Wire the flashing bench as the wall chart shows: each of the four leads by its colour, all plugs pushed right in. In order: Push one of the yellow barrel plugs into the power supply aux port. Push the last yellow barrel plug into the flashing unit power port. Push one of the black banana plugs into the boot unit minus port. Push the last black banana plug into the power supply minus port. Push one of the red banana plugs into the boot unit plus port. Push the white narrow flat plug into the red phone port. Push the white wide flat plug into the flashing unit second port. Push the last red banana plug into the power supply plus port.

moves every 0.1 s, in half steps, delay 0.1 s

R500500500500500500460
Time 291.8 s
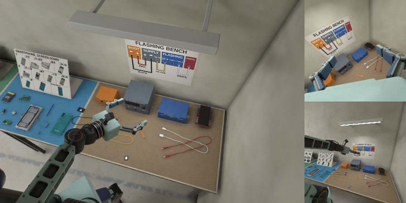C559 R477683349564543564570502429138e414630222

R505504503500498500460
R512510512500492500460
R522522519498486498460
R530532519493482497460
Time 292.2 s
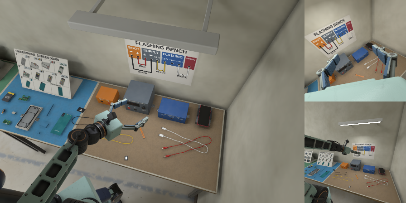C559 R479684351561543566573501432112e414630223

R535546514490476500460
R540560507486468500460
R536564496486466499460e499488543
R525564483486468500471
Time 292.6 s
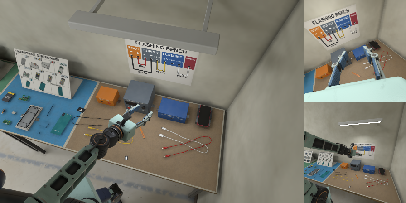C559 R487696354547549573585495448054e416627230

R517562473484470503500
R511566459485466505500
R505570448485464505500
R497566440487464506500
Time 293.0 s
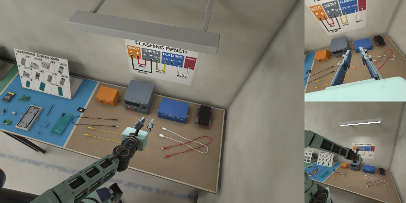C559 R491710346527558577596492472033e417626238

R490562433489464508500
R482556430494464509500
R470552432496462511500
R454550447498460511500
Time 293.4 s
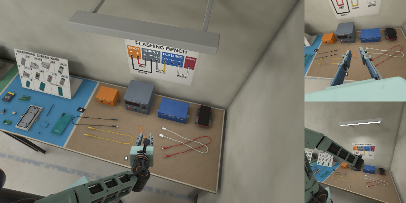C559 R488723331502563577600497499033e422625246

R441552476498458511500
R429556523493458507500
R421558561491460504500
R416558576488462502500
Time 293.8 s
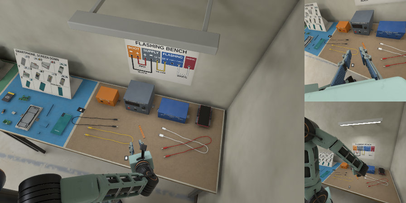C559 R474734330475565572595504530033e432625260

R412556575490462502500
R409552571492460499500
R407550569494460499500e506524580
R404548568496460499500e501528583
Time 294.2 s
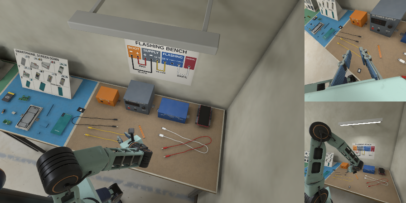C559 R455746346455570556582507556033e437629276

R404548564500460500500e500532579
R403548562502460502500e500538579
R403548562504462501500e495542576
R401550562506462501500e492546579
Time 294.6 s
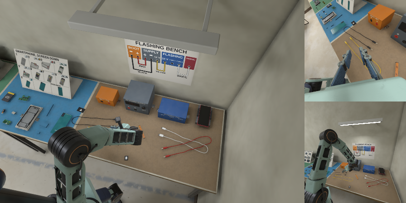C559 R434757359440570539561508579033e438636295

R405554559506464501500
R407560559508466501500
R412562556510468500500
R427556547508474501500
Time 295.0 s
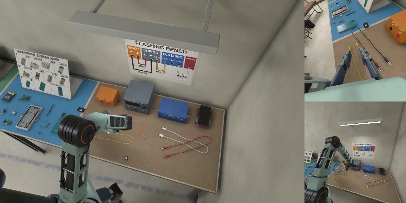C559 R413770372430568524537505593033e436648312

R443550536508480501500
R460538527508488501500
R473524519506492499500
R488510510
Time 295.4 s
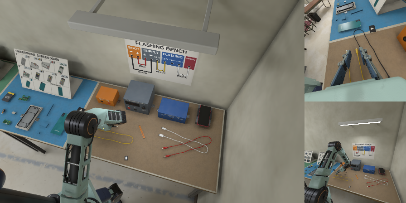C559 R401780379427566517523501597033e434659323

hold
hold
hold
hold
R496510501500500500484
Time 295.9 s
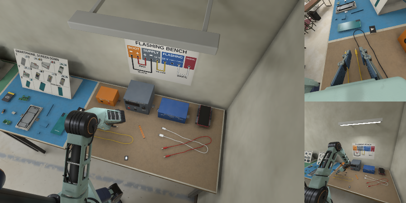C559 R400780380427566517522500598033e433660324

R490520502
R484532503
R482540503e491528520
R482542501498502500500
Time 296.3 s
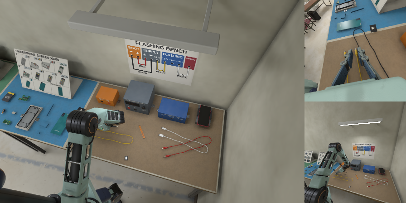C559 R398784380427566517522500598016e433663326

R486538502
R492526501
R498516500
R500508500
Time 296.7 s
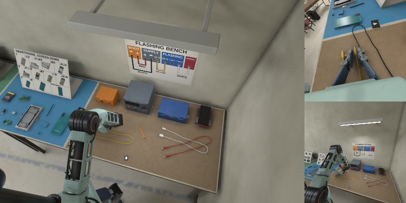C559 R395792380427566516522501597017e432669330

hold
R502506500500500500500
hold
hold
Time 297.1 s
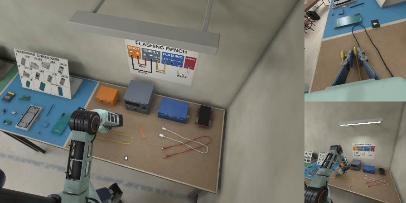C559 R395793380426566517522500597016e433669330

R500502500
R498500500
R498502500
R498504500
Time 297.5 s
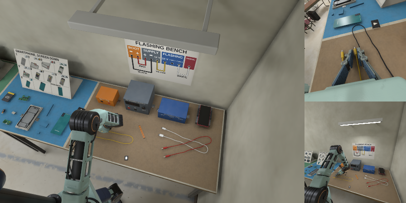C559 R395793381427566517523500597017e433669330

R498504500500500500492
R498504500500500500492
R498504500500500500492
R500504500500500498489
hold
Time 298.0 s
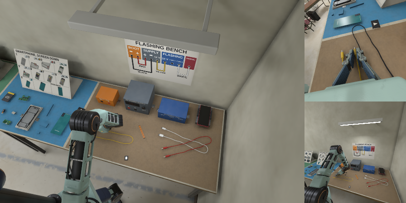C559 R395793381426565517523500597010e433669330

hold
R500502500
R502494500
R502482500
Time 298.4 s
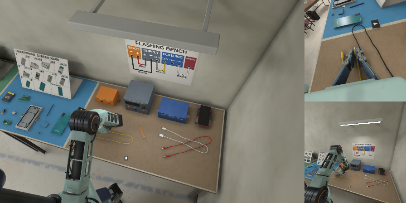C559 R395793381427566517523500597010e432669330

R508464501
R516454501
R516460501
R512474500
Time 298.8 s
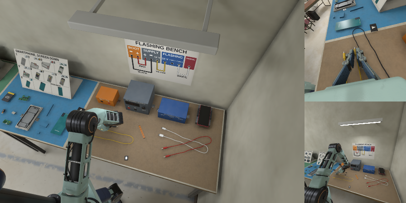C559 R397785381427566517523500597010e432664327

R506490501
hold
R500500500
hold
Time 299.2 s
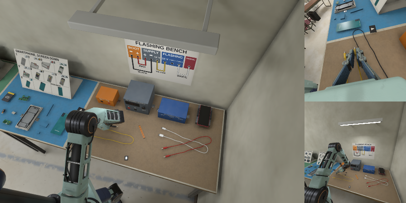C559 R398783381427566517522500597010e432662325

R500496500
R502484500500502500500
R504466499500504500500
R508434501500506500500
R511406502500510500500
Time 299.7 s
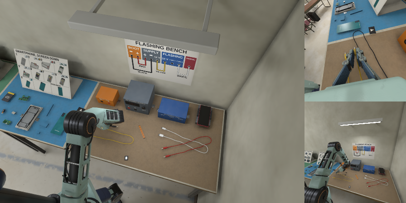C559 R399779381427566518524500597010e432659323

R513384502500512500500e482428434
R512378500498510502500e479432429
R514378501498512502500
R518380501500514502500
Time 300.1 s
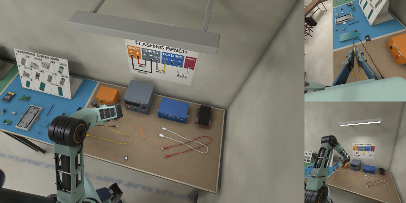C559 R401755381429566524533500595010e429644309

R531378501500520500500
R545384502500528500500
R562400503500536502500
R580416504500546502500
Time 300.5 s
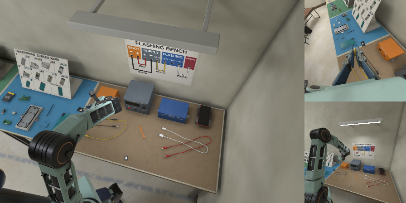C559 R408729381434566535547500588010e427632290

R590442502500550500500
R594464502500550500500
R596482503500552500500
R598492505500554500500
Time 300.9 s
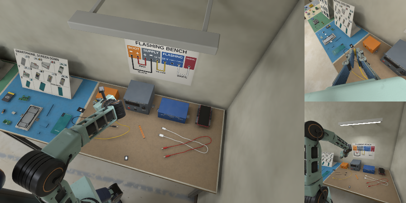C559 R427715382451566557576500566010e426627274

R598500503500552500500
R598508503498552498500
R600524503500554498500
R594544502500552498500
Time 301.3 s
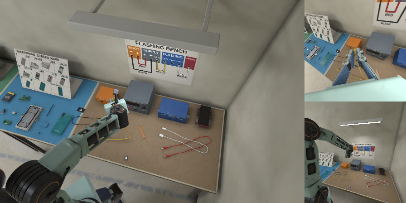C559 R449715383476566571595501531010e426626267

R584572503500548500500
R567594502500542500500
R549610500500532498500e506522578
R534618498498524498500e501530595
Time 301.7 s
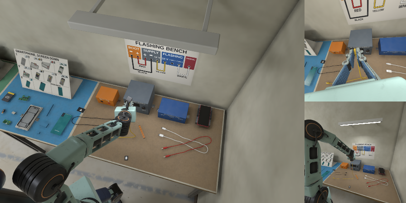C559 R467729384502566575600502496010e428627274

R523622502500518498500
R518624501500514498500
R516626499500514498500
R514622501500512498500
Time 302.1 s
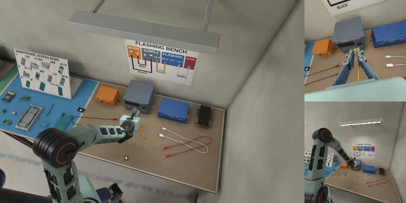C559 R473755383513566574598501481010e429636297

R516614509500510498500
R514598522500508498500
R512570534500506498500
R512540545
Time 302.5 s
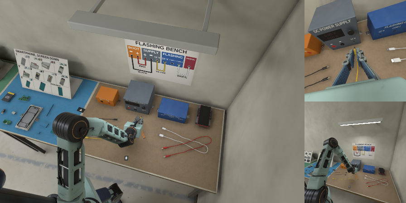C559 R477779385520566572596501473010e428654319

R511518541
R510506533
R505500519
hold
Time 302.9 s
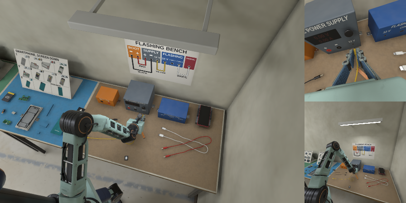C559 R479785394521566572596500472010e429661325

hold
R498500500
hold
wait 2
R499502508
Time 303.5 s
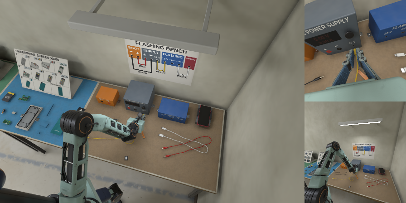C559 R479785395521566572596500472010e429661325

R501504516
R503502518
R505500517
R505500519
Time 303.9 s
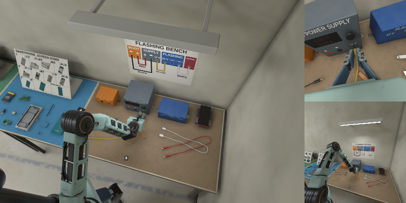C559 R480785398521566572596500472010e429662326

R508500523
R508500525
R509500527
hold
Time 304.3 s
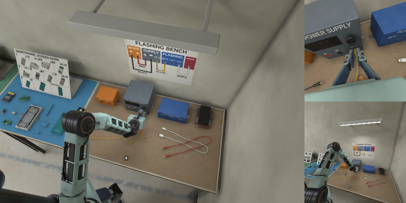C559 R480786400521567571596500472010e430663326

hold
R504498513
R503498506
R502498502
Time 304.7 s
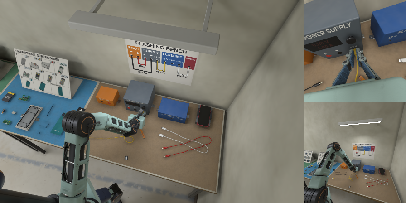C559 R480786400521568571596500472010e430662326

R502498498
hold
hold
R500498498500500500522
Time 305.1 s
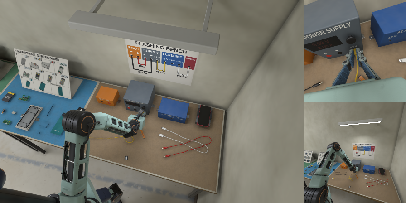C559 R480786400521566572596500472010e429663326

hold
R500500498
hold
R500500498
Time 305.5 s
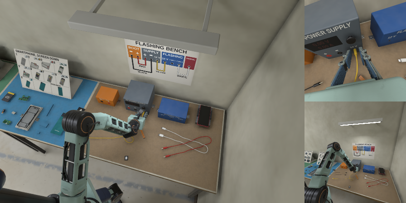C559 R480785400521566572596500472032e429662326

R496488491
R491476481500498500500
R472462468500488500500
R450456460500476500500
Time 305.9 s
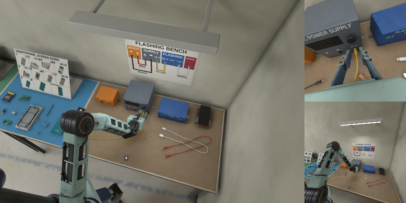C559 R479783398520566572596500473032e429660324

R430462460500462500500
R419476466500452500500
R413482469498448502500
R409484469498446502500
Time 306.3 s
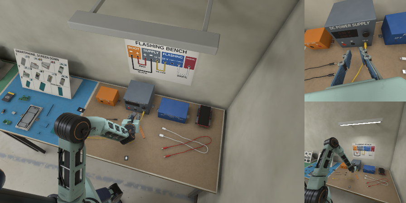C559 R466775390502566575600499498032e430650316

R409486469498446500500
R409490469498446500500
R413496467498448502500
R413500467498446502500
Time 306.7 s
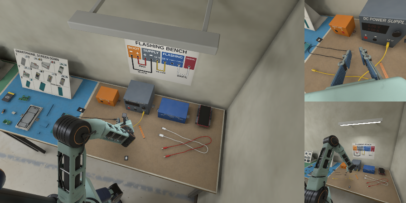C559 R446772383474567569593499536032e432646311

R411504467500446500500
R411510469500446500500e491512516
R411516469498446502500e486518523
R413520469498448500500e486522525
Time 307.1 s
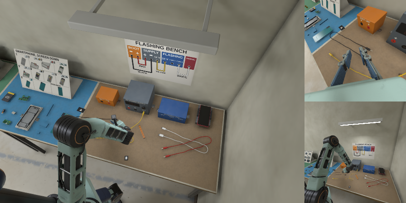C559 R427772375449568553572499569032e432647312

R413524467500448500500e483522527
R415524466500448500500e479526528
R419524468498450500500
R428522472498456500500
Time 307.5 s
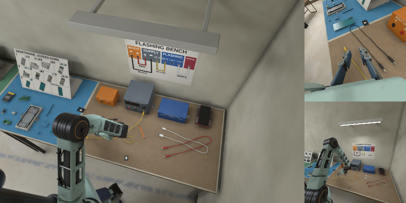C559 R408777368433568530540500592032e428652318

R448516479500468500500
R467510488500480500500
R485504495
hold
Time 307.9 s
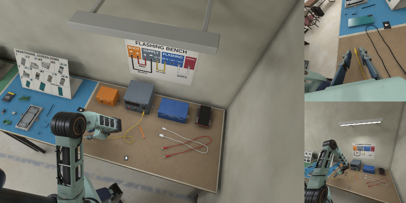C559 R397781363428568511516500599032e424656321

R502500500500500500500
hold
hold
R500500500
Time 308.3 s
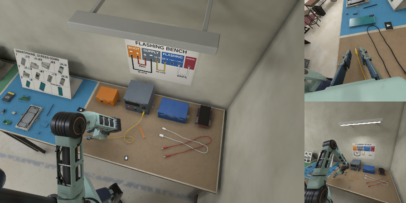C559 R396781363428568511515500599032e424656321

R498502500
R492514501500498500500
R486530502
R480542503500496500500
R476548504500496500500
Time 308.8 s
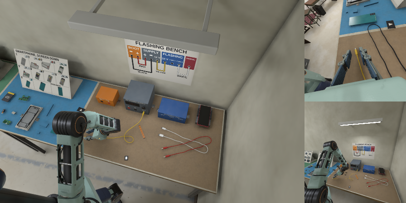C559 R394786363427568510514500599032e423658323

R484540503e492532524
R494526501
R500512498
R500506500500500500500
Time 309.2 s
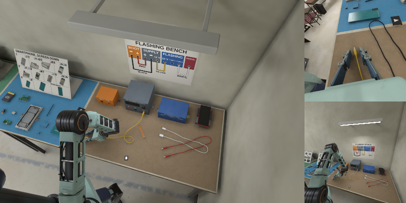C559 R391793364427568509512500599032e422665328

hold
hold
R500504500
R500502500500500498490
R500502500500500498490
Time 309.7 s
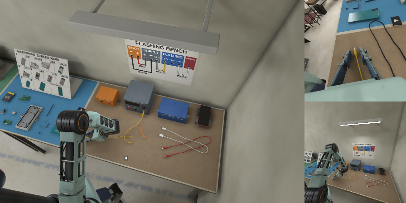C559 R391793364427568509512500599032e423665328

R500502500500500500490
R500502498500500500476
hold
hold
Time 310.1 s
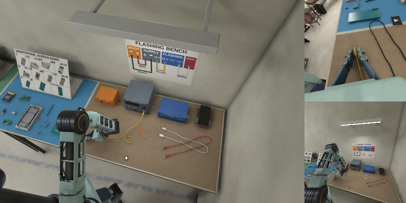C559 R391793364427568509512500599011e423665328

hold
hold
R500498500
R500490500
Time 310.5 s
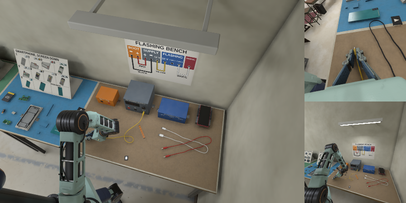C559 R391793364427568509512500599010e423665328

R502478500
R508464501
R515454503
R517462503
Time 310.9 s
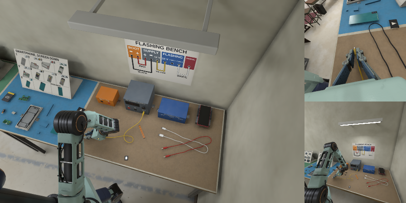C559 R393787364427568509512500599010e423661326

R513474502
R506488501
hold
hold
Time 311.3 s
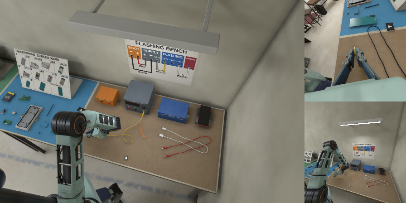C559 R395782364427568509512500599010e423657323

hold
R506486501500504500500
R517468503500510500500
R535440504500520500500e503454459
R554422505500530500500e508440440
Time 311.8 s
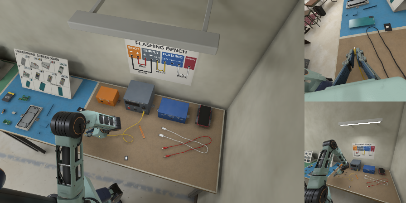C559 R396779365428568511515500599010e424655320

R576418505500540500500e516438430
R595428508498546500500e521448433
R612442511498550502500e524460443
R617460510500550502500e525474457
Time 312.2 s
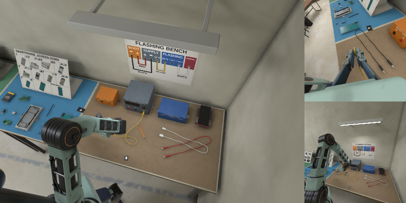C559 R412762366434568532543500590010e427642306

R622476511500550500500e525484471
R624486511500550498500e523490482
R628494510500550498500e523496490
R628498510500550500500e523502494
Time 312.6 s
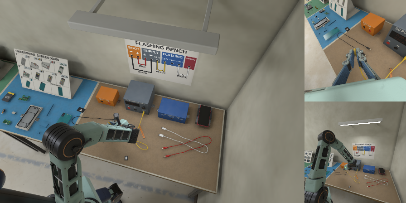C559 R439756368450568554574501568010e432638299

R628500512500550500500e522504498
R628500510500550498500e518504501
R628504510500552498500e516508507
R627512508500554498500e517514515
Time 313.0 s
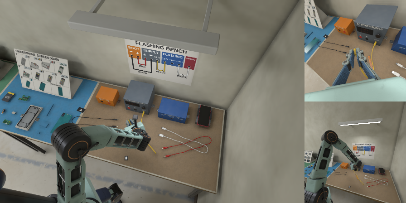C559 R467755371473568568593501536010e437639299

R623528509500552498500e519522527
R617544508500552498500e521534541
R597572507500548498500e522550557
R572592507500542498500e520566570
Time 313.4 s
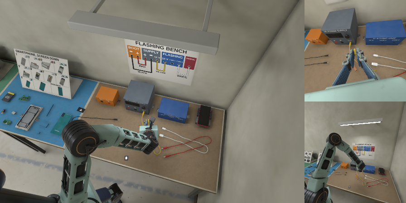C559 R494761372501568573600501498010e442644305

R554596517502532498500
R539586526500522498500
R525562536500512498500
R514538546
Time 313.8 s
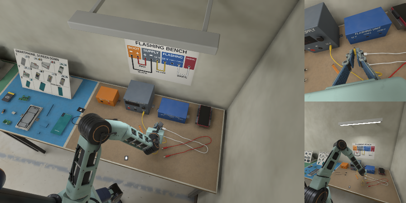C559 R508780376519568571596501474010e447659319

R508516543
R506504532
R501500516500500500500
hold
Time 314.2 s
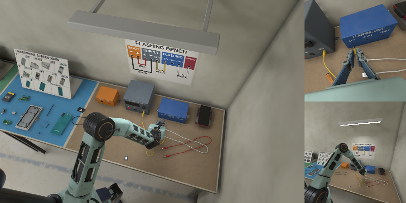C559 R510785384520568570596500472010e448665323

hold
R500500500
hold
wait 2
R502500510
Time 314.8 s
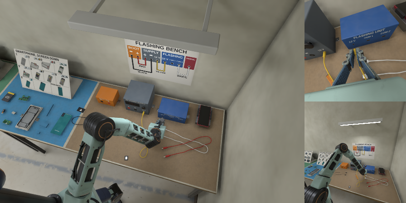C559 R510785385520568570596501472010e448665323

R505502519
R506502521
R505500519
R505500519
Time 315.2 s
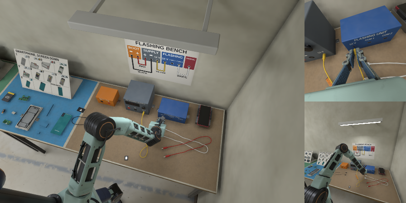C559 R511785388520568570596501472010e448666324

R508500521
R508500523
R509500527502500498500
R508498521
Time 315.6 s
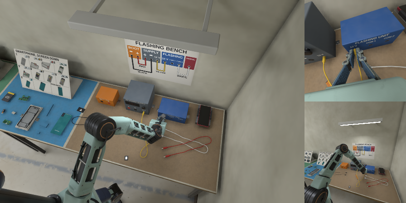C559 R512785391520569570596501472010e449667324

R507498519
R506498511
R503498504
R502498500
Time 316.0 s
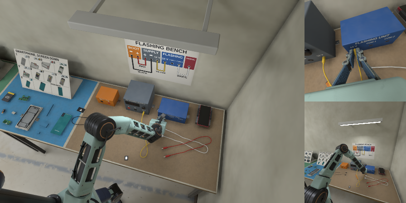C559 R512786391520569569596500472010e449667324

R501498496
hold
hold
R502498498500500500522
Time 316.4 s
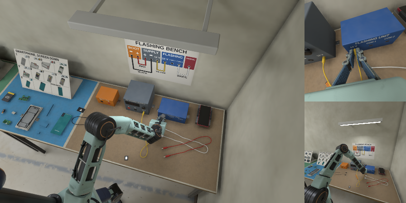C559 R512786391520568570596500472010e449667325

hold
hold
hold
hold
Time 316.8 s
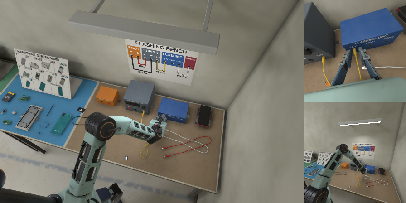C559 R512785391520568570596500472032e449667324

hold
Re489506508
Re469518522
Re457528530
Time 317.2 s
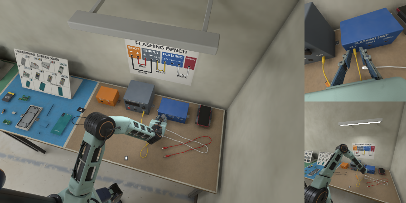C559 R512785390520568570596500472032e448667325

Re453534533
R500500500e451538533
Re451544533
R497490492e463522519
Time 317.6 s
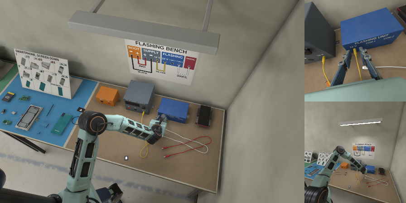C559 R512785390520568570596500472032e438674332

R493478483e478490500
R473464476500510500500e459460485
R443454474500524500500e418440474
R409456482502538500500
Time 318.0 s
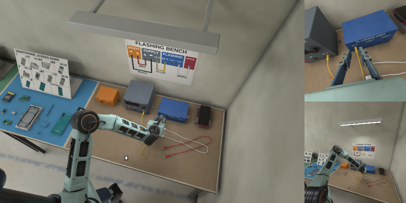C559 R508780387524568569595500467032e430673333

R391468491502548498500
R384480498500554498500
R380484501500556500500
R381488505500556500500
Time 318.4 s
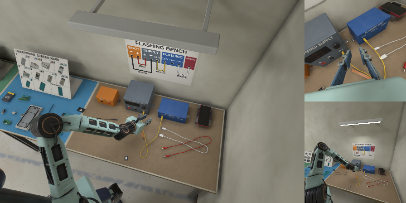C559 R485773385547567557577500437032e400663324

R380496509500556498500
R381506517502556498500
R384514523502556498500
R387524528500556498500
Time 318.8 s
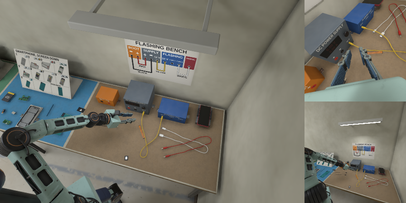C559 R460772387567566534545501411032e368671312

R390530532500556498500
R394534533500552498500
R400534532500548498500
R423526524498538500500
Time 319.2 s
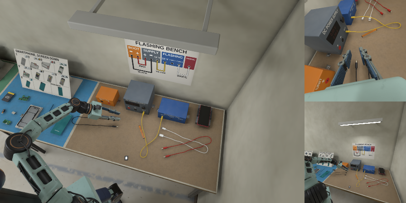C559 R436778394576565505506500400032e359691314

R450518515498526500500
R477510508500514502500
hold
hold
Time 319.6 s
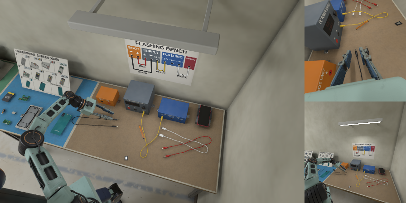C559 R426781396576565491489500401032e364702322

R500500500
hold
hold
R506514501500502500500
R511530502500506498500
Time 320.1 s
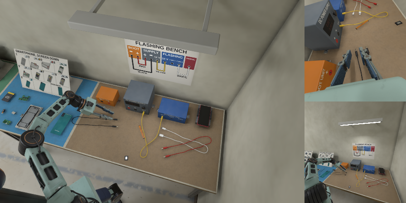C559 R426781396575565492489500401032e364702322

R514546501500506498500e513542516
R514552501500504500500e513544516
R510542500
R504526499
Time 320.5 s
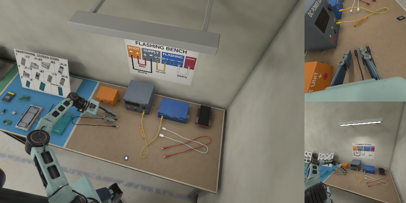C559 R429790397576564488485500401032e367710325

R500510500
hold
hold
R498502498500494502500
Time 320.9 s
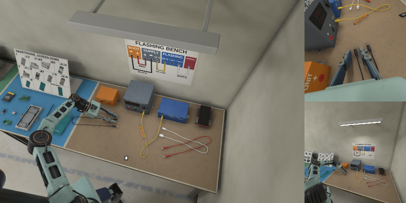C559 R429793397576564488485500401032e367712326

R497500496500490502500
R497500496500492500500
R498502498
hold
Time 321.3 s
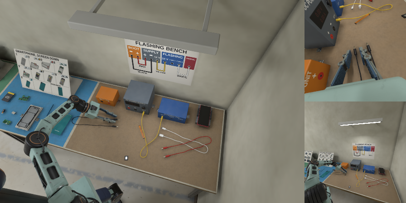C559 R429793396576565492490500401032e365710323

R500502500500500500468
hold
hold
hold
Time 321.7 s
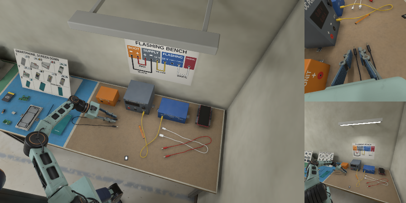C559 R429793396576564492490500400020e365710323

hold
hold
R500498500
R500490500
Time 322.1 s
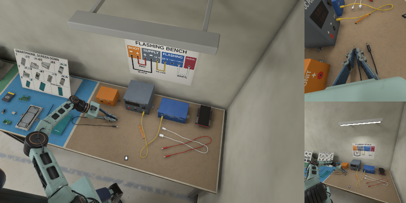C559 R429793396576564492490500400010e365710323

R498480500
R492464503
R485454507
R485460509
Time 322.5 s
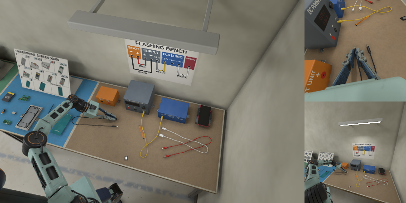C559 R428789396576564493490500400010e364707323

R489474506
hold
hold
R500500500
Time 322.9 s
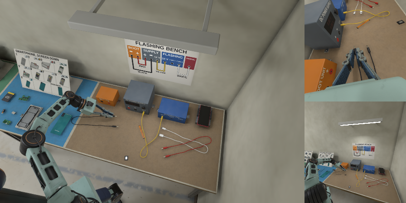C559 R426783398576564492490500400010e364704322

hold
hold
Re509486505
Re523470514
Re529464517
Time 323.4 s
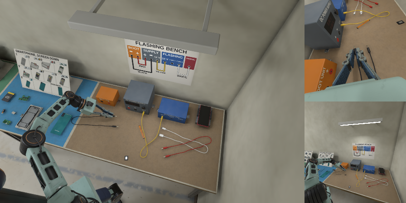C559 R426783398576564492490500400010e365703323

Re533464516
R500500500500500502500e536466518
Re538470518
Re540472517
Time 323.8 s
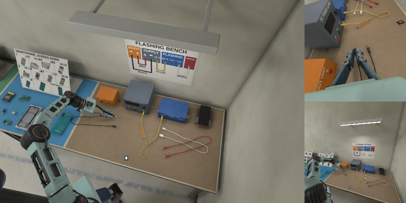C559 R426783398576564492490500400010e372695326

Re553470523
Re548474520
Re555476523
Re550482520
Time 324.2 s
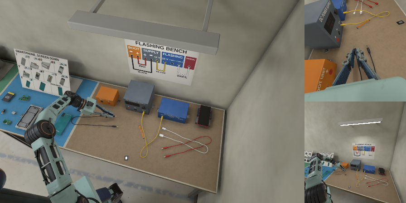C559 R426783398576565492490500400010e380690329

Re548488518
Re541492515
R496498501500494500500
R488494502500482500500
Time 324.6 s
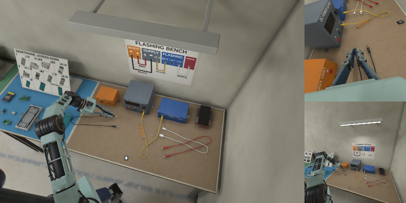C559 R426782398576565493490500400010e390687333

R478490504500468500500
R473486507500458500500
R469484508500454500500
R465486508500450500500
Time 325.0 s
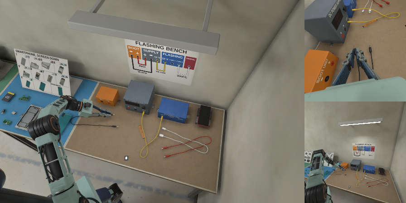C559 R422780399576565509512500401010e387678328

R465488508500448500500
R465490508498448500500
R465492506498448500500
R465496508500448500500
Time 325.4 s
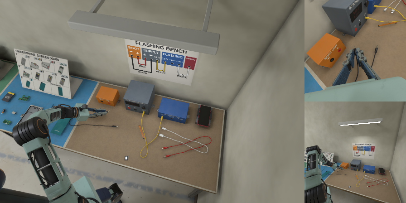C559 R414778401567565537549500413010e384666319

R463502507500448502500
R463506507500448502500e496476476
R465510506500448500500e506482487
R467514510500450500500e516490499
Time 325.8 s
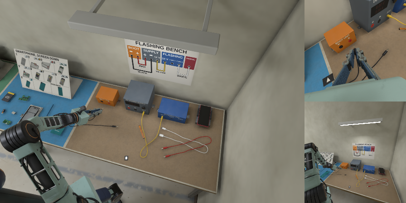C559 R406778402546565560579500439010e382659312

R473522521500454500500
R481528532498462500500
R495528541
R508520545500494502500
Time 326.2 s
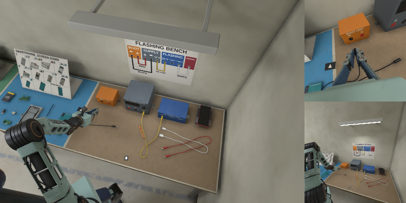C559 R400783406524565572595500468010e387659315

R511512539
R509502529
R505498515
R501498504
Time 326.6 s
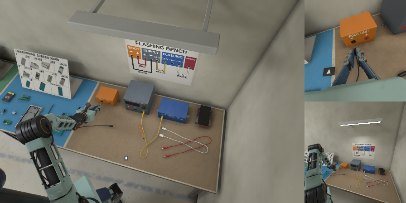C559 R402786414522566572596500471010e389663320

hold
hold
hold
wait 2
R504500509502500498500
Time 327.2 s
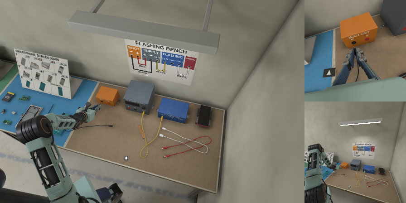C559 R402785415522565572596500471010e390663320

R505498517
R505500519
R507500517
R507500517
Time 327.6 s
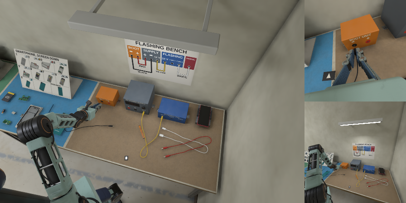C559 R403785418523565573596500471010e389665321

R507498519
R506498521
R506498523502500500500
R506498523
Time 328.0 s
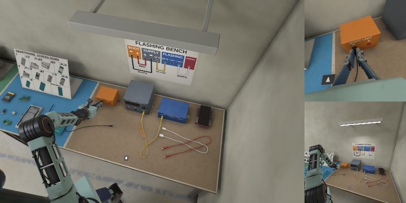C559 R404786421522566572596500471010e390666322

R507498525
R506498521
hold
R502498512
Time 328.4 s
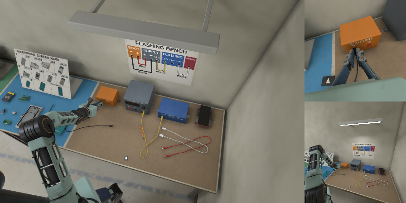C559 R405786422522566572596500471010e390667323

R501498504
R500498500
R498498498
hold
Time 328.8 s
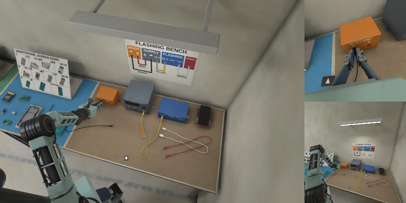C559 R405786422523565573596500471010e390667323

hold
R500498498500500500522
hold
hold
hold
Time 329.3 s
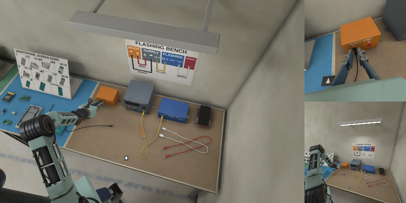C559 R404785422523565573596500470024e390666323

R500500500
hold
R497492494
R496482487e489484484
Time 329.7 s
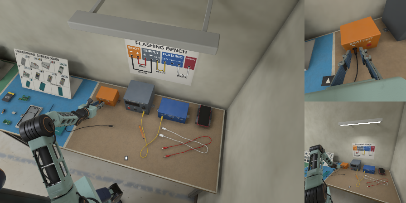C559 R404785421523565573596500470032e390666323

R497468472500508500500e472476468
R500458455500522500500e451472452
R506460452500534500500e449478452
R511474457500542500500e462490468
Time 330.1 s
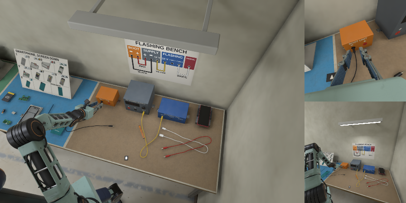C559 R404778414530565570592500461032e385661316

R518486462498546500500
R519492460498550500500
R523494455498554500500
R520498454498554500500
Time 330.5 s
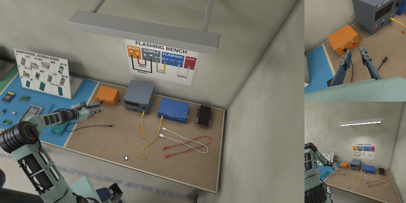C559 R408774406552565556573501431032e380660312

R521504456498554500500
R521510456498554500500
R519516456498554500500
R519520458498554500500
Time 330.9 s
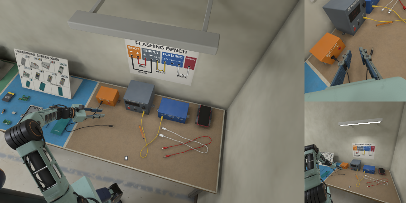C559 R412775396569566530540500408032e381664316

R519522458500552500500
R517524460500550500500
R514520465500542500500
R510514476498530500500
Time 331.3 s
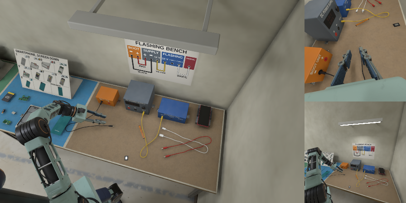C559 R416780387575566502503500400032e382673323

R507508484500518500500
R503504493500508500500
hold
hold
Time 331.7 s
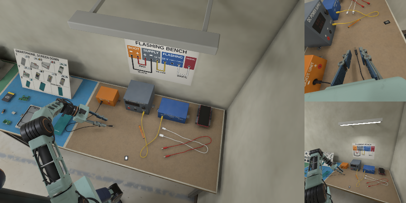C559 R417781384575566493491500400032e383677326

R510516500
R518532499
R524546498500498502500
R522548500
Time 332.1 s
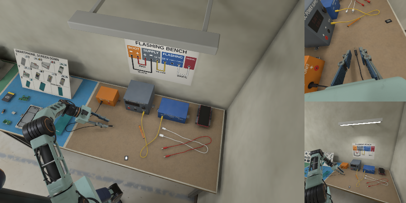C559 R420786384575566493491500400032e384678327

R516540499
R508528501
hold
R502508500
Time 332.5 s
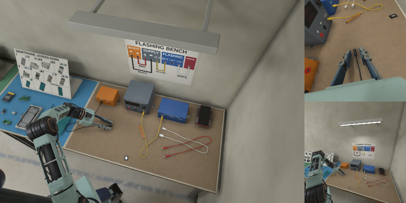C559 R422793384574567494492500400032e385683329

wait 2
R500506500
R500504500500498500490
R502502500500498500490
R502502502500500500490
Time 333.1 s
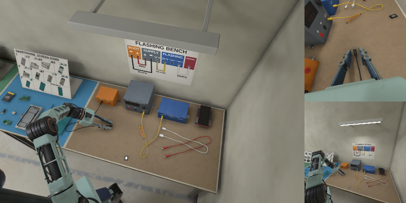C559 R422793384575566494492500400025e384683329

R500502502500500500478
R500502500
hold
hold
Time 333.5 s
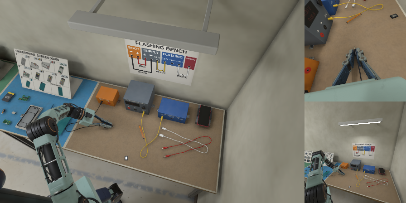C559 R423793384575566494493500400010e384683329

hold
hold
R500490500
R502480500
R508464501
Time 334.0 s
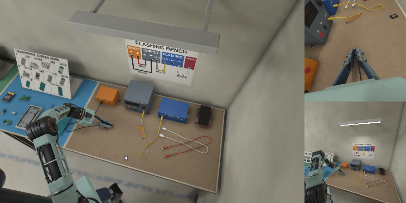C559 R423792384575566494493500400010e384682329

R514454501
R517460503
R514474501500502500500
R507488503e497496496
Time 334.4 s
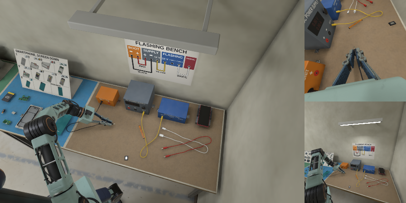C559 R425784384574567495493500400010e387676327

hold
hold
hold
R508498501500494500500
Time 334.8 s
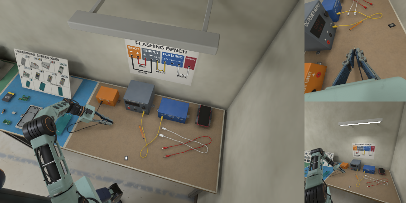C559 R426782385574567494492500400010e386675326

R514494500500484500500
R525488502500472500500
R535484502500460500500
R541482503500454500500
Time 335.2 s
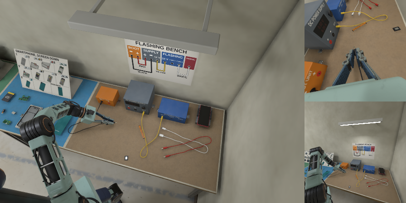C559 R429781385575566503504500400010e387670324

R543482503502450500500
R545484502502448500500
R543488503500448500500
R535492502500460500500
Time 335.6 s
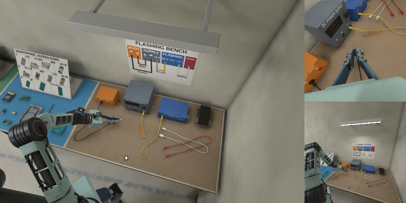C559 R439778386568566531541501409010e387659315

R527496501500468500500e472498481
R525496502500472498500e479500487
R526498497500472498500e520488500
R530502499500470498500e571472514
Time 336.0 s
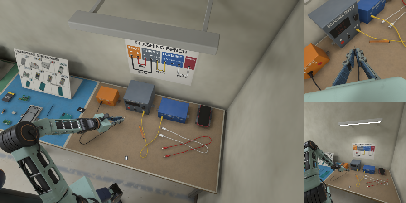C559 R445776386558566548564500423010e383656310

R529504503500466500500e605468518
R525504506500466502500
R521504504500470502500
R517504503500476502500
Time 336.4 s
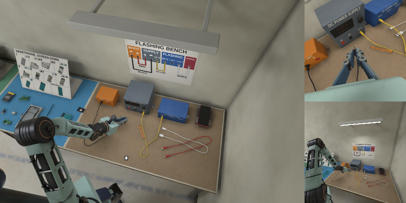C559 R452777386546566560580500439010e401651314

R516506501500476500500
R516510499500476500500e596492501
R516510501500478502500e633494495
R517508507500482502500e646500484
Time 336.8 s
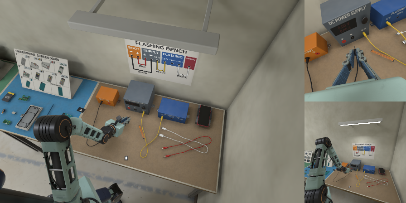C559 R455779386534566567589500455010e418649315

R516510511500484500500e651512479
R515510514500486500500e647524472
R516512511500484502500e648536464
R517510515502486502500e633544460
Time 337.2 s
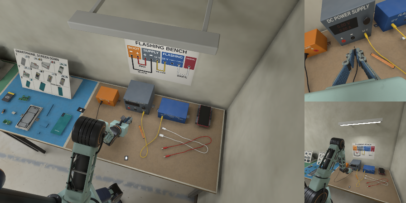C559 R459781388526567570594500465010e449651311

R518512531e586544483
R516518544500496500500
R509514539
R509504527
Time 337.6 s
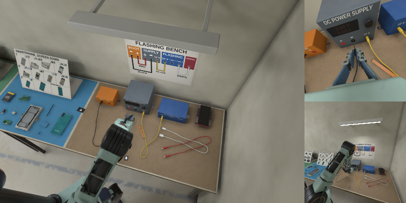C559 R462784394521566572596500471010e467660308

R504500513
hold
hold
hold
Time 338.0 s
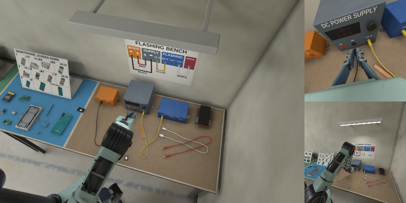C559 R463785398521566572596500471010e467661309

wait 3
R503502508
R505504515502498500500e516514501
R505504517e520518498
R505502515e516514499
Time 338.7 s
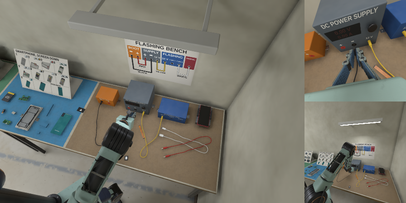C559 R464785400521566572596500472010e468662310

R505498517
R505500519
R506498521
R506498521
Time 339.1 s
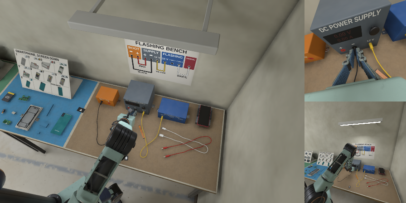C559 R465785403521566572596500472010e470664310

R506498523
R508498525
R505498519
hold
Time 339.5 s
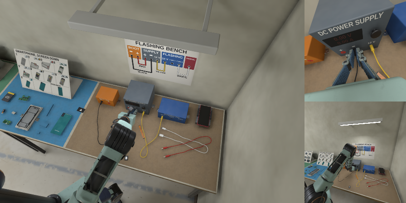C559 R465785405520567571596501472010e469665311

R504498511
R501498504
R500498498
R499498496
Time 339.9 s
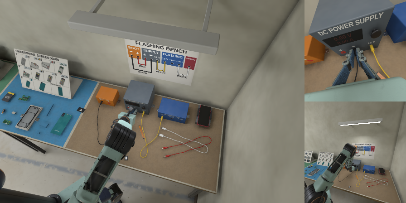C559 R465785405520567572596500472010e469665311

hold
hold
R499498496500500500522
hold
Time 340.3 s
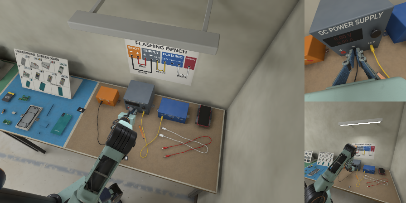C559 R465785405521566572596500472010e470665311

hold
R500500500
hold
hold
R499494494
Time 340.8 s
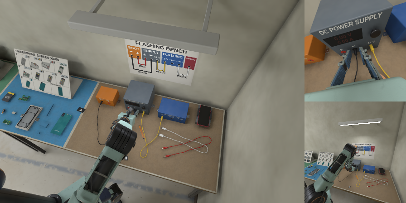C559 R465785404521566572596500472032e470665310

R496482487
R499470472498494500500e512472463
R508460456496482501500e550476424
R522464451496470503500e594500388
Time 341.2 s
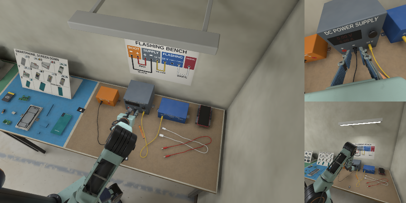C559 R465780400518567572597500476032e470661306

R533476458496464503500e608528377
R538484465496460501500e592536388
R541486466496454501500e564528401
R548484461496450501500
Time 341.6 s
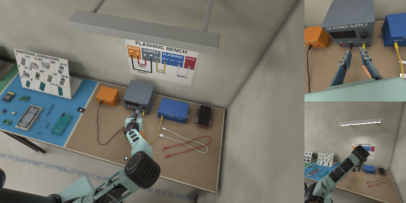C559 R472775391498569572600500503032e489663283

R549486457496448501500
R551488454496446499500
R551492454496446499500
R551494454496448499500
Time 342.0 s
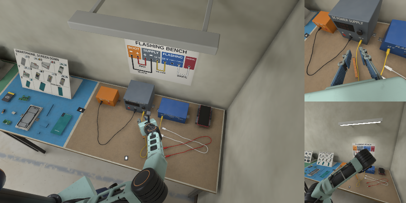C559 R483772381472572564591500541032e495665270

R549498455495448497500
R547500457495450497500
R547504457495450495500
R549508457495448495500
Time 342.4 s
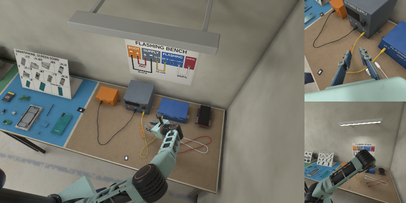C559 R494771371452574547569500572032e495668274

R549512457495448495500
R549514457495448495500
R549518455497448494500
R549520457497448492500
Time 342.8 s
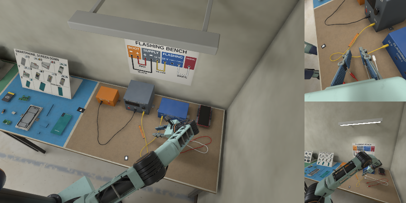C559 R505774361441577523536500593032e494675287

R551522456497448492500
R549522457499448492500
R546522459499452494500
R542520464499456494500
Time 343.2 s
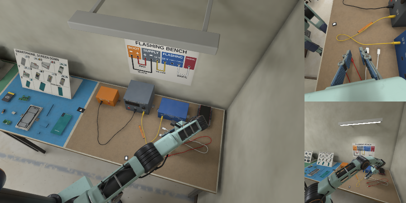C559 R516778351440580500499499600032e494688300

R532516474499466494500
R520510484499478496500
R509506492500488498500
hold
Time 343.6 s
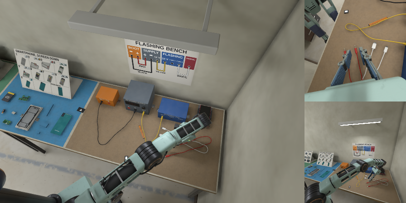C559 R522780346444582487477499597032e493700305

hold
R500500500
hold
hold
R494514499500502500500e494496509
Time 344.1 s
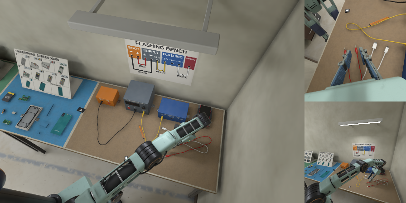C559 R522781346444582487476500597032e493700306

R489532498e486496515
R485546497500502498500e487498521
R483550497498504498500e485502519
R489540498e490510514
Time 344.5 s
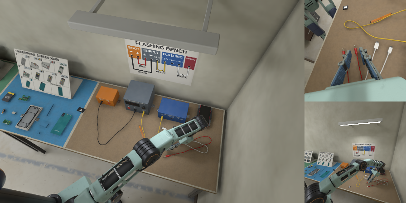C559 R520788345444582487478500598032e491700308

R496526499e494510509
Re497504505
R500506500
R500506500500500500500
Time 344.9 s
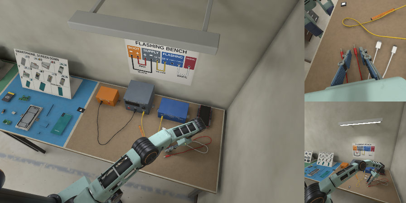C559 R519792345444582488479500598032e489702310

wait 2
R500504500
R500502500500500500490
R500502500500500500490
R500502500500500500470
hold
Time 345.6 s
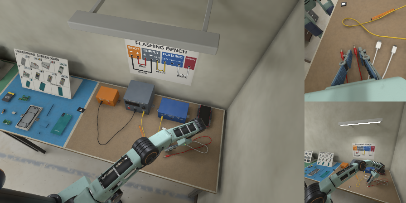C559 R519792345444582488479500598022e489702310

hold
hold
R500498500
R500490500
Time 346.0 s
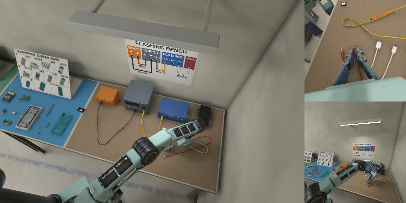C559 R519793345444582488479500598010e489702310

R498478500
R491464504
R485454509
R485460509
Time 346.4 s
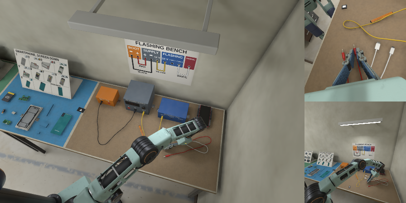C559 R518788345444582488479500598010e488697311

R491476506498500500500
R494488503
hold
hold
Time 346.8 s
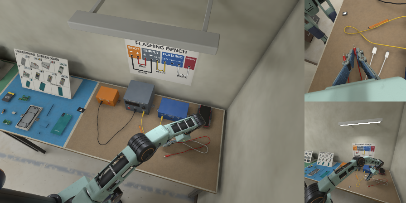C559 R516782347444582487479501598010e486692311

hold
R504492499500506502500
R508480501501516504500
R514460500501530504500
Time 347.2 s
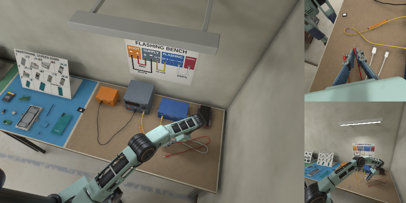C559 R516781347443581489482500598010e486692311

R520444500499542506500
R524432500500548510500
R527430501502552512500
R531430503504552509500
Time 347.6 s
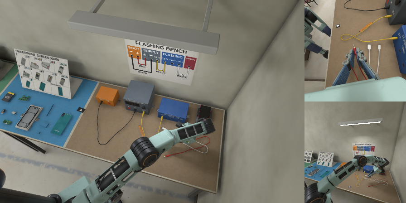C559 R521768347438578508514500599010e489686305

R538428506504552509500
R544430506504552511500
R550432507506554511500
R556432508508552509500
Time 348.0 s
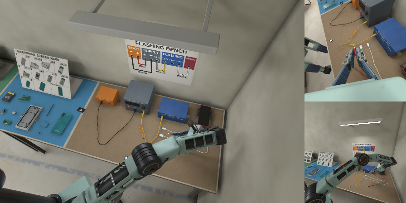C559 R530753348441573535552501586010e492678295

R561432512510552508500
R570432514510552508500
R576434515512552508500
R578434517511554506500
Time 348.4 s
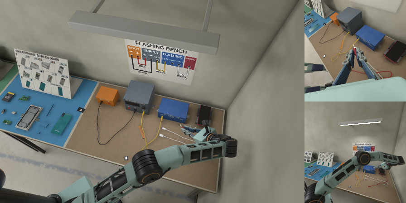C559 R544738351455566560581500559010e492671287

R580434516513554504500
R582432516513554504500
R582432514513552502500
R578428515514552500500
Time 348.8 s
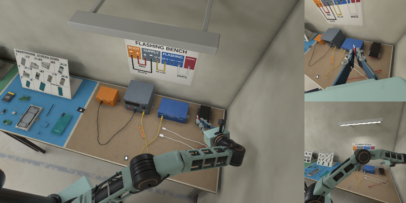C559 R561723355481558579597501523010e491666282

R575418513516550499500
R571410512518548499500
R565404511518544497500
R552400509517538495500
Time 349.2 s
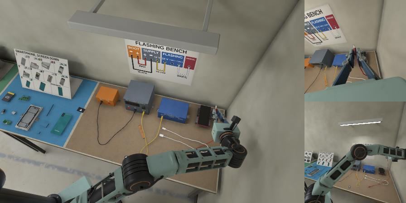C559 R577704357511548587599501487010e486658280

R542396509517532495500
R534394508517528493500
R527396505517524493500
R521398502517518493500
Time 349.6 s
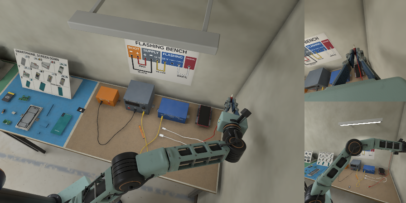C559 R586682359533536587594500465010e479650279

R517400503515514491500
R515402503515514491500
R513402502515512491500
R512402500515512491500
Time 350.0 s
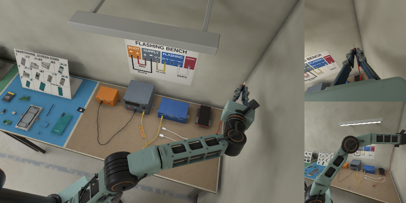C559 R590660360544524587589500455010e474646278

R512400500515512491500
R511402502515512491500
R511400502515512491500
R511404502515512491500
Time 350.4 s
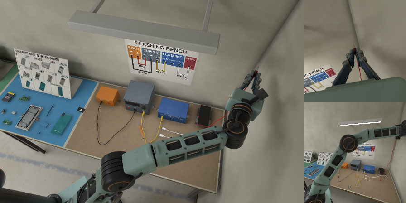C559 R593638360552512584585500447010e472645278

R510410500514512489500
R510428500511510492500
R506450501507506495500
R504478501506502497500
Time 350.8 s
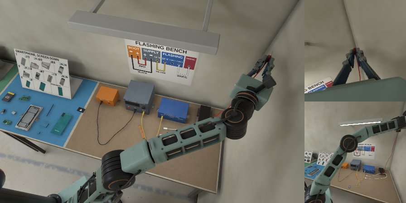C559 R594621360559502581581500441010e472645279

R502494500
hold
hold
hold
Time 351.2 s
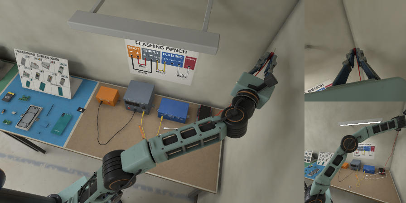C559 R595619360560500580580500440010e473646279

hold
hold
hold
hold
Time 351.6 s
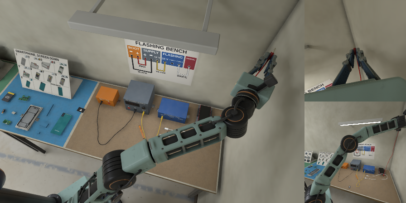C559 R595619360560500580580500440010e473646279

hold
hold
hold
hold
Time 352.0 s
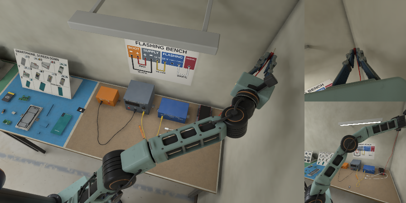C559 R595619360559500580580500441010e473646279

hold
hold
hold
hold
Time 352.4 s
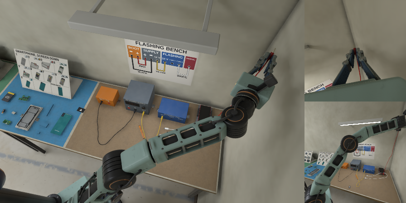C559 R595619360559500580580500441010e473646279

hold
hold
hold
hold
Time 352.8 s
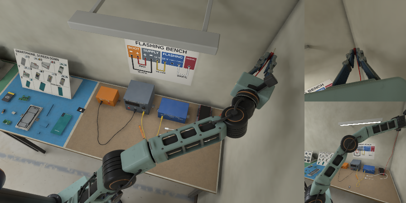C559 R595619360559500580580500441010e473646279

hold
hold
hold
hold
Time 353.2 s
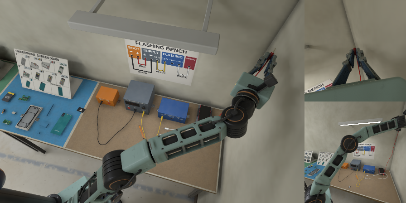C559 R595619360559500580580500441010e473646279

hold
R492504487500494500500
R479508471500488500500
R459512450500478500500
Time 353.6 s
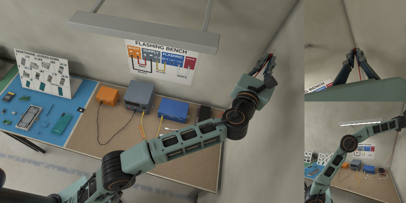C559 R594620358557500582582500443010e473645278

R441516439498470500500
R425518444498466500500
R415516456500466500500
R406512474500470500500
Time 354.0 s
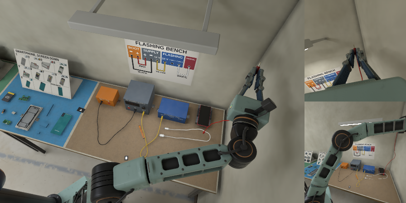C559 R580623346539500592592500461010e468639269

R403508491498474500500
R401506501498476500500
R405504505498478500500
R426504505498482500500
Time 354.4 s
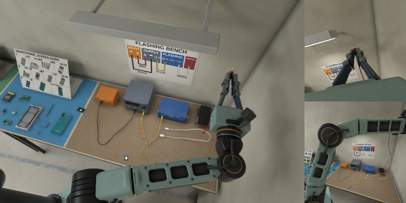C559 R559625344523499597597500477010e458633264

R450504505498488500500
R476502504498492500500
hold
R500500500
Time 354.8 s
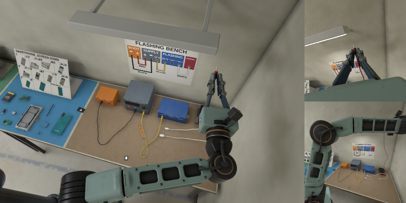C559 R550625345515500599599500485010e452630263

hold
hold
hold
hold
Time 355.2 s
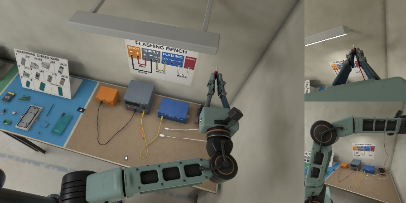C559 R550625345515500599599500485010e453631263

hold
hold
hold
hold
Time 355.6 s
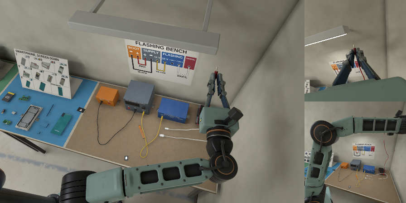C559 R550625345515500599599500485010e453631263

R499494492
R497486484
R496480478
R496480478
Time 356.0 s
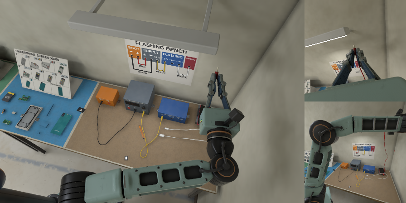C559 R550623342515500599599500485010e452630262

R497480480
R496480478
R498482478
R499484482
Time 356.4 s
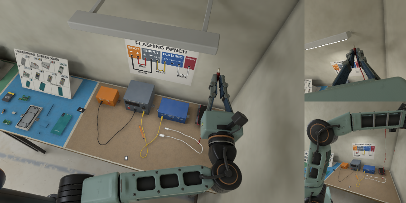C559 R549619338515500599599500485010e452630261

R498490490
hold
hold
hold
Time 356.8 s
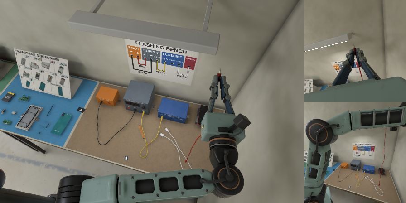C559 R549617336515500599599500485010e451630260

hold
hold
hold
hold
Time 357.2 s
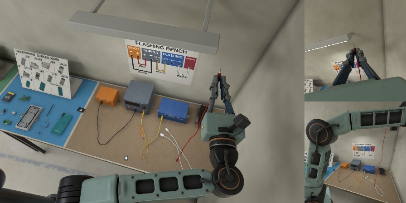C559 R549617336515500599599500485010e451630260

hold
hold
hold
hold
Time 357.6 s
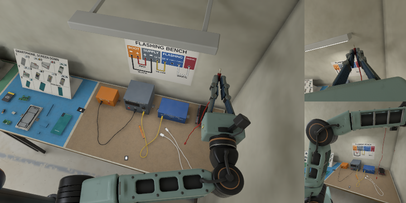C559 R549618336515500599599500485010e451630260

hold
hold
hold
hold
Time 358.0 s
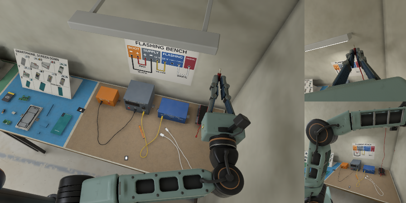C559 R549617336515500599599500485010e451630260

hold
hold
hold
hold
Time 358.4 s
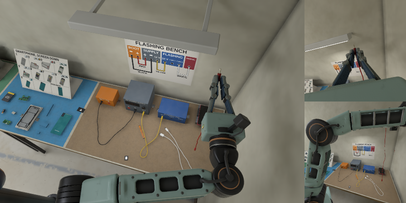C559 R549618336515500599599500485010e451630260

hold
hold
hold
hold
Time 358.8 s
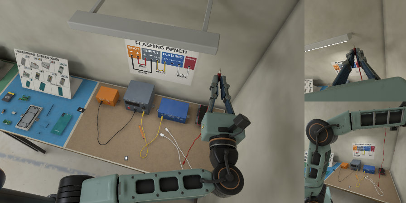C559 R549617336515500599599500485010e451630260

hold
hold
hold
hold
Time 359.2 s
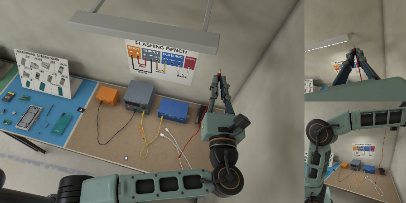C559 R549617336515500599599500485010e451630260

hold
hold
hold
hold
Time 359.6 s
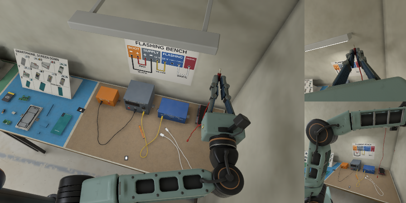C559 R549617336515500599599500485010e451630260

hold
hold
hold
hold
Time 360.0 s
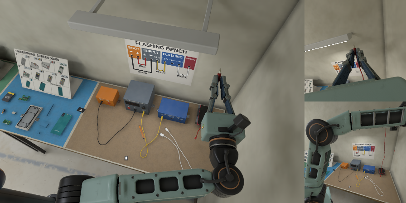C559 R549618336515500599599500485010e451630260

hold
hold
hold
hold
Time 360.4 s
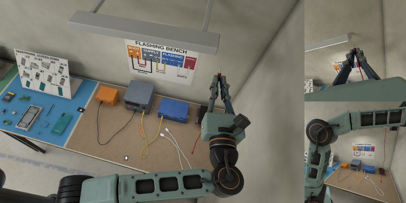C559 R549617336515500599599500485010e451630260

hold
hold
hold
hold
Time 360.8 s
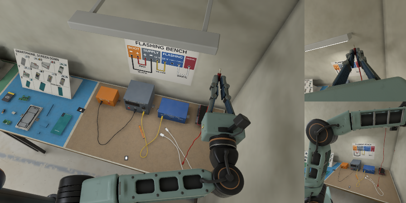C559 R549617336515500599599500485010e451630260

hold
hold
hold
hold
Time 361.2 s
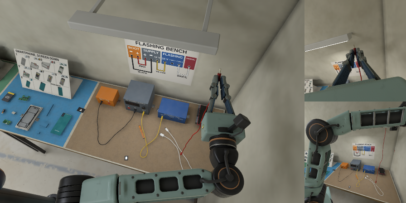C559 R549617336515500599599500485010e451630260

hold
hold
hold
hold
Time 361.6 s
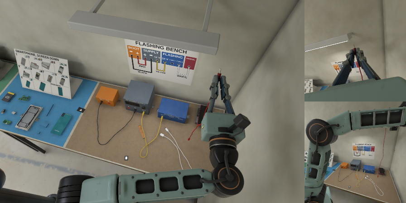C559 R549617336515500599599500485010e451630260

hold
hold
hold
hold
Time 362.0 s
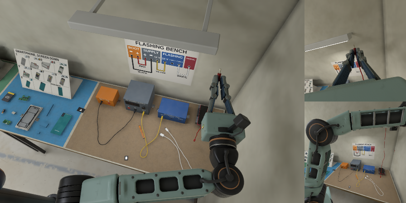C559 R549617336515500599599500485010e451630260

hold
hold
hold
hold
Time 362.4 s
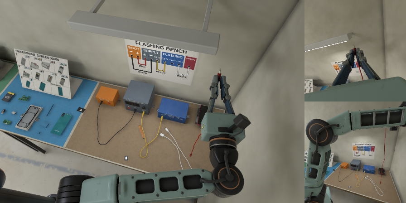C559 R549617336515500599599500485010e451630260

hold
hold
hold
hold
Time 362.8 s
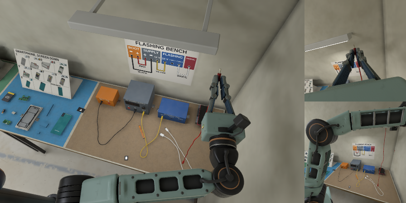C559 R549617336515500599599500485010e451630260

hold
hold
hold
hold
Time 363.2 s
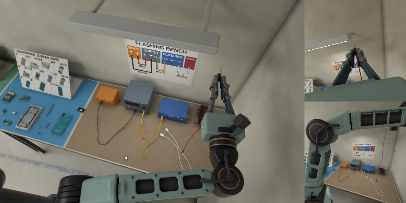C559 R549617336515500599599500485010e451630260

hold
hold
hold
hold
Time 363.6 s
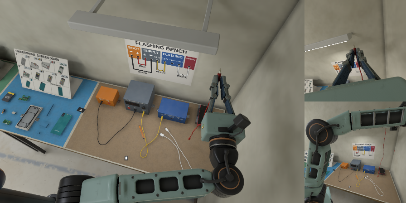C559 R549617336515500599599500485010e451630260

hold
hold
hold
hold
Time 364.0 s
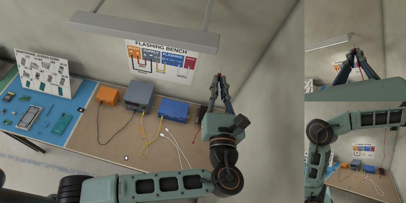C559 R549617336515500599599500485010e451630260

hold
hold
R484504503496496501500
R465508506490492502500
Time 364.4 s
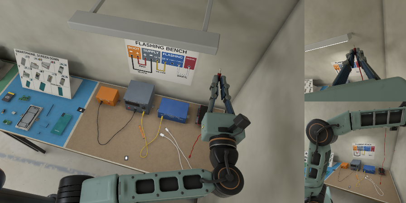C559 R548618336515500599599500485010e451630260

R437514513484486503500
R420518516480480502500
R412522518478478500500
R413522515476478500500
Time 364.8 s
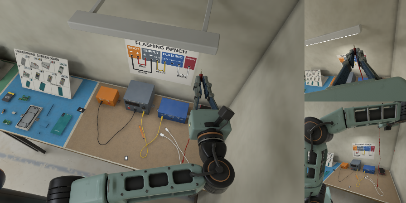C559 R534621339504512599600500496010e447628260

R417524515476478500500
R426530515478478500500
R438536517481480497500
R448540515481482497500
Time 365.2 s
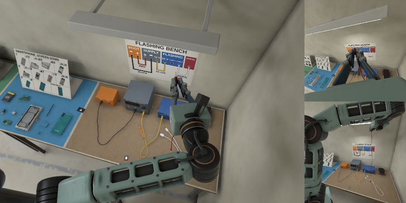C559 R517627342488529595599500512010e441627259

R458542514484484499500
R468544514486486499500
R472546515487486498500
R471552517487486496500
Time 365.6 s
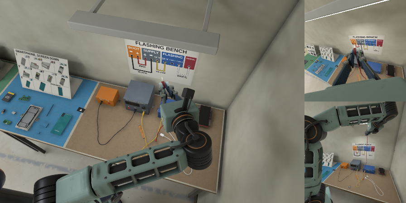C559 R508636345479540589597500523010e440626260

R463564521487486496500
R454572526485486497500
R441584535485486495500
R432592540485486495500
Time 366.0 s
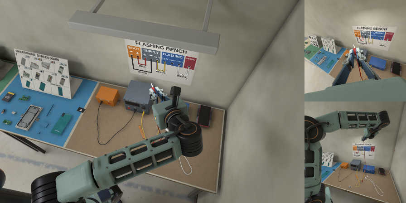C559 R499651351471549582594500534010e439626261

R426598542487486494500
R426598542487488494500
R426596542487488494500
R426598543486488492500
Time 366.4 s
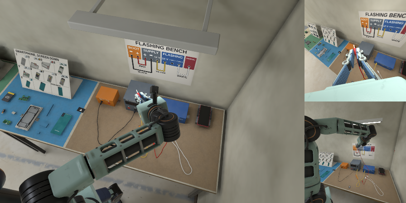C559 R483673360465558574590500543010e434625261

R428598543486490492500
R426600543487492494500
R426598542489496494500
R426598542489498494500
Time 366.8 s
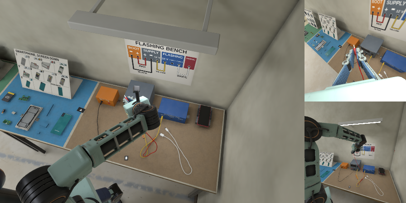C559 R467695369463566565587500550010e433626264

R428596541489504494500
R428596541491508494500
R426598542491512494500
R428596541491518495500
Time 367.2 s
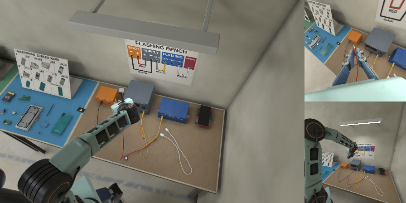C559 R450717379467573560588500547010e433626268

R428598539491524495500
R428598539491526495500
R428598539493530497500
R428600541493532497500
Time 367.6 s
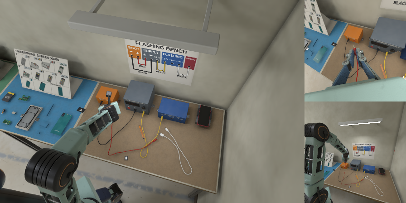C559 R434738387480578559595500532010e433628277

R432598539491534497500
R434600538494538499500
R440606537496544501500
R453604535496548501500e455562599
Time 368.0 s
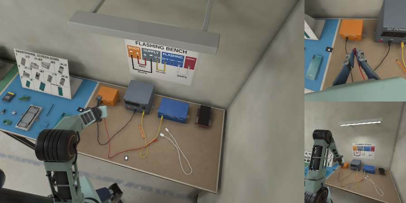C559 R419761395497581558600500506010e429635296

R469598534498548500500e451568592
R484588537500542500500e464570582
R504562546502526502500
R513538551
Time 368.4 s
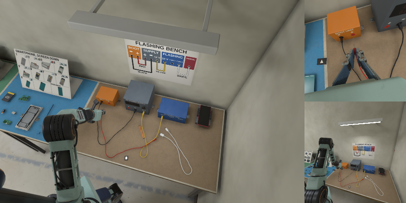C559 R413781403515582555597500474010e420650315

R514516544
R512504534
R507498519
hold
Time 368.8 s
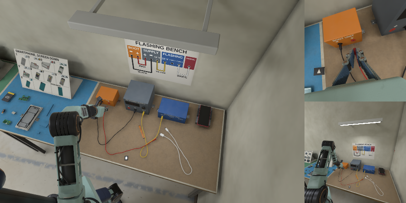C559 R416785411515582555596501472010e420657322

hold
hold
hold
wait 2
R504500509500502498500
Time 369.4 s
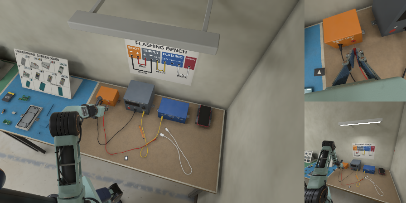C559 R416785412515582555596501473010e420657322

R507502519
R507502519
R507500517
R505498517
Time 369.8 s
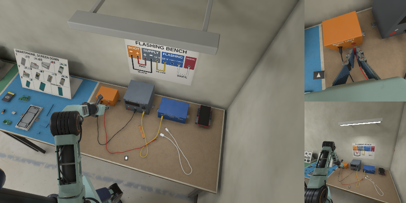C559 R417785415516582555596500472010e420658324

R505500519
R506498523
R508498523
R508498523
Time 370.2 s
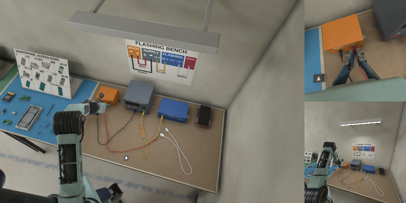C559 R418785418516582554596500472010e421660325

R508498525
R506498521
R505498519
R504498511
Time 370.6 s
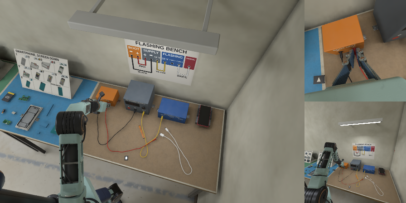C559 R418785419516583553596500472010e423661326

R503496504
R500496500
R500496498
hold
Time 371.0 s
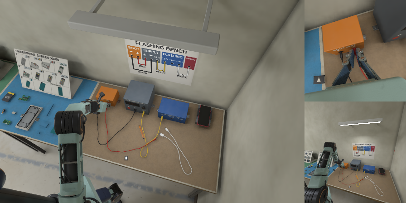C559 R418785419516582555596500472010e422661325

R500498498
hold
hold
R500498498500500500522
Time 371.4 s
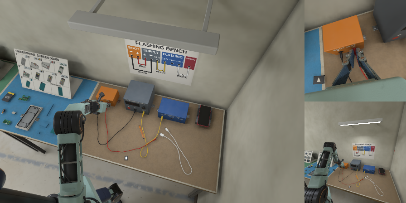C559 R418785419516582555596500472010e421661325

hold
hold
hold
hold
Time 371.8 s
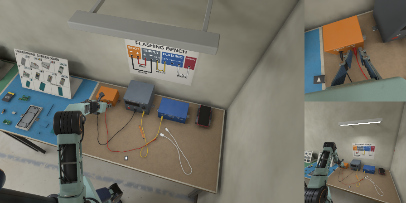C559 R418785419516582555596500472032e421660325

hold
R499494494
R495482485
R507466472502496500500
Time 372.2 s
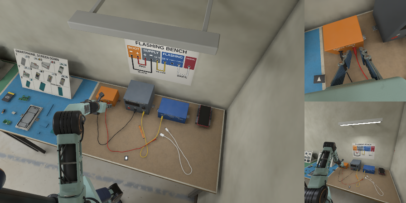C559 R418784418516582555596500472032e421660325

R531454458502490500500
R558458451504486499500e550450450
R577472456504482499500e592466457
R585484463504478499500e617482459
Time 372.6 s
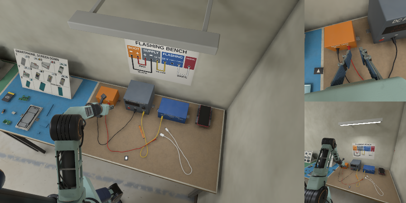C559 R426775409512580558598500480032e426651316

R589486466506478499500e625492451
R593482463508476501500e631500438
R597482461508476501500e633508426
R599486460506474501500e634520417
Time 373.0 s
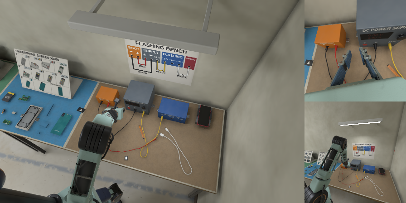C559 R446771401502577564600500497032e452648306

R603490461506474501500
R608496458509474503500
R616502453509472503500
R618506453509470503500e597564404
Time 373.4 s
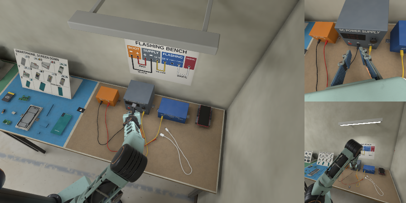C559 R468770392489574566599500516032e479654286

R614512455509470503500e569556429
R612518456509472505500e546548459
R612524456509472505500e530542489
R614528455509472505500e524546512
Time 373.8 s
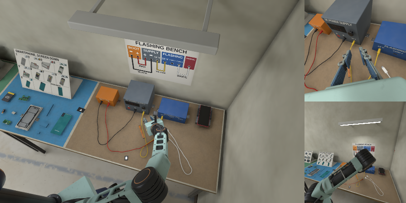C559 R494773382473569567593500537032e495666271

R610528456509472503500e522550531
R603528460509474503500e519558541
R589524464507476503500e518566544
R562518473503484504500e510554535
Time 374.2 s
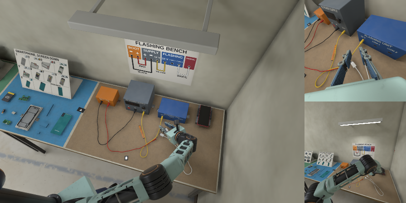C559 R517779373457564564583500555032e500677276

R538510483500490502500e505536526
R515504495e500514512
Re497500507
hold
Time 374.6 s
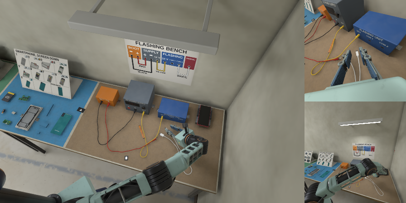C559 R525781369452563561579501561032e502686282

hold
hold
R497514505502500500500
R494530511
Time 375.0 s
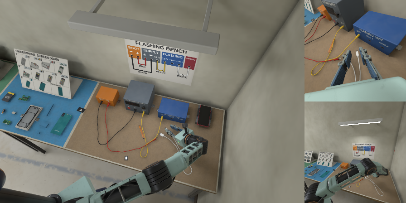C559 R525781370453563561579500561032e501686282

R493546516
R491552516500498498500
R494542511
R497528505500500500500
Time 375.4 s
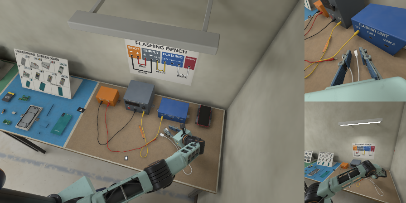C559 R523791373452563561579500562032e502692285

hold
R502504500
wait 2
R502502498
R501498496
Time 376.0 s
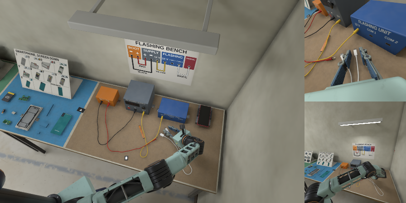C559 R523793373452562562579500562032e503695286

R501500496
hold
R500502500
R500502500500500500468
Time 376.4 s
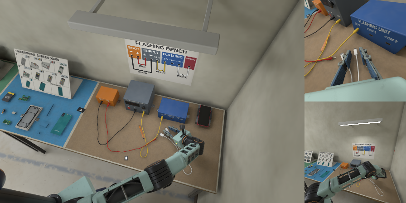C559 R523793373452563561579500562032e503695285

hold
hold
hold
hold
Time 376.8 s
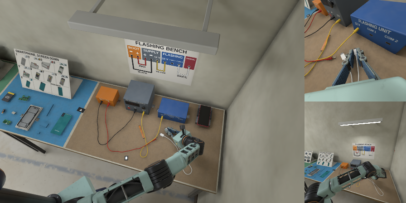C559 R523793372452563561579500562012e503695285

hold
R500494502
R500486500
R504472499
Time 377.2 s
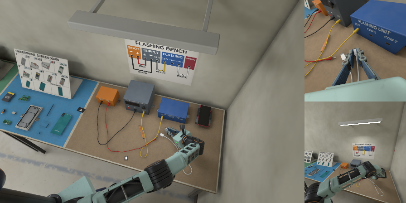C559 R523792373452563562579500561011e503694285

R511458496
R515456495
R515466495
R510482498
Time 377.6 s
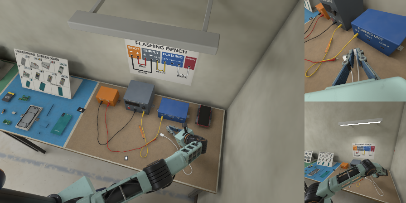C559 R525784372452563561579500561011e502690284

hold
hold
hold
R502484500500502500500
R509462496500508500500e495468485
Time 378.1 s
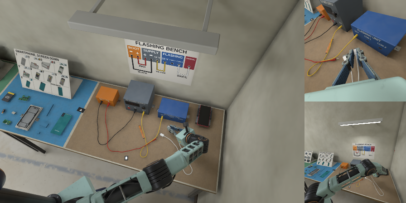C559 R526782372452563561579500562011e502689284

R523430490500518500500e490442469
R540410485500526500500e479424461
R561410477500538500500e476422457
R580426470500548500500e476432456
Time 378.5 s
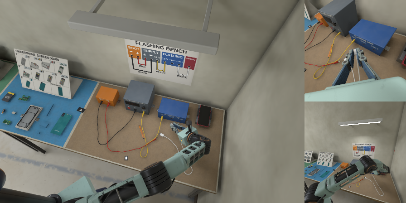C559 R531769370461563567586499551011e499677279

R593452465500554500500e482450458
R597476463500554502500
R599498464500556502500
R597520463500556500500
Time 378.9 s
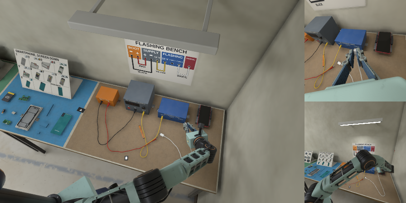C559 R550757363488563577599500515011e495666270

R582554469500550498500
R567586476500544498500
R546600494500530500500
R528596511498520500500
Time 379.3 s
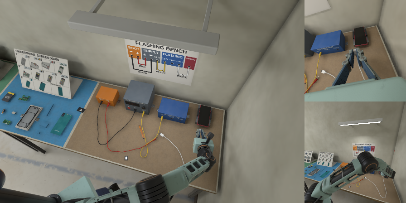C559 R568768356517563576598501478011e498670266

R520572533
R515544548500504498500
R512520545
R508506533
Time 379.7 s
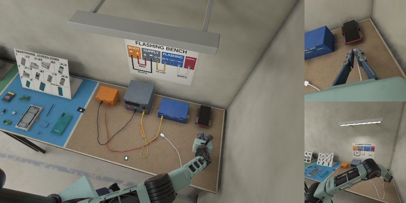C559 R574783362523563574595501469011e503682271

R503500518
hold
hold
hold
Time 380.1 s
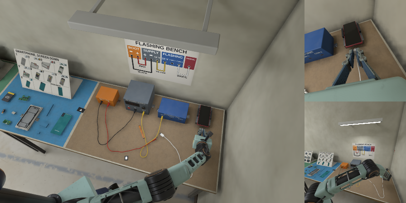C559 R575784366524563574595501469011e503684274

hold
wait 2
R504502509
R507502519500500498500
R508502521
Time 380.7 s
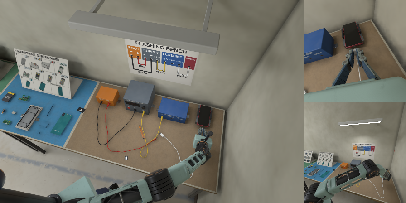C559 R575784368524563574595501469011e503685275

R507500515
R505500515
R505500519
R508500525
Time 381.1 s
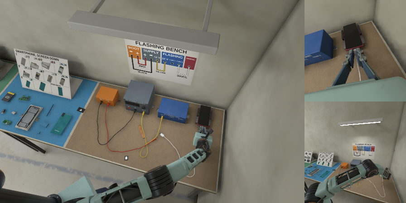C559 R576784370524563573595500469011e503686278

R509500527
hold
hold
R502498512
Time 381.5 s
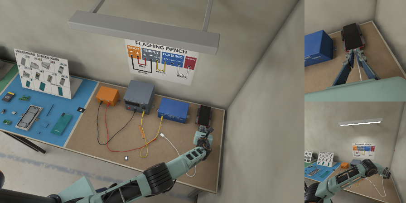C559 R577785371524564573595500469011e502687281

R500498502
R500498498
R499498496
hold
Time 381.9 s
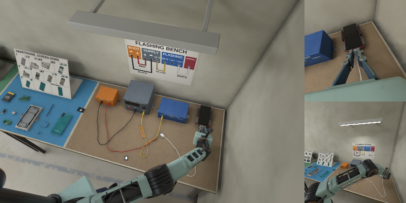C559 R577785371524563574595500469011e503687279

hold
R498498498500500500521
hold
hold
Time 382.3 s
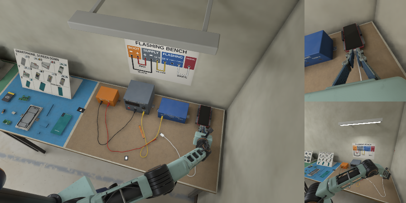C559 R577785371524563574595500469014e503687279

hold
hold
hold
R499494494
R495482485
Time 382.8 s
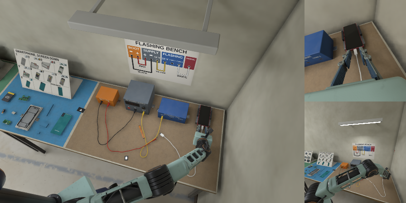C559 R577785371524563574595500469032e503687279

R481466475500494500500e495464470
R460456469500480500500
R438456472500466500500
R420468484498454502500
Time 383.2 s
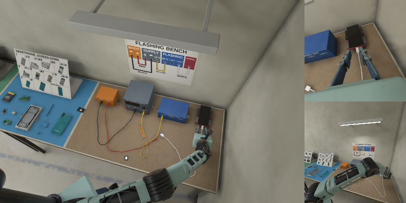C559 R572778366520563575597499475032e502680273

R411480491498448502500
R411488493498446502500
R411494493498444502500
R411504491498444500500
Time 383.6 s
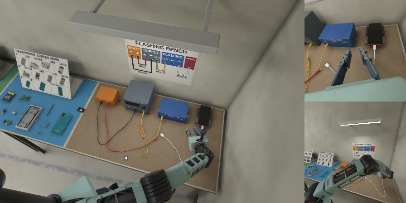C559 R554773363492563577599499510032e500675272

R409516492498444500500
R409524492498446502500
R411530491498446502500
R417530492500450502500
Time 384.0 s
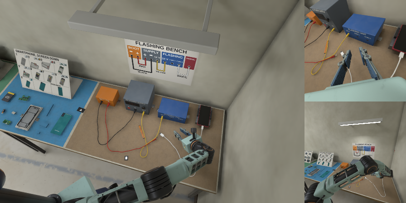C559 R535775361463564567587500549032e500679276

R434524493500460500500
R455518496500472500500e497516529
R475510496498484500500e496510523
Re498506513
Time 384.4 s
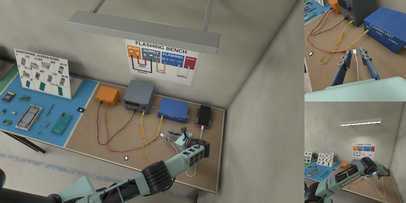C559 R521780360445564553569499572032e501683282

R500500498500498500500
R502498500
hold
hold
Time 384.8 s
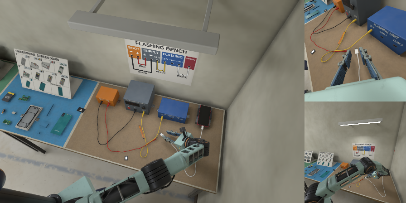C559 R520781359443565551567500574032e500684283

hold
R491514508
R483530517500498502500
R478546522500496502500
R479552520
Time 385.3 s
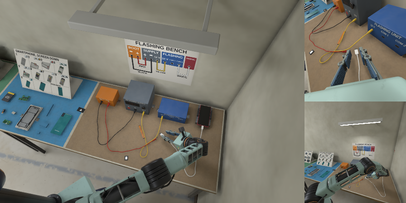C559 R518784361443564551567500575032e501686285

R486544513
R497526505
R500512500
hold
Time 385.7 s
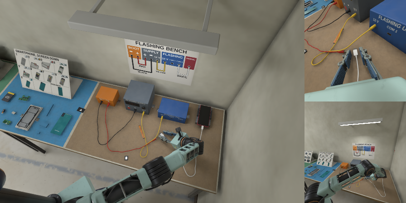C559 R515793364442564550566501575032e501692288

hold
R504502497500498500500
R505500495
hold
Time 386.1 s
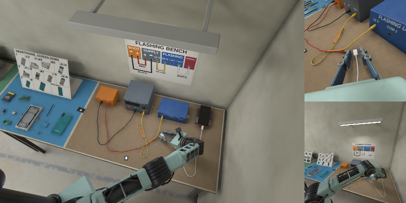C559 R515793364441563550565500576032e501693288

R502502498
R500502500500500498468
hold
hold
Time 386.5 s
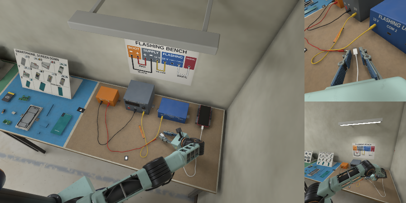C559 R515793364442564550565500576028e502693287

hold
hold
hold
hold
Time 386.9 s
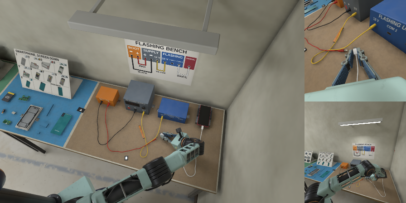C559 R516793364442564550565500576015e501693287

R500492500
R502480502
R509462503
R515454503
R515462503
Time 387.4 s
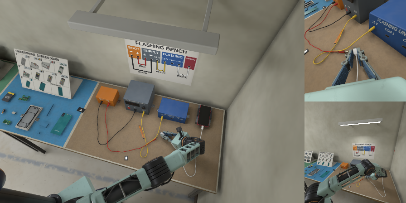C559 R516788364442564550565500576015e501690287

R511476504
R507488503
R502496500500500502500
hold
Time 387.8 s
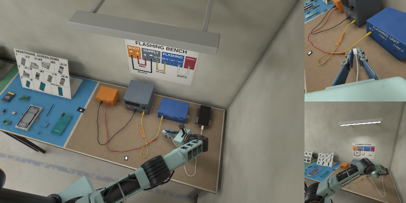C559 R519782365442564550565500576015e500688287

hold
hold
R504498501500506500500
R508494501500514500500
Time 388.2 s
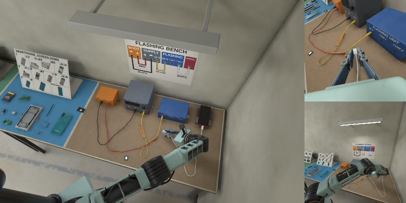C559 R519782364441564550565500576015e500689287

R514488500500528500500
R520484500500540498500
R524482500500548498500
R524484500500550500500
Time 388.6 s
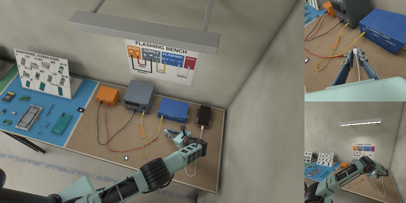C559 R522780365453564561579500562015e499680282

R526486499500552500500e485446460
R526490499498552500500e485452460
R526494499500552500500e487462464
R526498499500552500500e492472465
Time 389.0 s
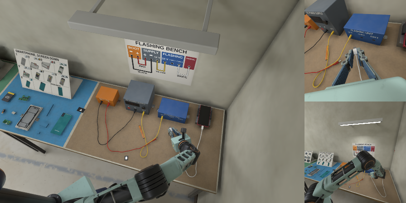C559 R528777365479564574596500527015e496668274

R528504499500552500500
R528510499500550500500e516508440
R521518506500540500500e521522456
R517522513498532502500e502510514
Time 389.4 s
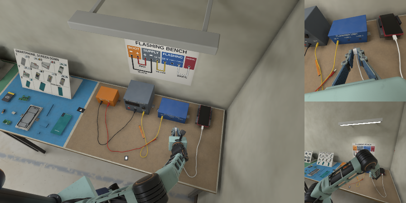C559 R534778365509564576599500488015e496666264

R516524522498524500500e483494566
R520520535500514498500e483500576
R521516541e491512563
R515510538e496514545
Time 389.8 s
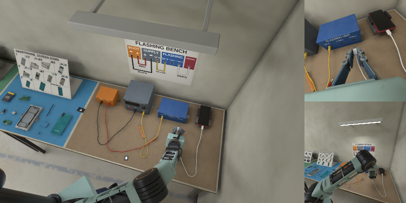C559 R537783370522565573596501471015e495667272

R509502529
hold
hold
R500498500
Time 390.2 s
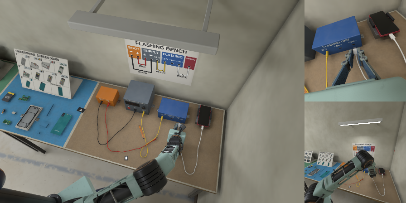C559 R539784376522565573596501470015e495670279

hold
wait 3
R501502506e497502509
R502502510500498500500e497504515
R502502512e499504514
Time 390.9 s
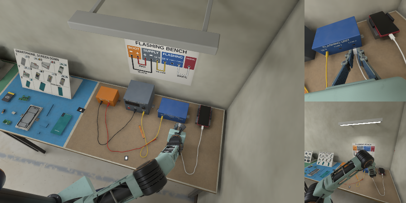C559 R539784376522565573596500471015e495670279

R504502511500498500500e500506512
R504502513
R505500515
R505498515
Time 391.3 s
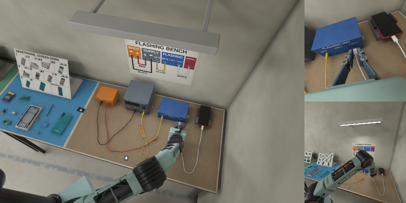C559 R540785379521565573596501472015e495671282

R505500515
R504500513
hold
hold
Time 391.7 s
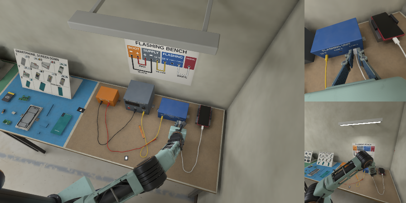C559 R540785381521565573596501472015e495672282

R504500513
R507500519
R508500523
R508500521
hold
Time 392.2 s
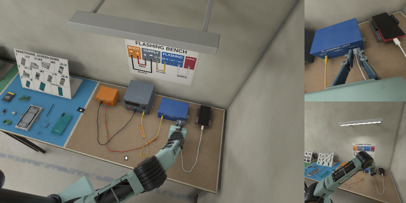C559 R541785382521566572596501472015e495673282

hold
R504498513
R501498504
R500498500
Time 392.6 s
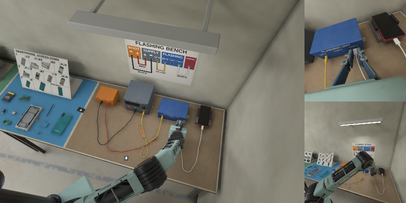C559 R541785382521566572596501472015e495673283

R500498498
hold
hold
R500498498502500500514
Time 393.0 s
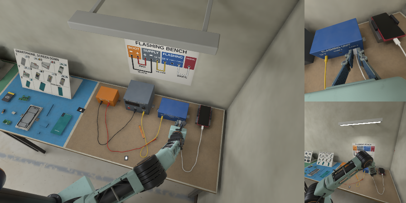C559 R541785382521565573596501472015e495672283

R500498498502500500509
hold
R500500500
R497494494
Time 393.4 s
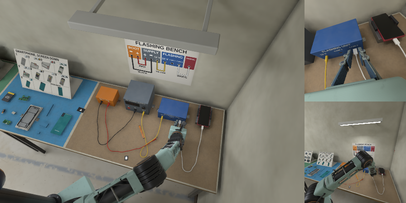C559 R541785381521564574596501472024e495672283

R496482487
R481468473500504500500
R460456456498514500500e428418529
R440456448498526500500e388404567
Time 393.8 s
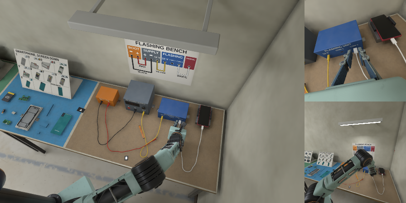C559 R539781378522564574596501471024e492667282

R430464451500536500500e373418575
R427478452498542500500e375438565
R420494451498546500500e383458559
R413510446498548500500
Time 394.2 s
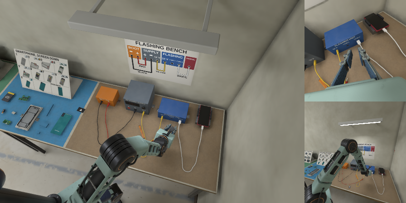C559 R524773367538565566586501449024e467650295

R415526446498548500500
R418538448496546501500e388514577
R435536457496536499500e394522569
R459522473498524498500e419522547
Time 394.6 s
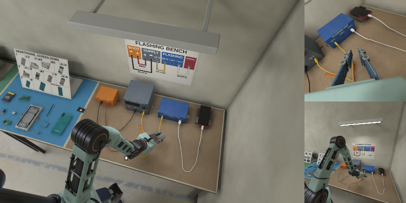C559 R506778356558566549563501423024e444648309

R481512487e454512524
R491506495498504500500e480506512
Re494502503
hold
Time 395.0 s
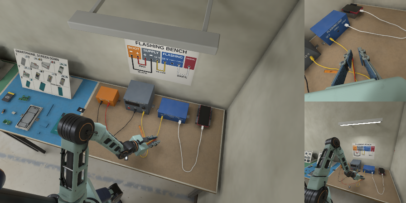C559 R501781352563565541555500416024e433650315

hold
R507514505e497516517
R516528507502502500500e495532531
R520538511e495542540
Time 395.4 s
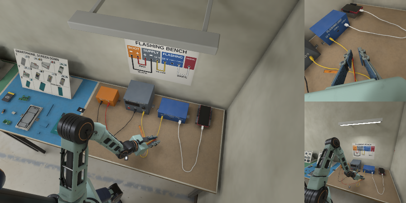C559 R501782352563566541554500416024e433652317

R518538511500500500500e495544540
R510526510e489532528
R499512508e485518517
R494504511e477510510
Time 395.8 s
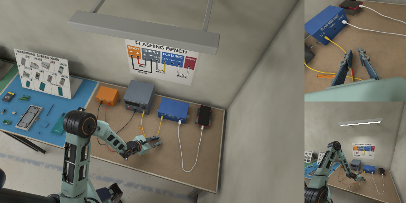C559 R504789354564565541554500416024e431660324

R487500517e471508507
R485500521e467508508
R485502521e467510510
R488508514e472516511
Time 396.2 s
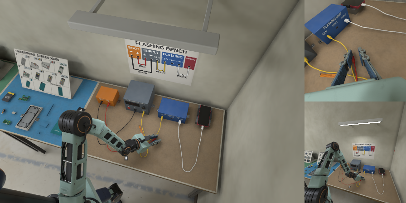C559 R502790358564565541554501416024e426662326

R489512506e476518512
R483510495e470516511
R479506487e463512507
R482504489e472508503
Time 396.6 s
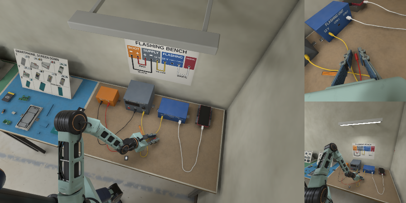C559 R499792359564566541554500416024e419666329

R488506492e487506504
R495506495e495506505
R498508498
hold
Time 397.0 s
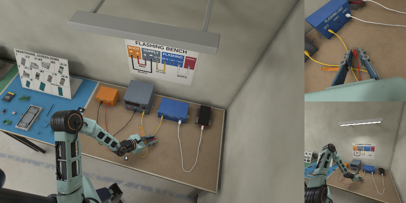C559 R496793357564565541554500416024e416667330

hold
hold
R498502500500494502500
R496500501500490502500
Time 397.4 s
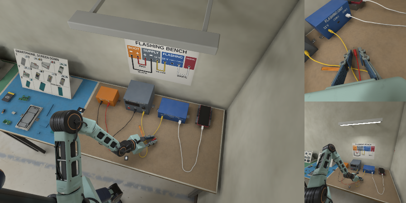C559 R496793357564565541554500416024e415668330

hold
R498502502
hold
R500502502500498500476
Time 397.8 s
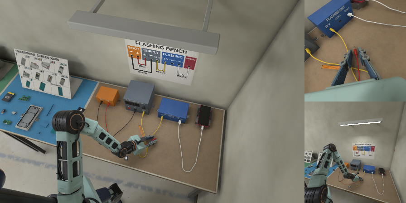C559 R496793357562565544557501418024e418667329

hold
R498502500500500500500
hold
R500502500
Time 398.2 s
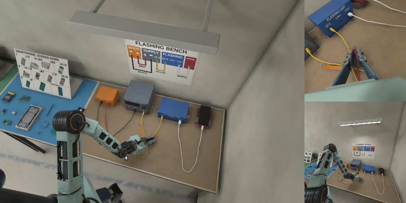C559 R496793357562565544558501418010e418667330

hold
R502496500
R500486500
R497472505
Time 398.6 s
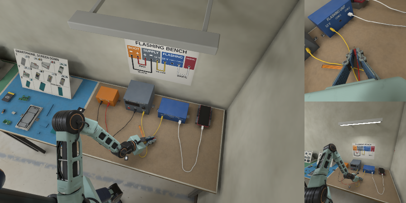C559 R496793357562565544558501418010e417667329

R491458508
R490456510
R488468510
R493482507e480490489
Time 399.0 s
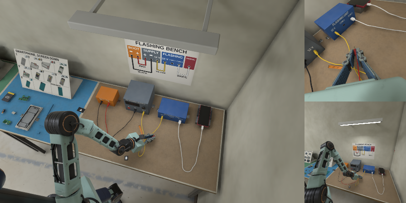C559 R494785359561565544558501418010e414660324

Re487498496
hold
hold
hold
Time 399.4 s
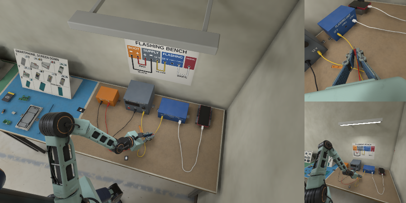C559 R493783360562565544558501418010e412658323

hold
R496484503500498500500
R491464506500494500500
R480436514500488500500e477448449
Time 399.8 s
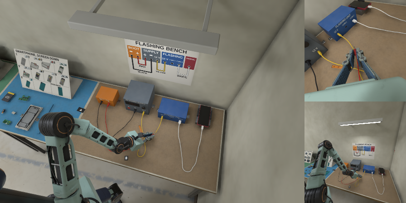C559 R493781360561565545558501419010e411657322

R466414524500482500500e461438430
R442412539500474500500e463436419
R424424550500466500500e469448426
R408450563500460500500e480464445
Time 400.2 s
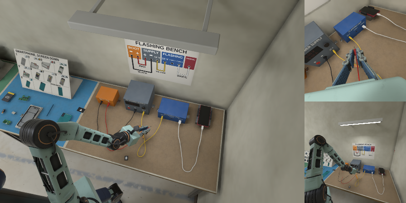C559 R485765365554566552569501428010e406644307

R397476571500458500500e496478466
R397502573500458500500e505496493
R398524569500458500500e507512519
R418560555500462500500
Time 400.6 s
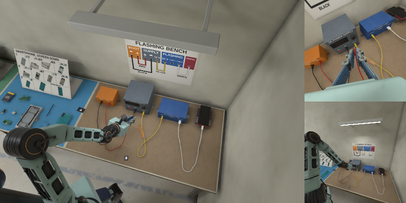C559 R464758379537566566587500452010e403639299

R440590541500470502500
R466602537502478502500
R486594535500486502500
R503568540
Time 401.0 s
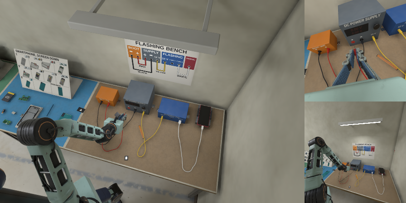C559 R450775390521565573596500473010e402651315

R514538542
R515518538500500500500
R511506530
hold
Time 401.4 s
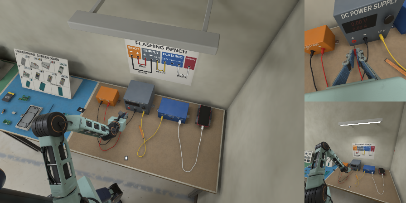C559 R451785399518566573597500475010e404662324

R501500504
hold
hold
hold
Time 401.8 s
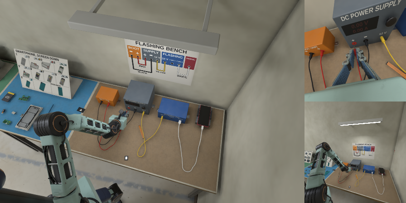C559 R452785401518566573597500475010e404662325

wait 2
R504502509500502500500
R505502517500504500500
R505502517
R505500517
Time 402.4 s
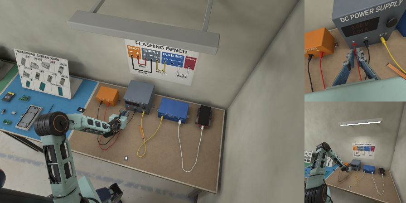C559 R453785403520566573597500474010e404663325

R507500517
R507500517
R506498521
R506500523
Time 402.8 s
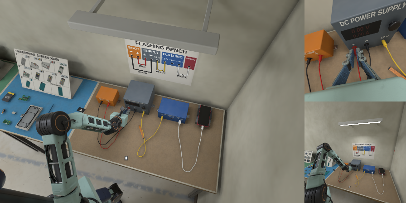C559 R454785406520566572596500474010e405664326

R506500523
R507500525
hold
hold
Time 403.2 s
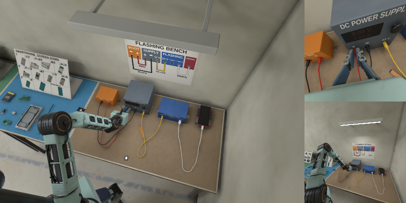C559 R454786408520567572596500474010e407664327

R504498511
R503498504
R500498500
R500498498
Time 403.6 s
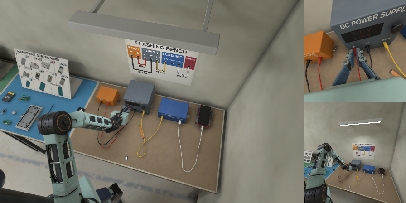C559 R454786408519567572596500474010e406664326

R499498496
hold
hold
R500498498500500500522
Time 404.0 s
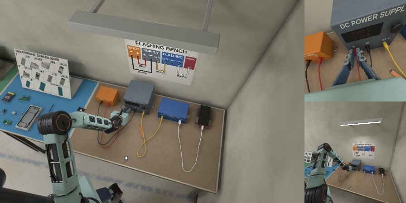C559 R454786408520566573596500474010e406665327

hold
hold
R500500498
hold
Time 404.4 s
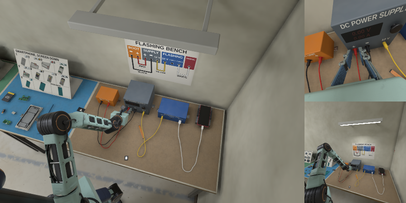C559 R454785408520566573596500474032e406664326

hold
R499494494
R496484487
R492466475
R489446459
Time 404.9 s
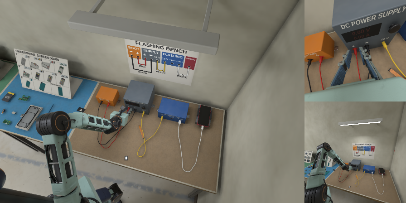C559 R454784406520566573596500474032e405663325

R485432448
R482426442
R481424440
R482426444500500500500
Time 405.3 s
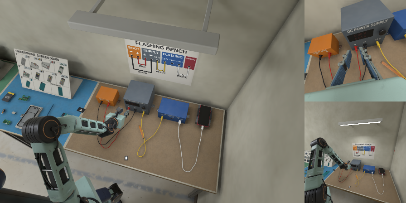C559 R450770396520565573596500474032e404649313

R486438454
R490458467
R493478483
hold
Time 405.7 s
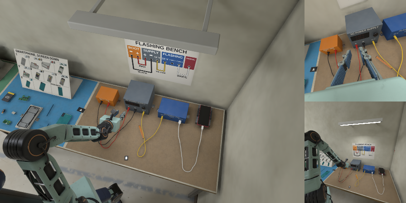C559 R447756385520565573596500474032e405637296

hold
hold
hold
hold
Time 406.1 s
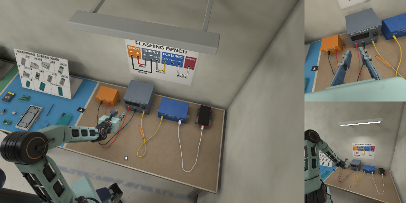C559 R447756385520566573596500474032e405636295

hold
hold
hold
hold
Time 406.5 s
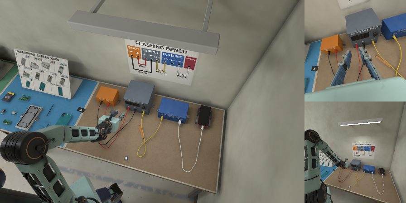C559 R447756385520565573596500474032e405636295

hold
hold
hold
hold
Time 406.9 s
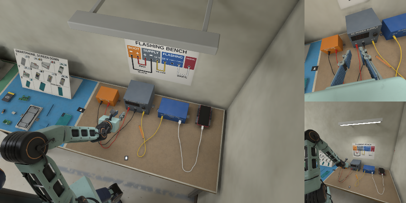C559 R447756385520565573596500474032e405636295

done
